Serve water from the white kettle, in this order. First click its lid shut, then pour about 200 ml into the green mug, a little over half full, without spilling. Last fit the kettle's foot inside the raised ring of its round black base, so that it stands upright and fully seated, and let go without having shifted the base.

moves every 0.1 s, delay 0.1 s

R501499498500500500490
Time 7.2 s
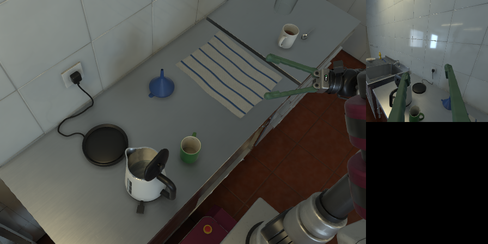C561 R568684388401506510508468594096e617635309

R500501497
R498502496501499498481
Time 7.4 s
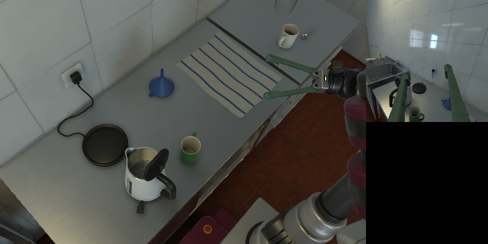C561 R568684388401506510508468594087e617635309

R493504493501497495500
R487507489502495493490
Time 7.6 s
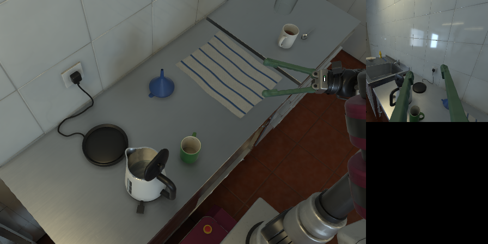C561 R567684387401508509506467594075e616635308

R481511485503494491500
R476514482503493488490
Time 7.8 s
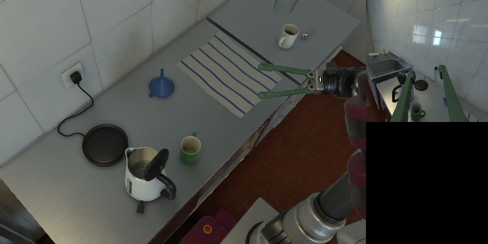C561 R563686385401514505500466594065e614634308

R472516479504491486500
R471517477504491485489
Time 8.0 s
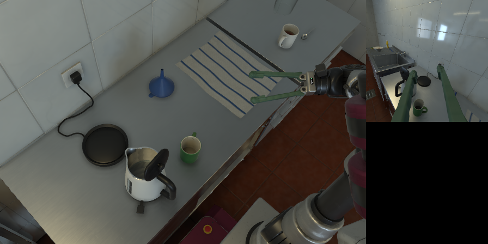C561 R557690381403523501492464593055e609633306

R471517477504491484500
R471517478504490484490
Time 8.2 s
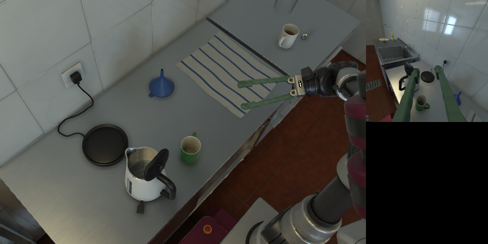C561 R550694376406534495481462591045e603631303

R471518477504490484500
R471518478504491484489
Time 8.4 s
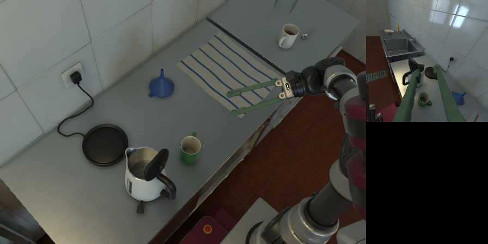C561 R543698372411545489470462588035e598630300

R472517477505491484500
R472516477505491485490
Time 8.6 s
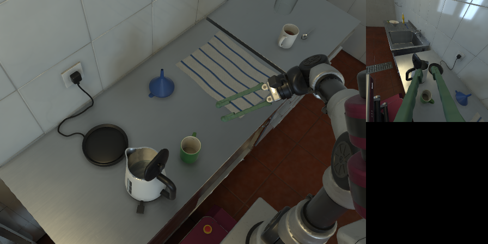C561 R538701368416553486462463585024e592629296

R473516478504491485500
R473517478504490484493
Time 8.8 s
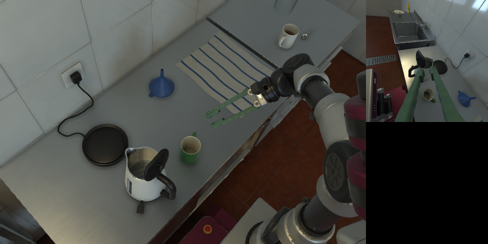C561 R530706362426565482450465579014e588629292

R473516478504491485500
R473516477504491485495
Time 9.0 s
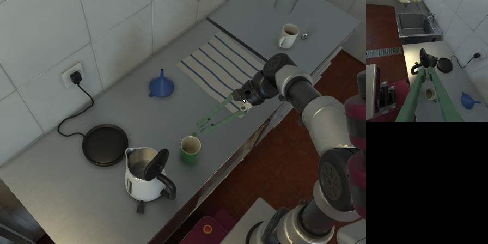C561 R525709359434572480443468576005e585629290

R475516477504491484500
R477515479504491485500
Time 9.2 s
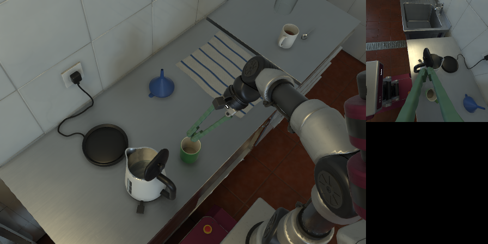C561 R517714352447582477432475569000e584629288

R480511482504492488500
R484509485503494491500
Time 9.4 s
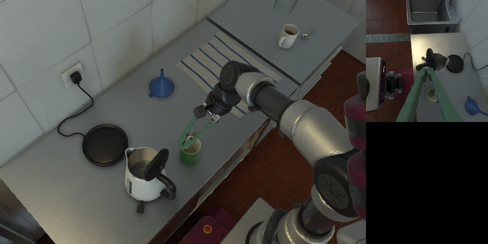C561 R511717348458588476425481563000e584629290

R489506488502496493500
R495503492501497496500
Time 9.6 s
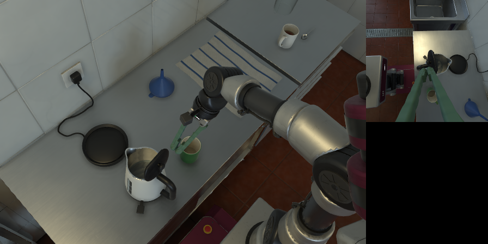C561 R507719346464591477421484560000e584629293

R500500495501499498500
R503499496
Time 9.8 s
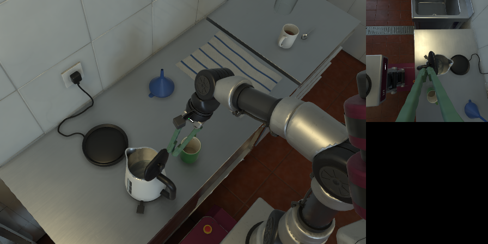C561 R505720345467592477420486558000e585629295

hold
hold
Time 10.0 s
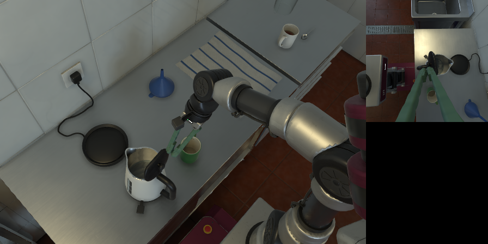C561 R505720344468592478420486559000e585629295

hold
hold
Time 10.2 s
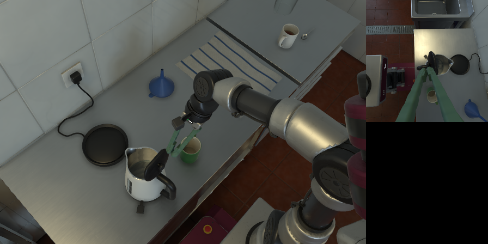C561 R505720344468592478420486559000e585629295

R505497497
R506497496
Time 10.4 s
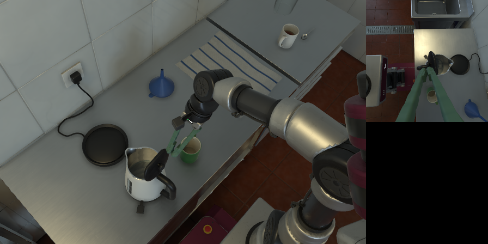C561 R505720344468592478420486559000e585629295

R506497497
hold
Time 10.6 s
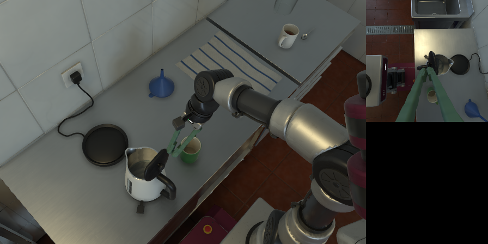C561 R505720344468592478420486559000e584629295

hold
R505499497
R505503496
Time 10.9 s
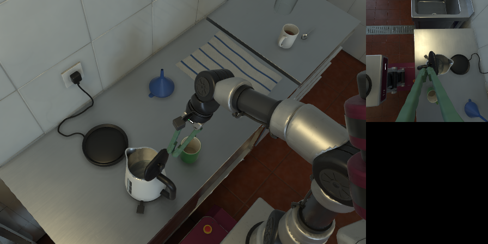C561 R505720344468592478420486559000e584629294

R506510496502500501500
R507521495505500503500
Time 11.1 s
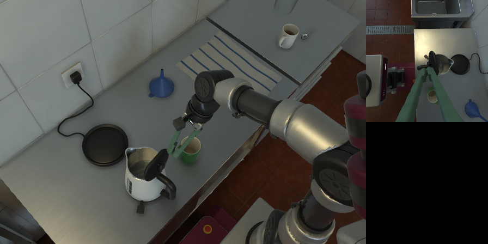C561 R505721344468592478420486559000e584629295

R506529495507501504500
R501532498508501504500
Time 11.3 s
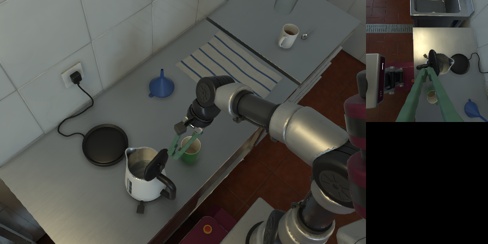C561 R506726344466592481421483558000e584629293

R495529505508501504500e512506549
R487522511507501504500e512509561
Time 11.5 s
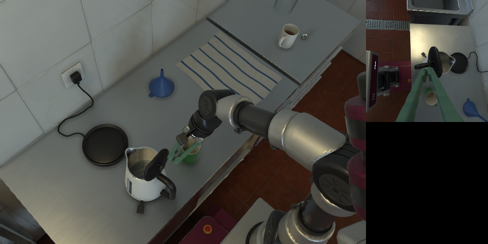C561 R505734344463592486422477558000e584629293

R482516515506501504500e508513566
R480513516504501504500e500516565
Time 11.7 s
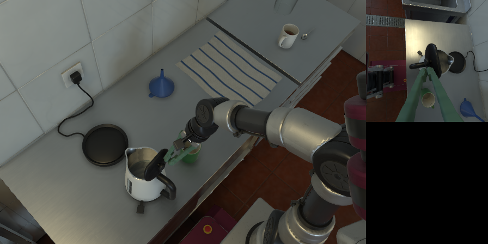C561 R502740347460591491423472557000e586630301

R480514516503501503500e491518560
R483516514e484519554
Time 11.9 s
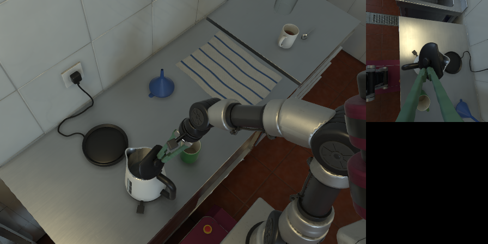C561 R497743351458590494424468557000e587632311

R487518511502500501500
R491518507
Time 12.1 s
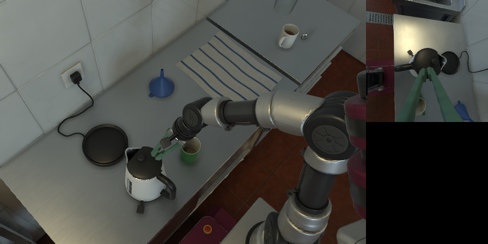C561 R492747354457590495425467557000e585635319

R494516505
R497513503
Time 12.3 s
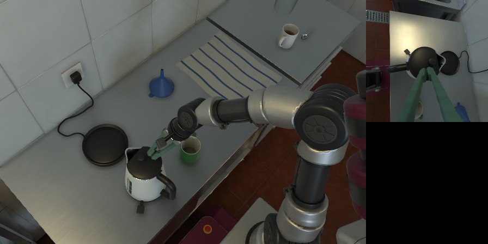C561 R489752356457590496424466556000e583637325

R500509501
R502504500
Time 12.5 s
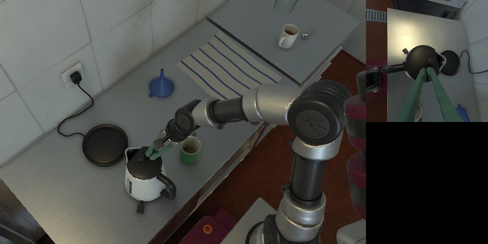C561 R488755357457590496425466556000e581639328

R502503500
R502504500
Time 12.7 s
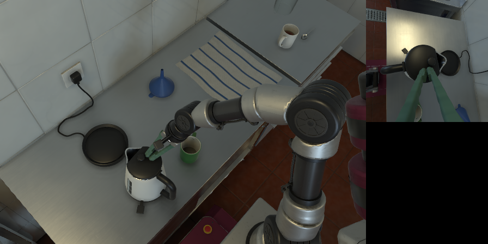C561 R488756357456590497425466556000e581639328

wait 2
R502501500
R503498499
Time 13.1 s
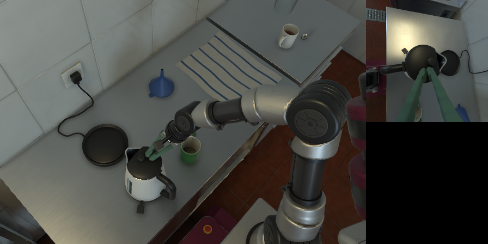C561 R488756357456590497425466556000e580639328

R507493498499500500500
R512487495498500499529
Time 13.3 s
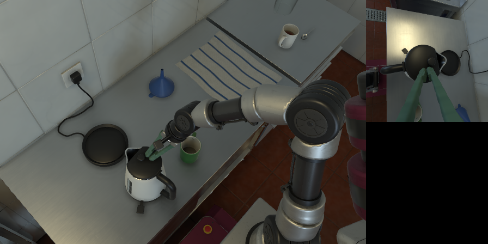C561 R488756357457590496425466556000e581639328

R520485489497500497500
R528487482495500495540
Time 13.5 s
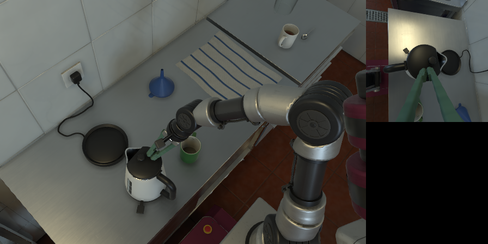C561 R490754356457590495424467557001e582638326

R537492477493500494527
R542497474492500493500e505500502
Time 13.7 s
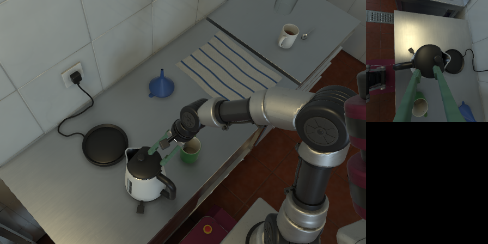C561 R494752354460591494424471557034e584635321

R539506476491499492500e502505514
R532515479492499493500e497509525
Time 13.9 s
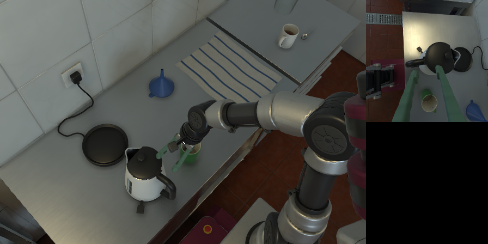C561 R504752348466593488422479559048e587634316

R522525484494499494500e492515538
R513531489495500495500e487520548
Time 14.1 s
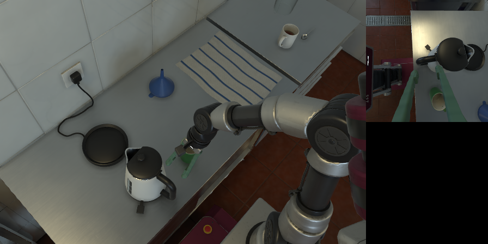C561 R511755344471594482421487560048e587634317

R508536492496500495500e481525553
R505539495498500496500
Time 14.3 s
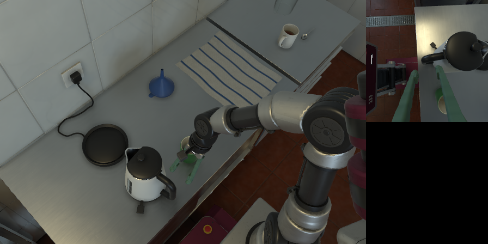C561 R514762342475594479421492560048e586636323

R503534496499500497500
R503528496499500497500
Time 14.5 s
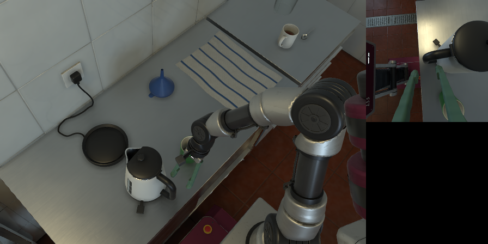C561 R515772341478595477420497560048e583640332

R503519497
R502511499500500499500
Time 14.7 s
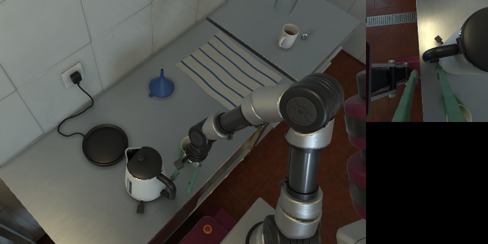C561 R515778340480595475420499560048e579644337

R502504499
hold
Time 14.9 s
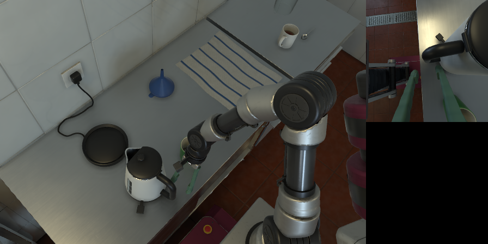C561 R515781340481595475420500560048e578645339

hold
hold
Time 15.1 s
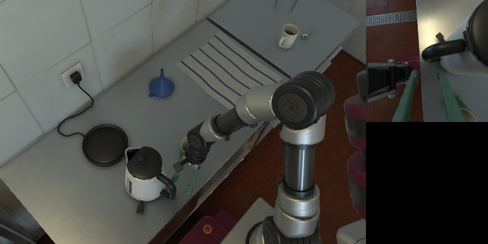C561 R515782340482595475420500560048e577645340

hold
R500498499
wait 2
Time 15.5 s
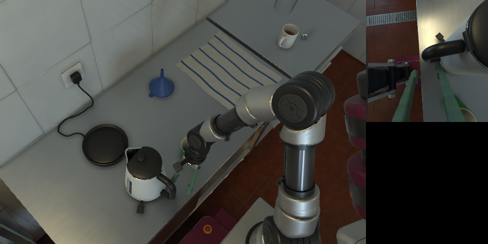C561 R515782340482595475420500560048e577645339

hold
R500501498
R498505495
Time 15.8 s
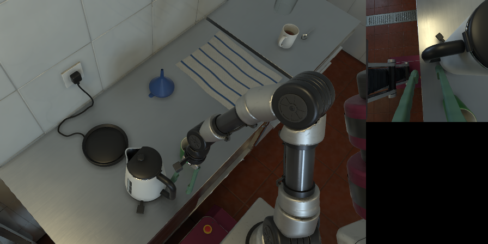C561 R515782340482595475420500560048e577645339

R495510492
R493514490
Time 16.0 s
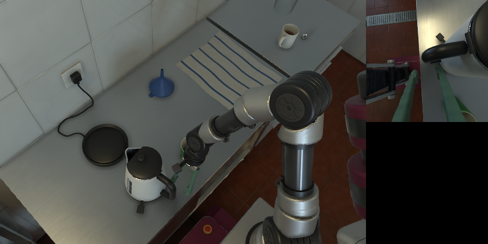C561 R514783339481595475420500560048e576646340

R492514488
R492512487
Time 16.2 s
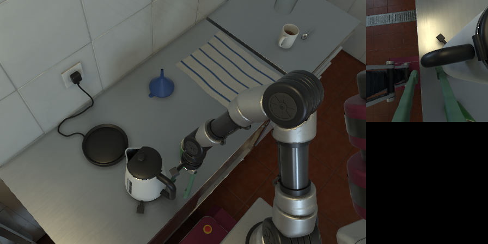C561 R512787337482595475420500560048e573648342

R492509487
R492506488
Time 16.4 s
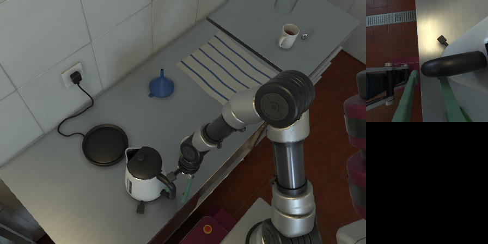C561 R510790334482595475420500560048e569649343

R495503491
R497501495
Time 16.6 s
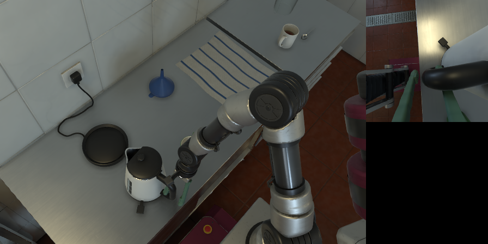C561 R509791332482595475420500560048e566650343

R499499497
R500499498
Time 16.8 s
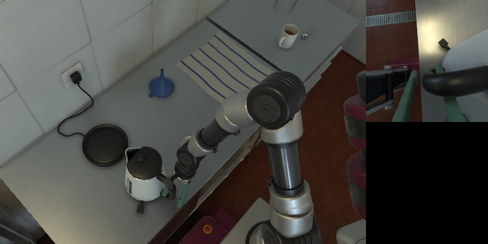C561 R508791331482595475420500560048e565651343

hold
R501499499500500500460
R501499499500500500460
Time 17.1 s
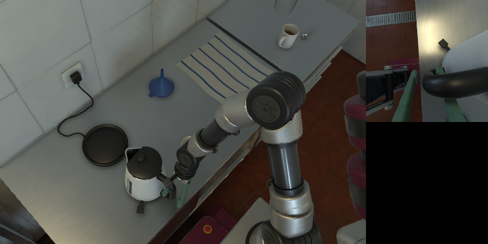C561 R508791331481595475420500560048e564651343

R501499499500500500460
R501499499500500500466
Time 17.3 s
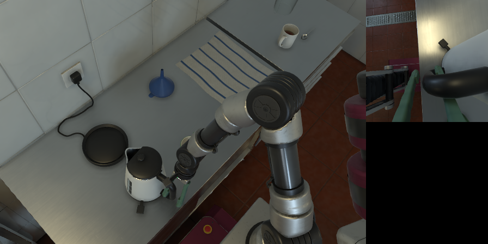C561 R508791331482595475420500560034e564651342

hold
R501499499
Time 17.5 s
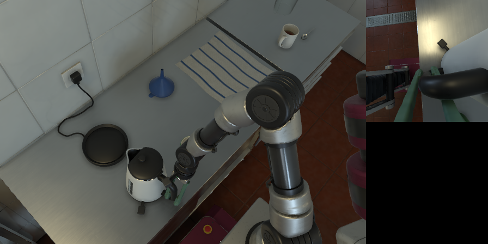C561 R508791331483595474420502560022e564651343

hold
hold
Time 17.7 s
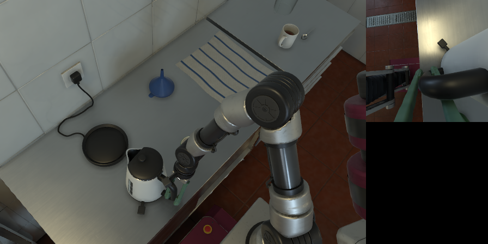C561 R508791331483595474420502560022e564651343

hold
hold
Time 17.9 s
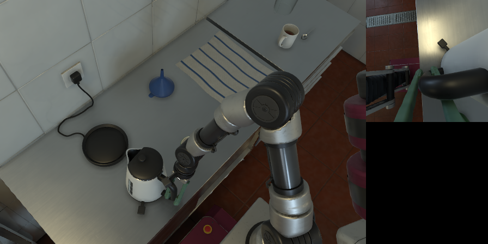C561 R508791331483595474420502560022e564651343

R501500499
hold
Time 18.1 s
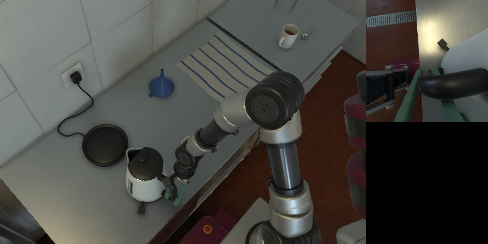C561 R508791331483595474420502560022e564651343

hold
R501497499501500502500
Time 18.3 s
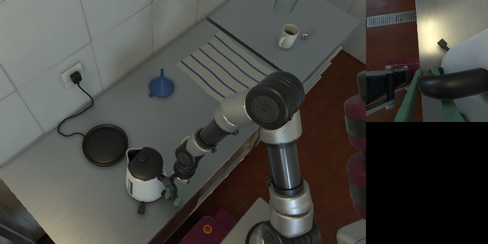C561 R508791331483595474420502560022e564651343

R501494499
R501487499
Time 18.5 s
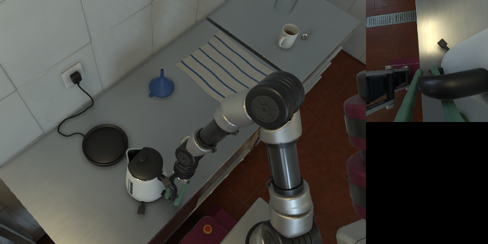C561 R508791331483595474420502560022e564651343

R501480499
R500474500
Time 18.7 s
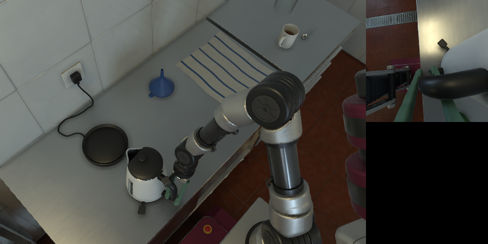C561 R508791331484595473420503560022e565650342

R501467501e512492490
R500468502e513493492
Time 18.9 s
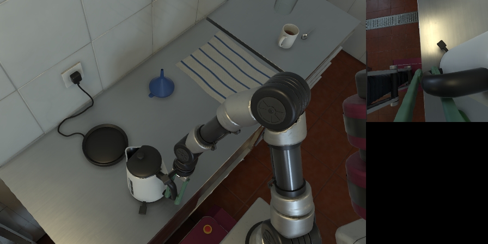C561 R508785331485595472420505560025e567647339

R500475501e506497494
R501483500
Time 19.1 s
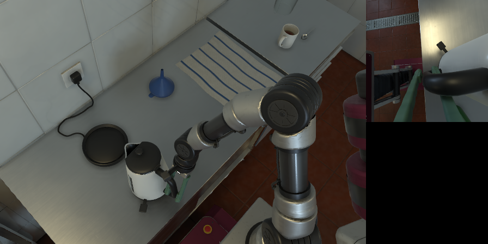C561 R508779331485595472420505560026e571644336

R501488500
R501492500
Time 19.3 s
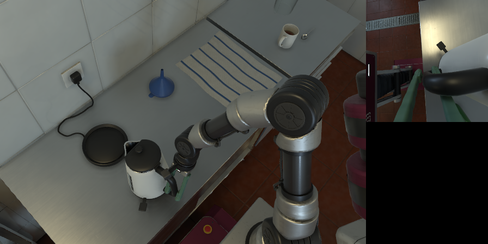C561 R508776331484595472420504560026e573643334

R501494500
hold
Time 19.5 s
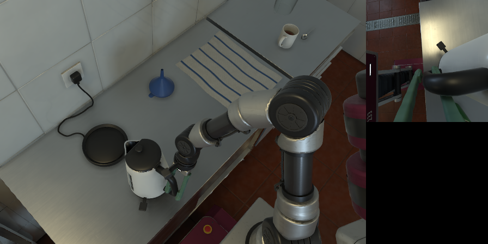C561 R508775331484595472420505560026e573642333

hold
R501495499503501503500
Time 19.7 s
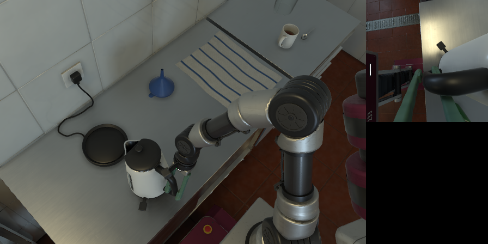C561 R508775331484595472420505560026e573642333

R500494499503503503500
R499492497501505502500
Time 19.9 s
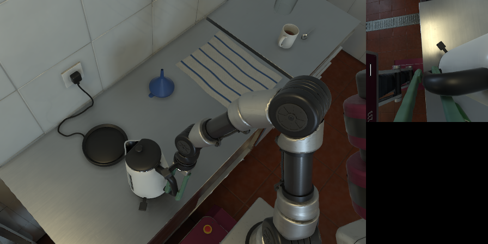C561 R508775331485595472421505561026e573642333

R498490495501506503500
R497489494500509502500
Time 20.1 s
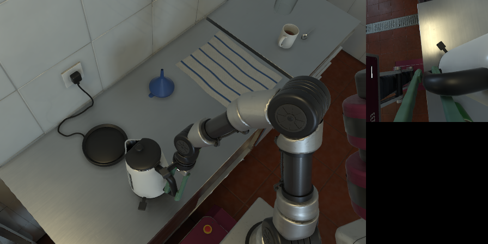C561 R507774330485595471423507564026e573642333

R496488494499511501500
R495487493497513499500
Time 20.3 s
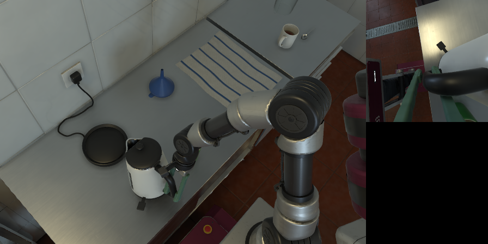C561 R507773329484594469427510568026e573642332

R494487493497514498500
R494486494496515498500
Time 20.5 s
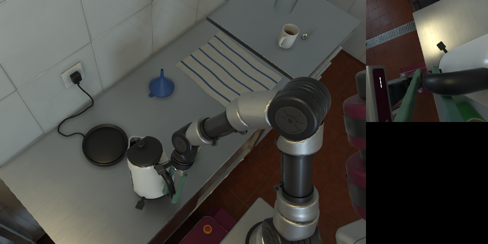C561 R505771327484593466435516574026e572642331

R493486495496515498500
R493486496496515498500
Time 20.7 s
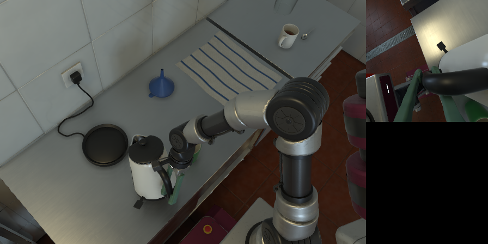C561 R503769326484591462445524580026e571642331

R493486497496515498500
R493487498495514499500
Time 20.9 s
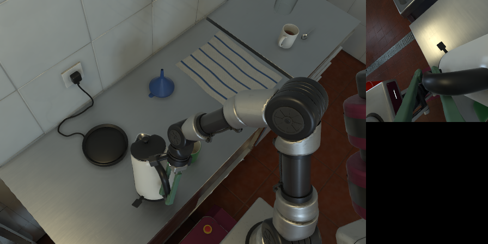C561 R501767325483589458456531584026e571642331

R492487499495514499500
R493487501495514499500
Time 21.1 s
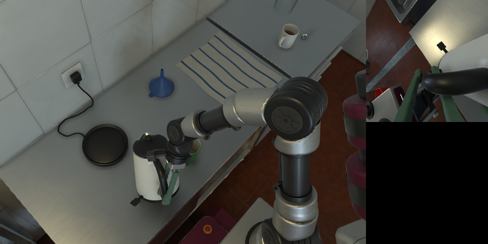C561 R499765324480586453466539586026e571642332

R493487502495515499500e494513516
R493487502495515500500e495513517
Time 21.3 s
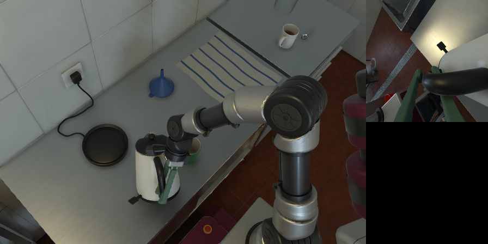C561 R497763325476583449476546586025e571643334

R493487503494515500500e495512515
R494487504494515501500e494512515
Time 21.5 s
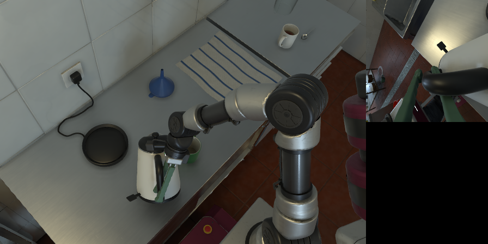C561 R495761325471580447487552584025e573644336

R494487505494515501500e496512515
R495487507494514501500e497512514
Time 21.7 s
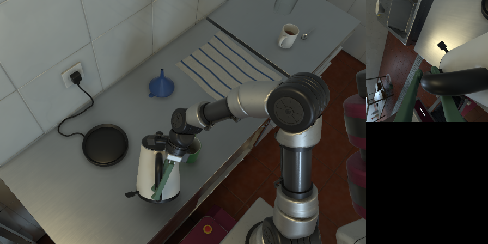C561 R493759326465575444496559581023e574645338

R496488508494515502500
R497489508493515502500
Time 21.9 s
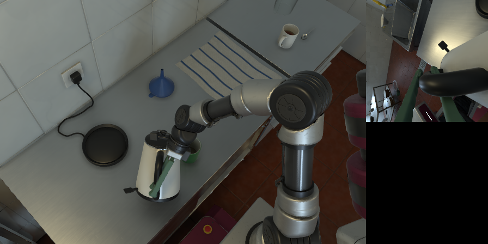C561 R491757328459571443504564576022e576645339

R498488508493515502500
R498488510494515503500
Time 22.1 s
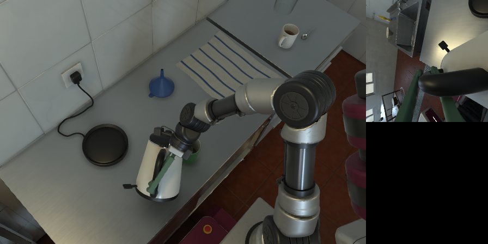C561 R490755330451565443512570570021e579646341

R499489511494515503500
R500489510494514503500
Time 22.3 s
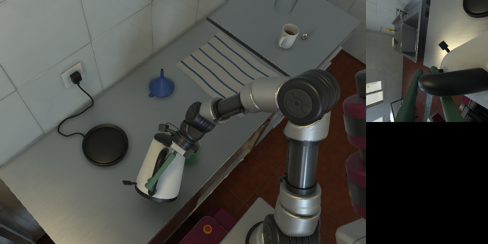C561 R488753332442560444518576563021e582647343

R501489510493514503500
R502490510494513503500
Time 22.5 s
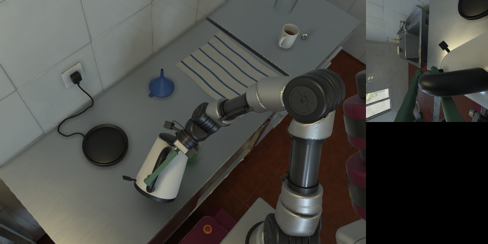C561 R488752334436555447521579557021e586648345

R503491509495512503500
R503493506496509502500
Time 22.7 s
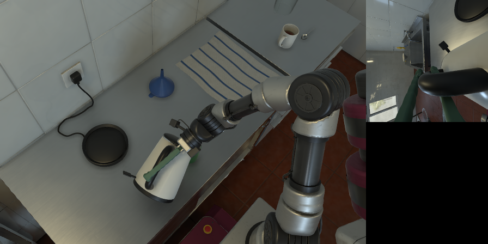C561 R487750338427548451524585547021e590649347

R503494505497507502500e499510513
R503494503499505500500e497510510
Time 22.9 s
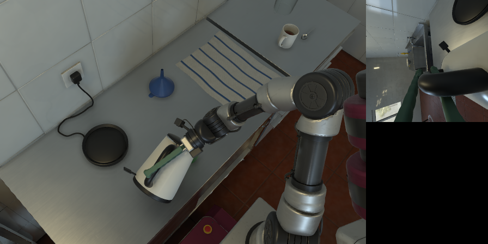C561 R487749340422544455525587542021e593651348

R503495501500503498500
hold
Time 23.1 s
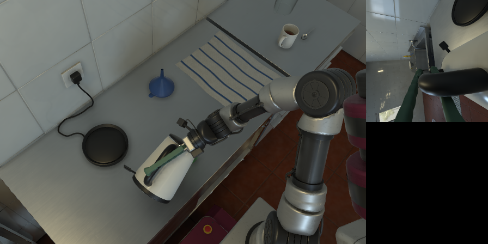C561 R487748341420542457525589539021e595651349

R502496498501500498500
hold
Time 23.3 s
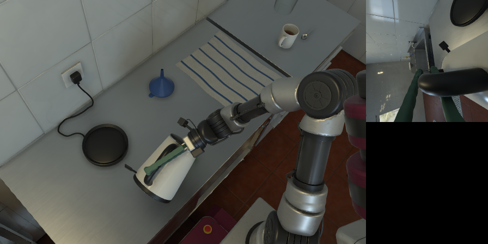C561 R487748341420542458527588538021e595651348

hold
R503497498501500499500
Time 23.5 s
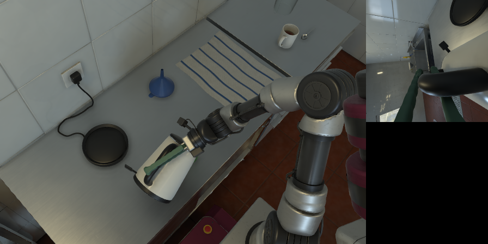C561 R487748341420543458528588538021e595650348

hold
R503497499501500498500
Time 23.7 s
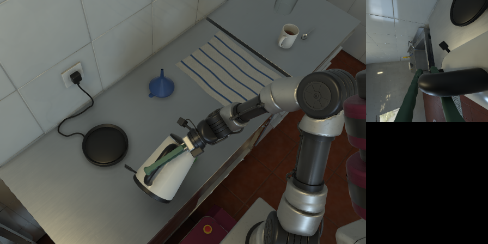C561 R487748341420543458527589538021e595651348

hold
hold
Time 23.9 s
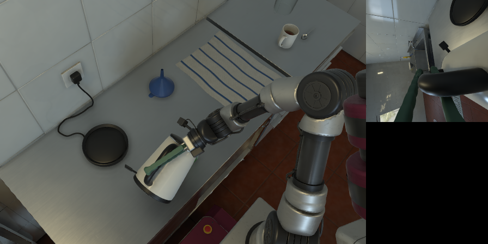C561 R488748341420543458528588537021e595651348

hold
hold
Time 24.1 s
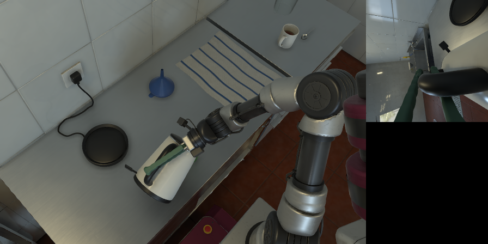C561 R487748341420543458528588538021e595650348

hold
hold
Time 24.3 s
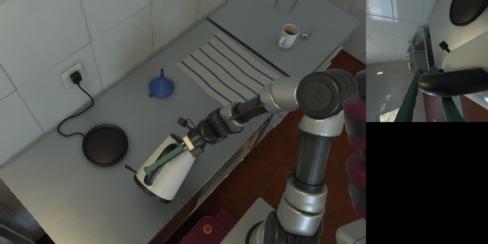C561 R487748341420543458528588537021e595650348

hold
hold
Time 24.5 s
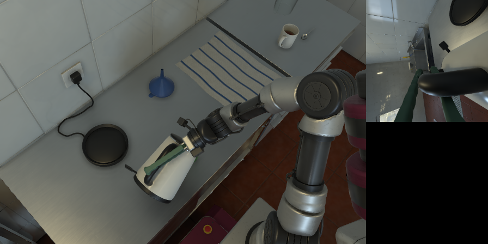C561 R487748341420543458528588537021e595650348

hold
hold
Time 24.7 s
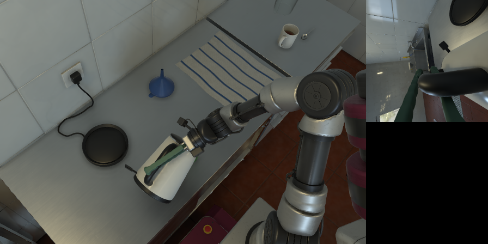C561 R487748341420543458528588537021e595650348

hold
hold
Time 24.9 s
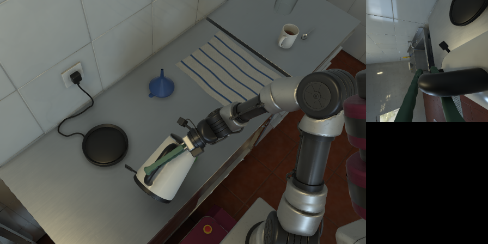C561 R487748341420543458528588538021e595650348

hold
hold
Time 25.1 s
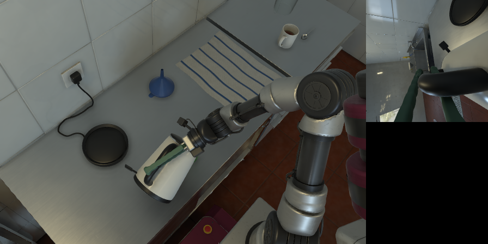C561 R487748341420543458528588537021e595650348

hold
R503495499500500500500
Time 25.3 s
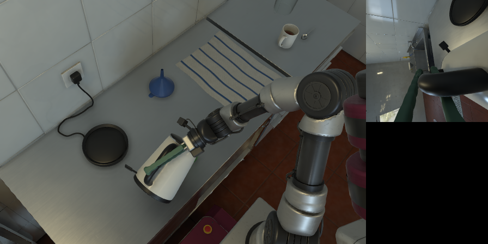C561 R487748341420543458528588537021e595650348

R504493502499501501500
R505490505498501502500
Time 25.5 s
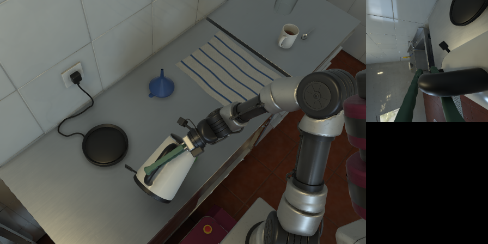C561 R487748341420542458527589537021e595651348

R506486508497501504500
R508484509495501506500
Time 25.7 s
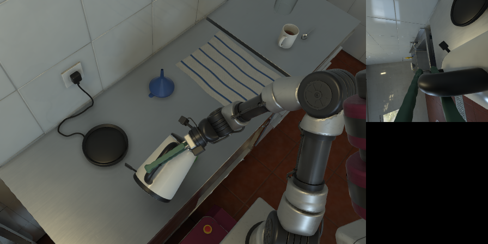C561 R488746343418539457525590534021e596651349

R510484510494501506500
R510486509494500505500
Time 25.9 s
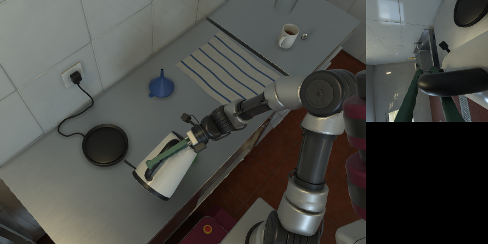C561 R489743345416533457521593530021e599653351

R509487507495500505500
R508488505496500504500
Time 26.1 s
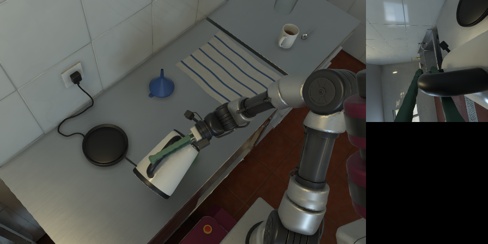C561 R491741348415527455517595525021e601655352

R508489504496500503500
R507491503497500503500
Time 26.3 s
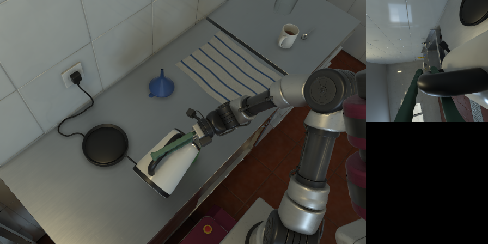C561 R492739349414522454513597521021e603657354

R505493502
R504494501499500501500
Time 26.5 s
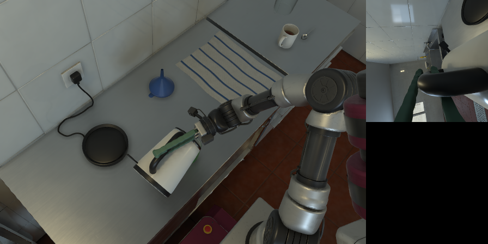C561 R493737350413518453510598519021e604658355

R503495500499500501500
R503496500499500501500
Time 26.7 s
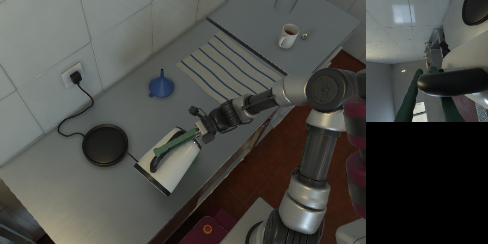C561 R494737351413517453510598518021e605658355

R504495501499500501500
R504495500499500501500
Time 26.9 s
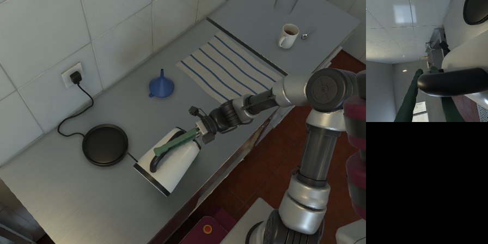C561 R494737351413515453509598517021e605659356

R503495499
R503495500499500501500
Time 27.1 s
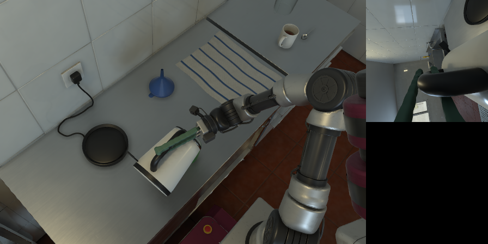C561 R494736352413514453508598516021e606660356

R504495500
R504496500499500501500
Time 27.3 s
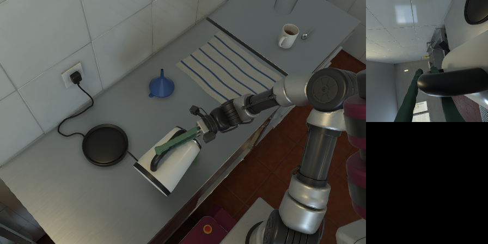C561 R495736352413513453507599515021e606660356

R504496500
R503495500499500500500
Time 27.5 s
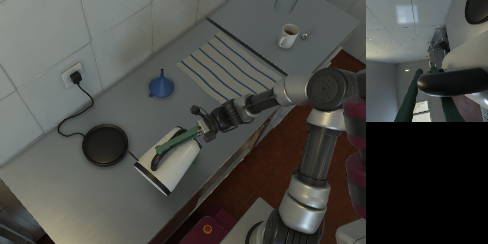C561 R495735352413512453506599514021e606660357

R503495500499500500500
R503495500499500501500
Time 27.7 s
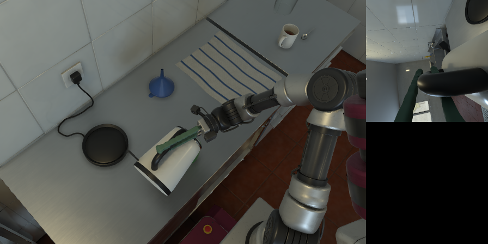C561 R495735353413512453506599513021e607660357

R504495500499500502500e497516515
R504495500499500501500e497515514
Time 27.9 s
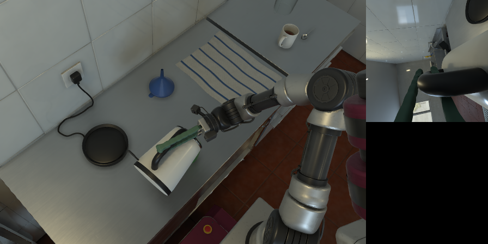C561 R496735353413511453505599512021e607661357

R504495500e493512511
R503495500499500501500e491511511
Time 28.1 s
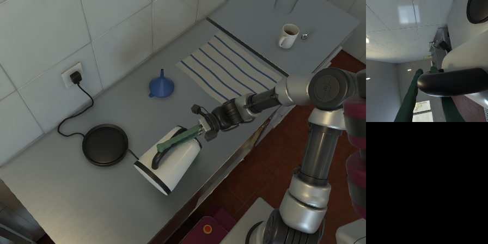C561 R496734353413509452504599512021e609662358

Re491512512
R503496500499501501500
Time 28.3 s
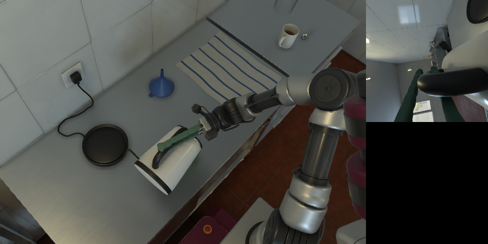C561 R496734354413509452504599511021e609662358

R504495500499501501500
R504495499
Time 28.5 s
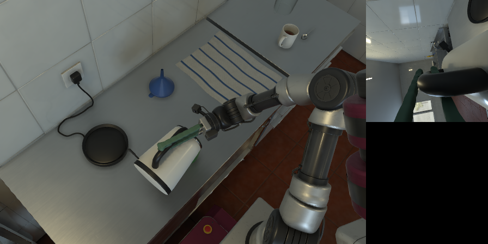C561 R496734354412508453503599510021e609663358

hold
R500499498501500499500
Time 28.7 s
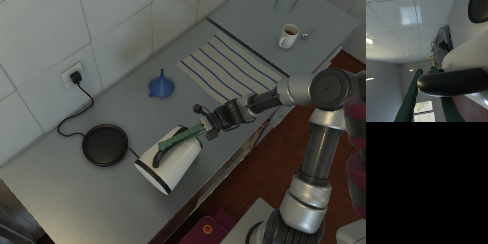C561 R497733354412507453502600510021e610663358

R498501494502499498500
R494505489505499496500
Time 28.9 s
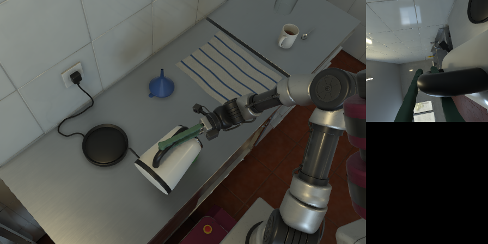C561 R497734354412508453503599510021e609663358

R491509486508500493500
R490512485509500492500
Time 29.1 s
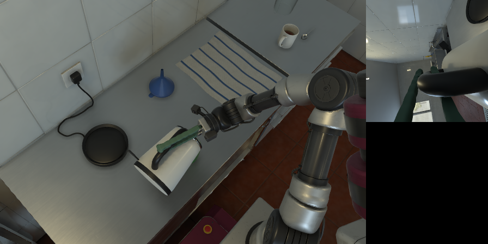C561 R495735352413512453506599514021e607661357

R491512485509500491500
R491512486510500491500
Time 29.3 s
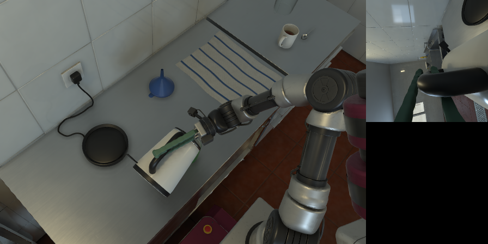C561 R492739349414520454512597521021e604658355

R492512486510500491500
R493511488509500492500
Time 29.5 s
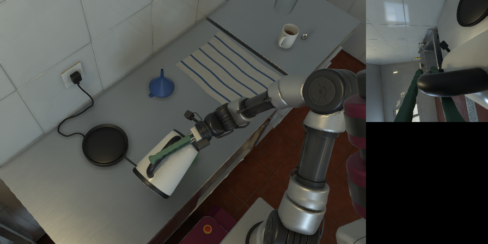C561 R491741347415527455517595526021e600655352

R495509491508500493500
R498505493505499495500
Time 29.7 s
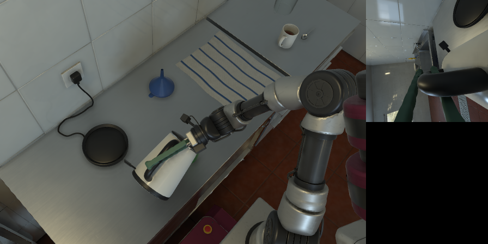C561 R488746344417537459524591534021e597652350

R500501495504500496500
R501499498
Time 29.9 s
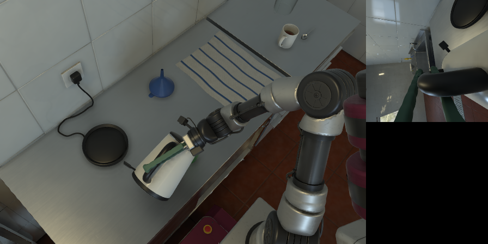C561 R486747342419542459527589537021e595651348

R502497498502500498500
hold
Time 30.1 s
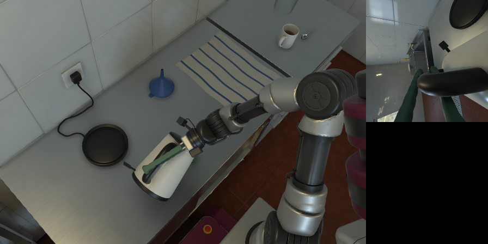C561 R486748342419543461528588539021e594650347

hold
hold
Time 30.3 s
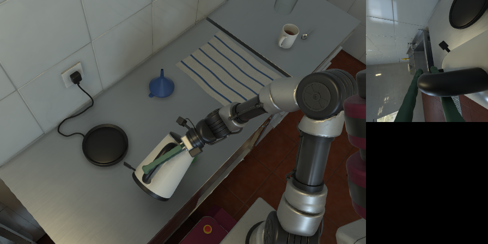C561 R486748342419544461529587539021e594650347

hold
R503498498
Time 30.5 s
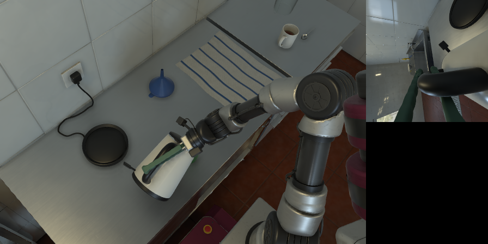C561 R486748342419544461529588539021e594650347

hold
R504497498
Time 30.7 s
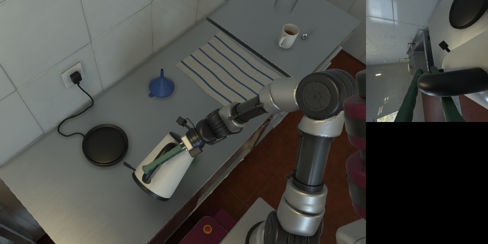C561 R486748342419544461529588539021e594650347

hold
R503497498
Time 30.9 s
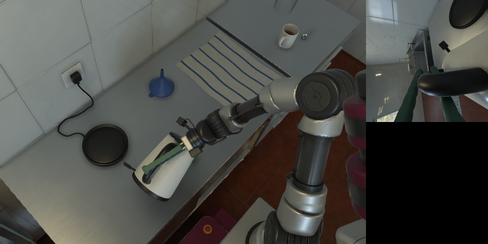C561 R486748342419544461529588539021e594650347

hold
hold
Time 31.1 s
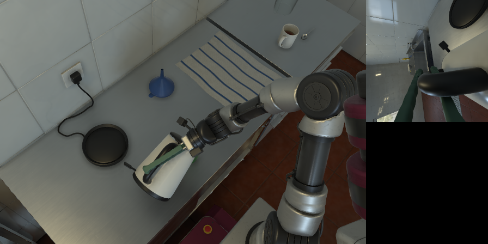C561 R486748342419544461529587539021e594650347

R504495499501500500500
R505492501499500501500
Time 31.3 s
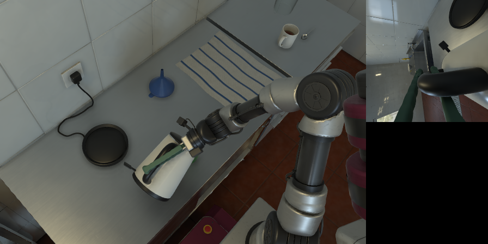C561 R486748342419544461529588539021e594650347

R507489503496500503500
R509488506495500505500
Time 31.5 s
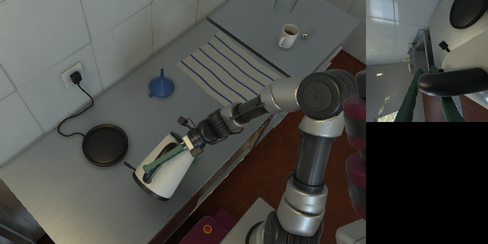C561 R487747342419542460527588538021e595650347

R510486508494500506500
R511484509493500506500
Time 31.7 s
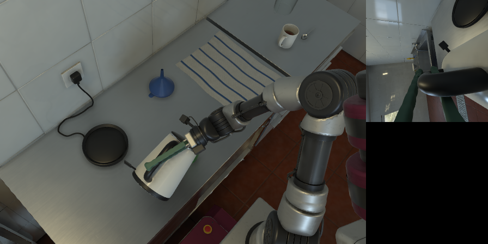C561 R488745344417536458523591533021e597652349

R512484508493500506500
R512484509493500506500e508525523
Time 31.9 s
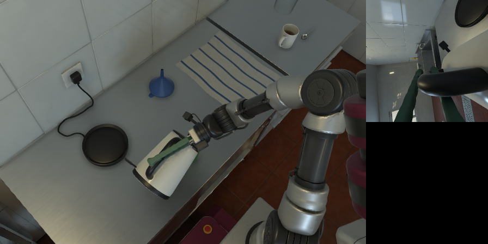C561 R490742346415529456519594527021e600654351

R511484509493500506500e508526523
R511485509494500506500e502521519
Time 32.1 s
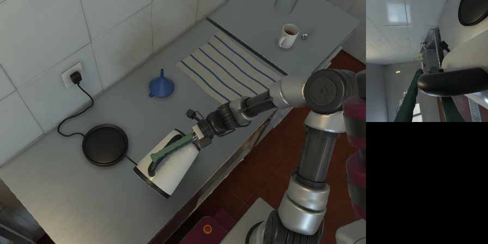C561 R492739349414523454514597522021e604657354

R510488507495500505500e498519517
R508489505496500504500e497518516
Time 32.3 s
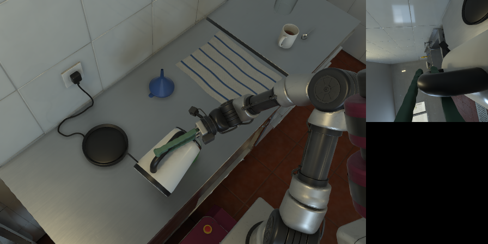C561 R494736351413516453509598516021e607660356

R507491505497501503500e496517515
R507493503497501503500e494514513
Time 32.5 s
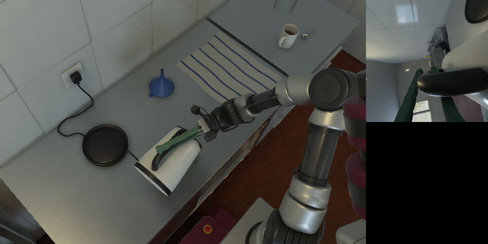C561 R496735353413511452506599513021e609661358

R505494501e491513512
R501497498e489510511
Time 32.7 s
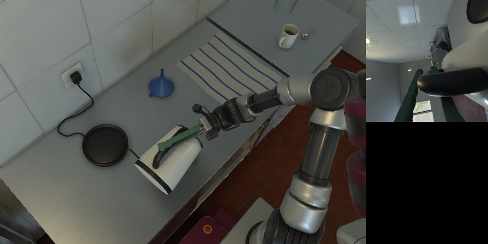C561 R497734354412509452504599511021e610662358

R498500495502500498500e485506509
R495505490505500496500e482502506
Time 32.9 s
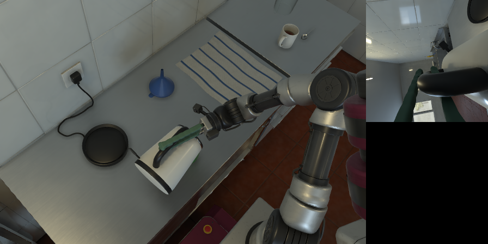C561 R497734354412508453503599510021e609663358

R492508487507500494500e478498503
R491510485508500492500e476496500
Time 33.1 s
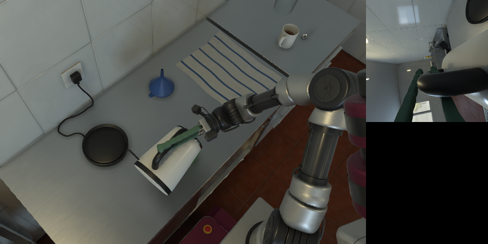C561 R495735352413512453506599514021e608661357

R491512485509500491500e475495499
R491512486510500491500e474496499
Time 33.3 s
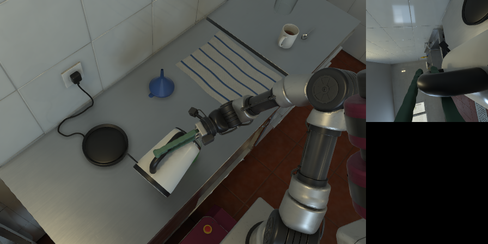C561 R493739349414520454512597520021e605658355

R492511486510499491500e473496498
R493510489509500492500e475497499
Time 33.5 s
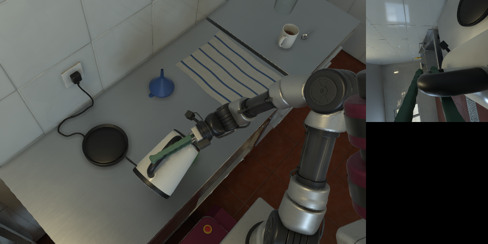C561 R490742346415529456518595527021e601655353

R494509490508500493500e476499500
R497506492506500494500e479500501
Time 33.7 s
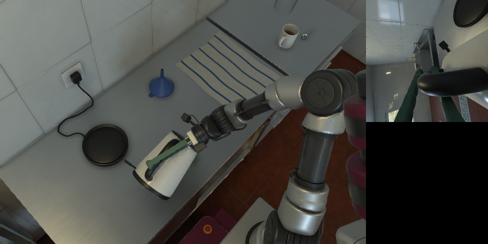C561 R488745344417536458523591533021e598653350

R499502494504500496500e483503504
R501500496504500497500e486506506
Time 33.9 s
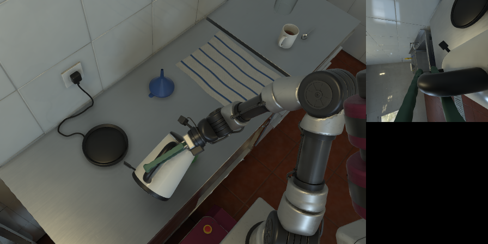C561 R487747343419542459527589537021e596651349

Re488506507
hold
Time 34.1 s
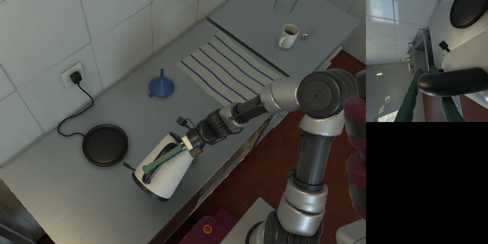C561 R486748342419543460528588539021e595651348

hold
hold
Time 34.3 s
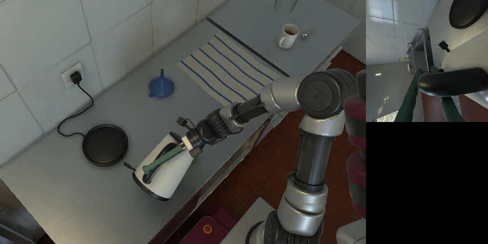C561 R486748342419544460528588539021e595650348

hold
R500497499503500498500
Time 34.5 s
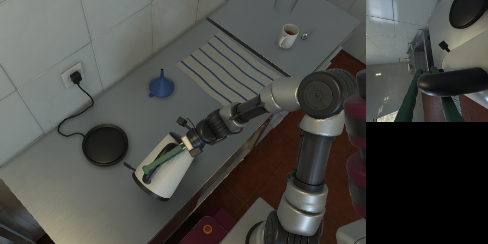C561 R486748342419544460528588539021e595651348

R496498500504499497500
R490499500505498495500
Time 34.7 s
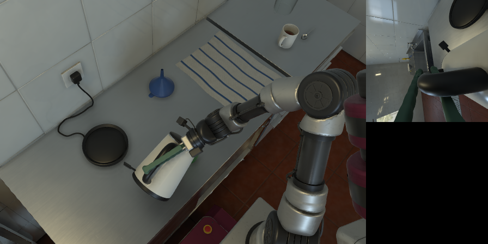C561 R486748342420545461529587540021e595650348

R484500502507498494500
R477502504510498493500
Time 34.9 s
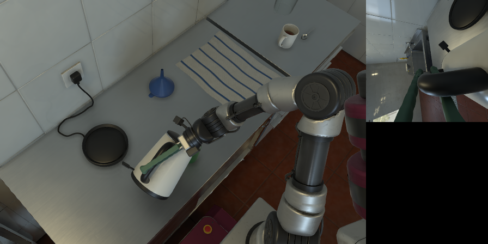C561 R484749342422548461531585542021e592649347

R473504505513497491500
R469506507514496489500
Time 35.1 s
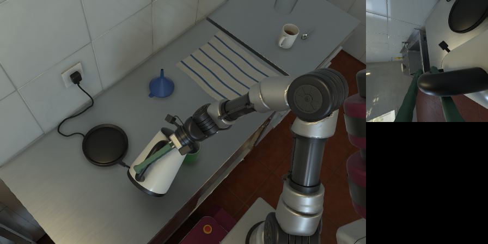C561 R478750343425554462534581548021e586648345

R466507508515496489500
R465508509516496489500
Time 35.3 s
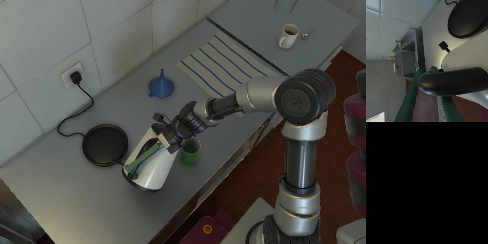C561 R471752345431563465538573556021e577647342

R466510510517496489500
R468511511518496490500
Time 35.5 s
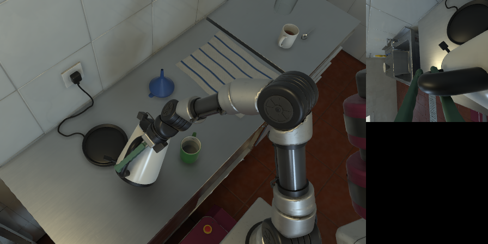C561 R462754347437571469541564565021e567647339

R469513511518496490500
R470515513518496490500
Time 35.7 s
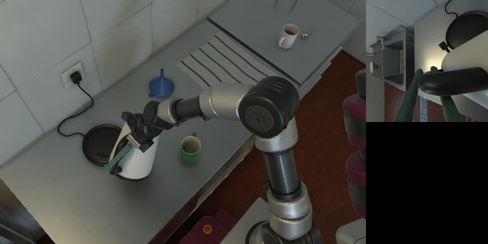C561 R454758349443579476543553573021e557648335

R470516514518496490500
R471517515519496490500e437532480
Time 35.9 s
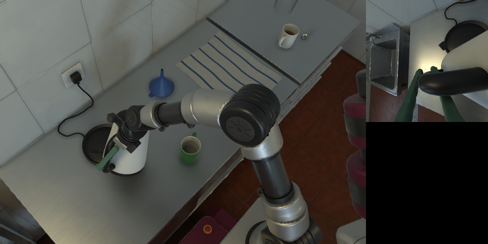C561 R447762351450585483543542580021e546650330

R473517516519496490500e437535475
R476516516518496491500e438538471
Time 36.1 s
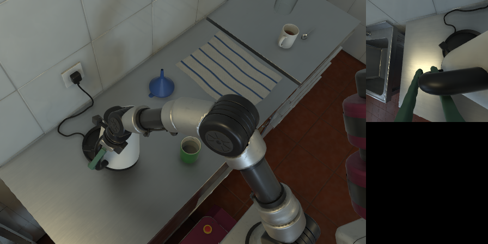C561 R440767354456590491543529585021e536655326

R477514515517496492500e443540471
R482512512515497494500e451540476
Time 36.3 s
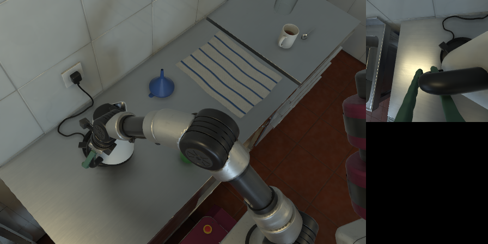C561 R433771357462592499542518589021e525660319

R488508510513498495500e461537482
R495503508510499496500e470531489
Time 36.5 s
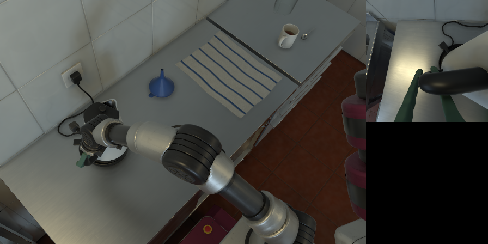C561 R428776359466594506540509591021e517665313

R499500506508499497500e478526496
R501497503e483522500
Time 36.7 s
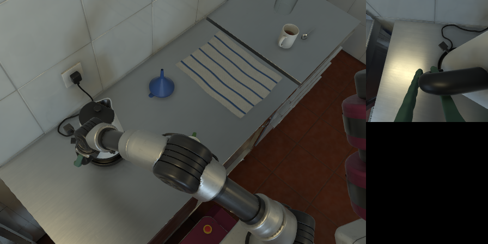C561 R426778361468594511539503592021e514669310

R504497502505500498500e485520502
R504495500505500498500e486518503
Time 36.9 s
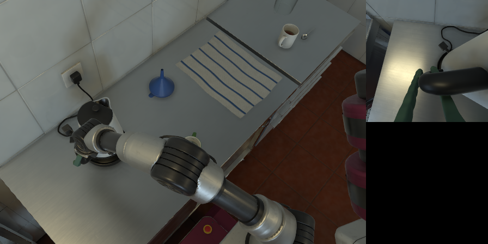C561 R425778362468594512538501592021e513669309

R503495500505500498500e487518502
R503495500505500498500e486519503
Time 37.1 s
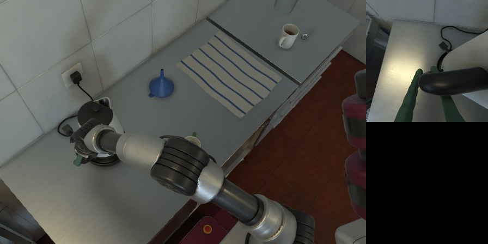C561 R425778362468594513538501592021e513669309

Re486519503
Re486519503
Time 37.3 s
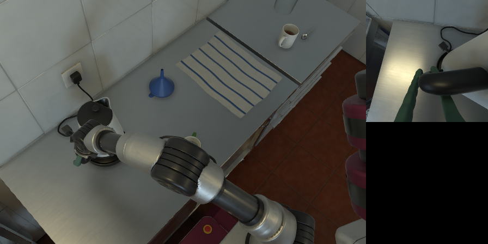C561 R425778362468594513538500592021e513669309

Re486518502
Re486519502
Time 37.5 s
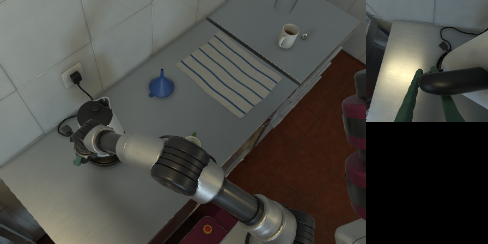C561 R425778362468594514538499592021e513669310

Re486519502
Re486520502
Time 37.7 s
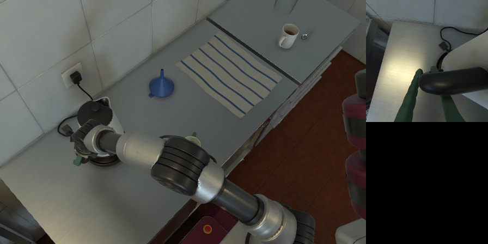C561 R425778362468594514538499592021e513669310

R503496499e486519503
R503498499e486520504
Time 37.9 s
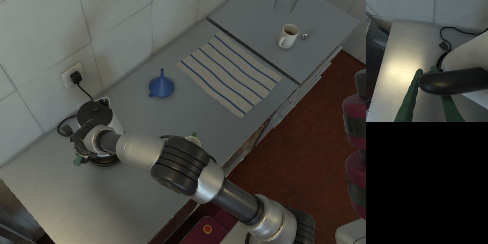C561 R425778362468594514538499592021e513669310

R503502499504500499500e485521505
R504507499503500500500e485522507
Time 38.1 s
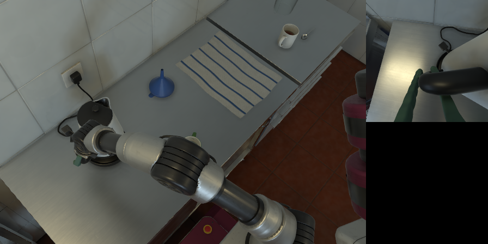C561 R425779362468594514538499592021e513669310

R503508499e486522508
R504507499503500500500e484523506
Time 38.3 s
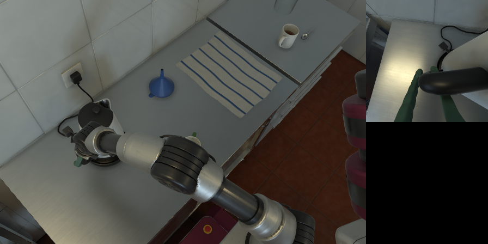C561 R425781362467593513538500592021e513670311

R503505499e484522504
R503504498503500499500e485522505
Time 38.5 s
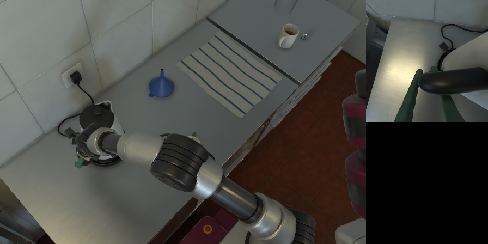C561 R425784362466593513538501592021e512671312

R503501499e484522504
R504500499502500499500e485521504
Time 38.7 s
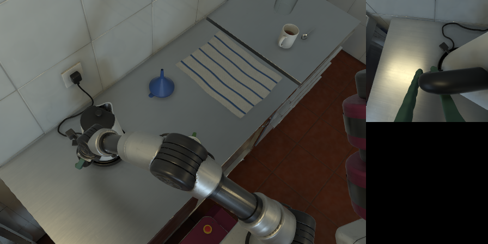C561 R425786362466593512538502592021e512672313

Re486520503
Re487521503
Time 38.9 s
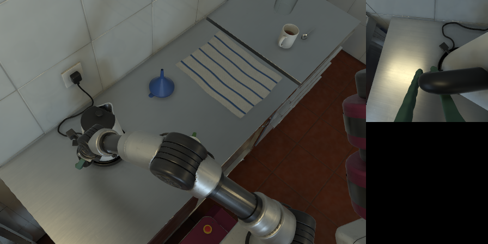C561 R425786362465593512538503592021e512672314

Re486521503
Re486521504
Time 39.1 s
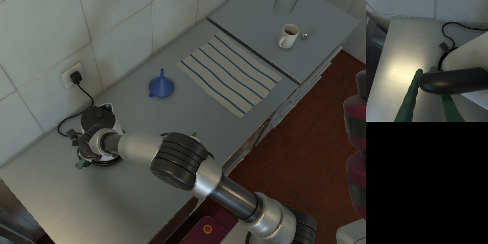C561 R425786362465593512538503592021e512672314

R503498499e486521504
Re487521504
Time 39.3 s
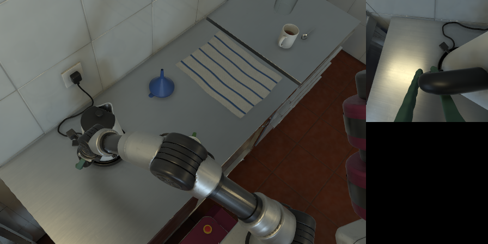C561 R425786362465593512538502592021e512672314

Re487521504
R502501499499501500527e487521504
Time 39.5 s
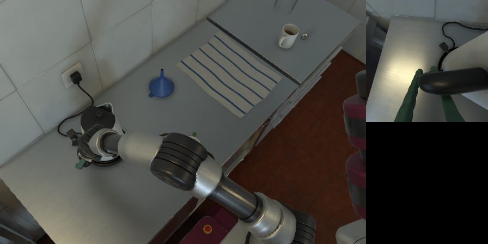C561 R425786362465593512538502592021e512672314

Re487521504
hold
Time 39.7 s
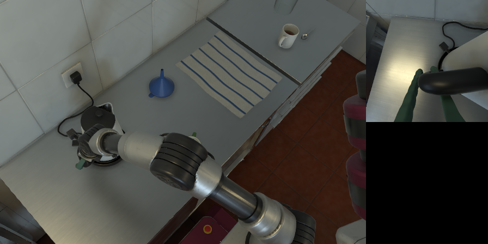C561 R426786362465593510539504592021e512672314

hold
R502499499501500500500
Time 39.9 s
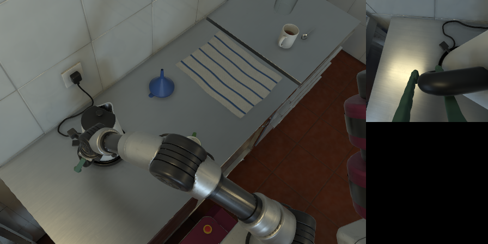C561 R426787362465593510539504592048e511673313

R502499500
R502499500
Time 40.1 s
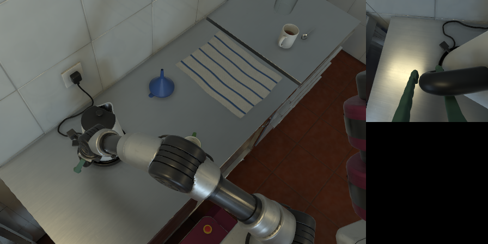C561 R426787362465593511538504592048e511673313

R504498498
R509496495
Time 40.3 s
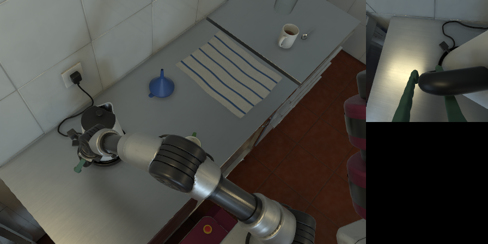C561 R426787362465593511539504592048e511673313

R514492493
R517487491
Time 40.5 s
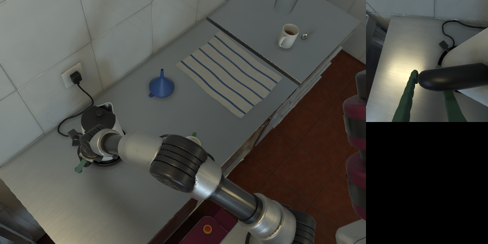C561 R427786361465593511539503592048e512671312

R519480489
R520471487500501500500
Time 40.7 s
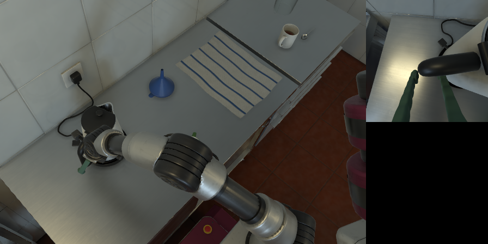C561 R431784360465593511539503592048e515667311

R519462485501502500500
R516455483502502499524e506486477
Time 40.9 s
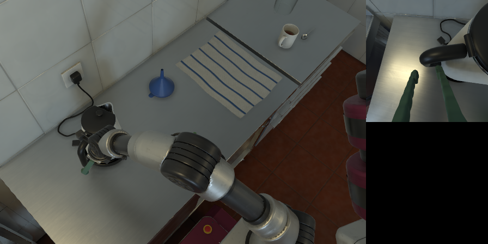C561 R435778357465593512539503592048e519662308

R512452482502502499500e503490471
R508449482502502500540e504491474
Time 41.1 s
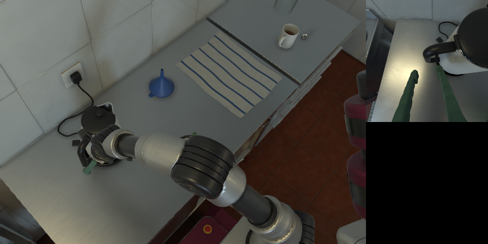C561 R439769354465593513540502591056e524655302

R506449483502502501500e505493478
R505449485502501501500e504495482
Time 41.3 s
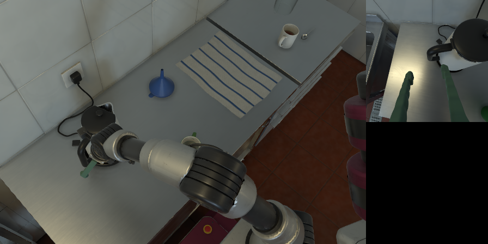C561 R440758350464592515542501591087e529650294

R503455487502500501500
R501465490502500501500
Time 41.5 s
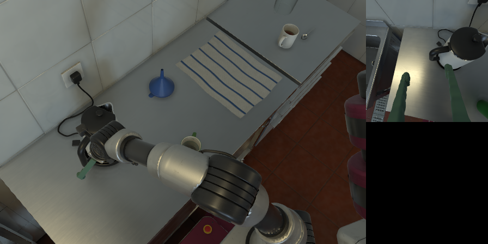C561 R442747347463592516542501591096e534646288

R501477493501500501500
R502487495e486509502
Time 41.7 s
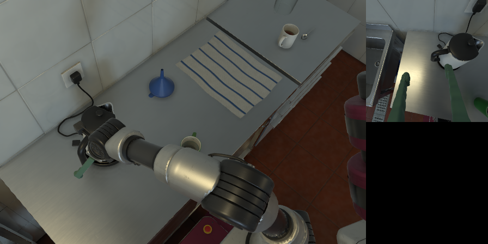C561 R442739345462591518542500591096e537643286

hold
hold
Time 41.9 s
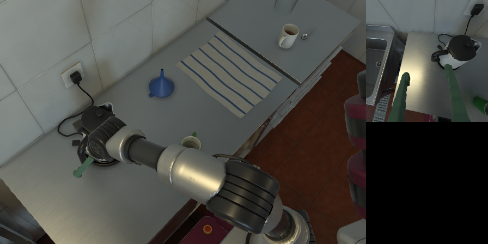C561 R442736345462591518542500591096e539643284

R501499499
hold
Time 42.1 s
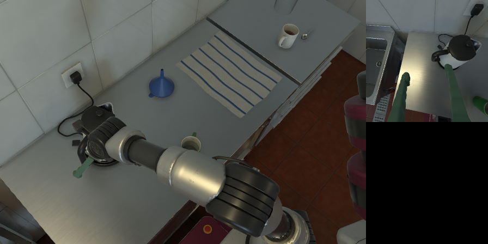C561 R442736344462591518542500591096e538643284

hold
hold
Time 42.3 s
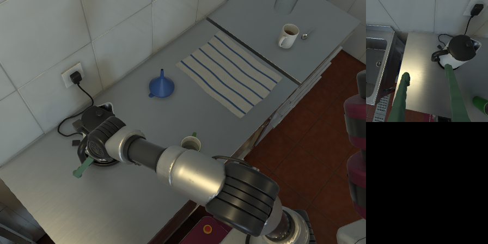C561 R442736344462591518542500591096e538643284

R500498499
hold
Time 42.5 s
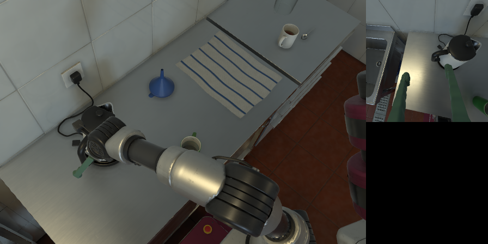C561 R442736344462591518542500591096e538643284

hold
hold
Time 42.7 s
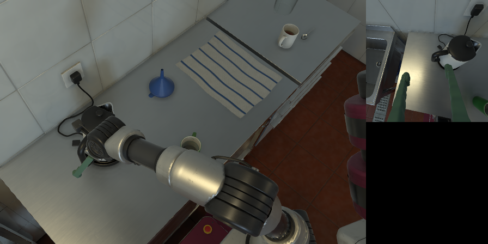C561 R442736344462591518542500591096e538643284

hold
hold
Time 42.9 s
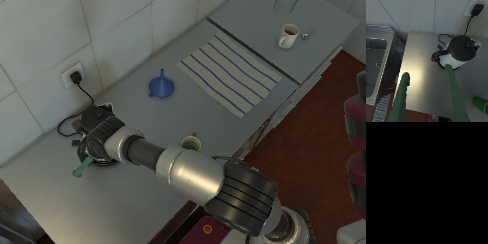C561 R442736344462591518542500591096e538643284

hold
hold
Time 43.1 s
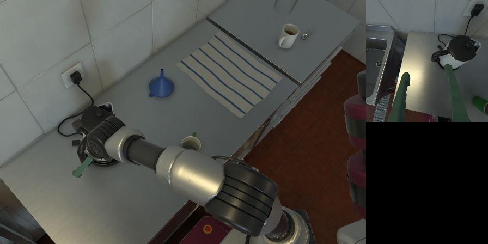C561 R442736344462591518542500591096e538643284

hold
hold
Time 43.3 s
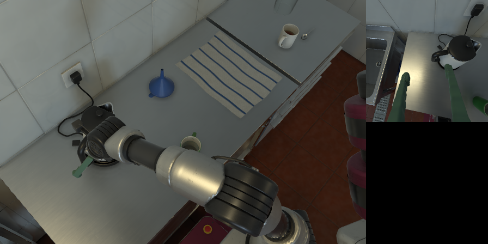C561 R442736344462591518542500591096e538643284

hold
hold
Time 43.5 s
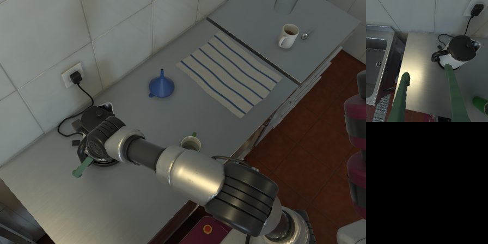C561 R442736344462591518542500591096e538643284

hold
hold
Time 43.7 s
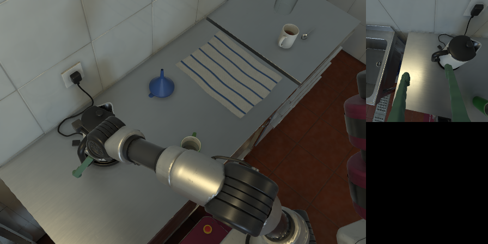C561 R442736344462591518542500591096e538643284

hold
hold
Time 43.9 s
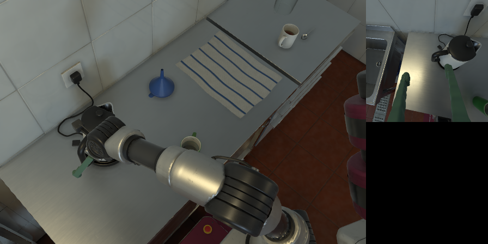C561 R442736344462591518542500591096e538643284

done
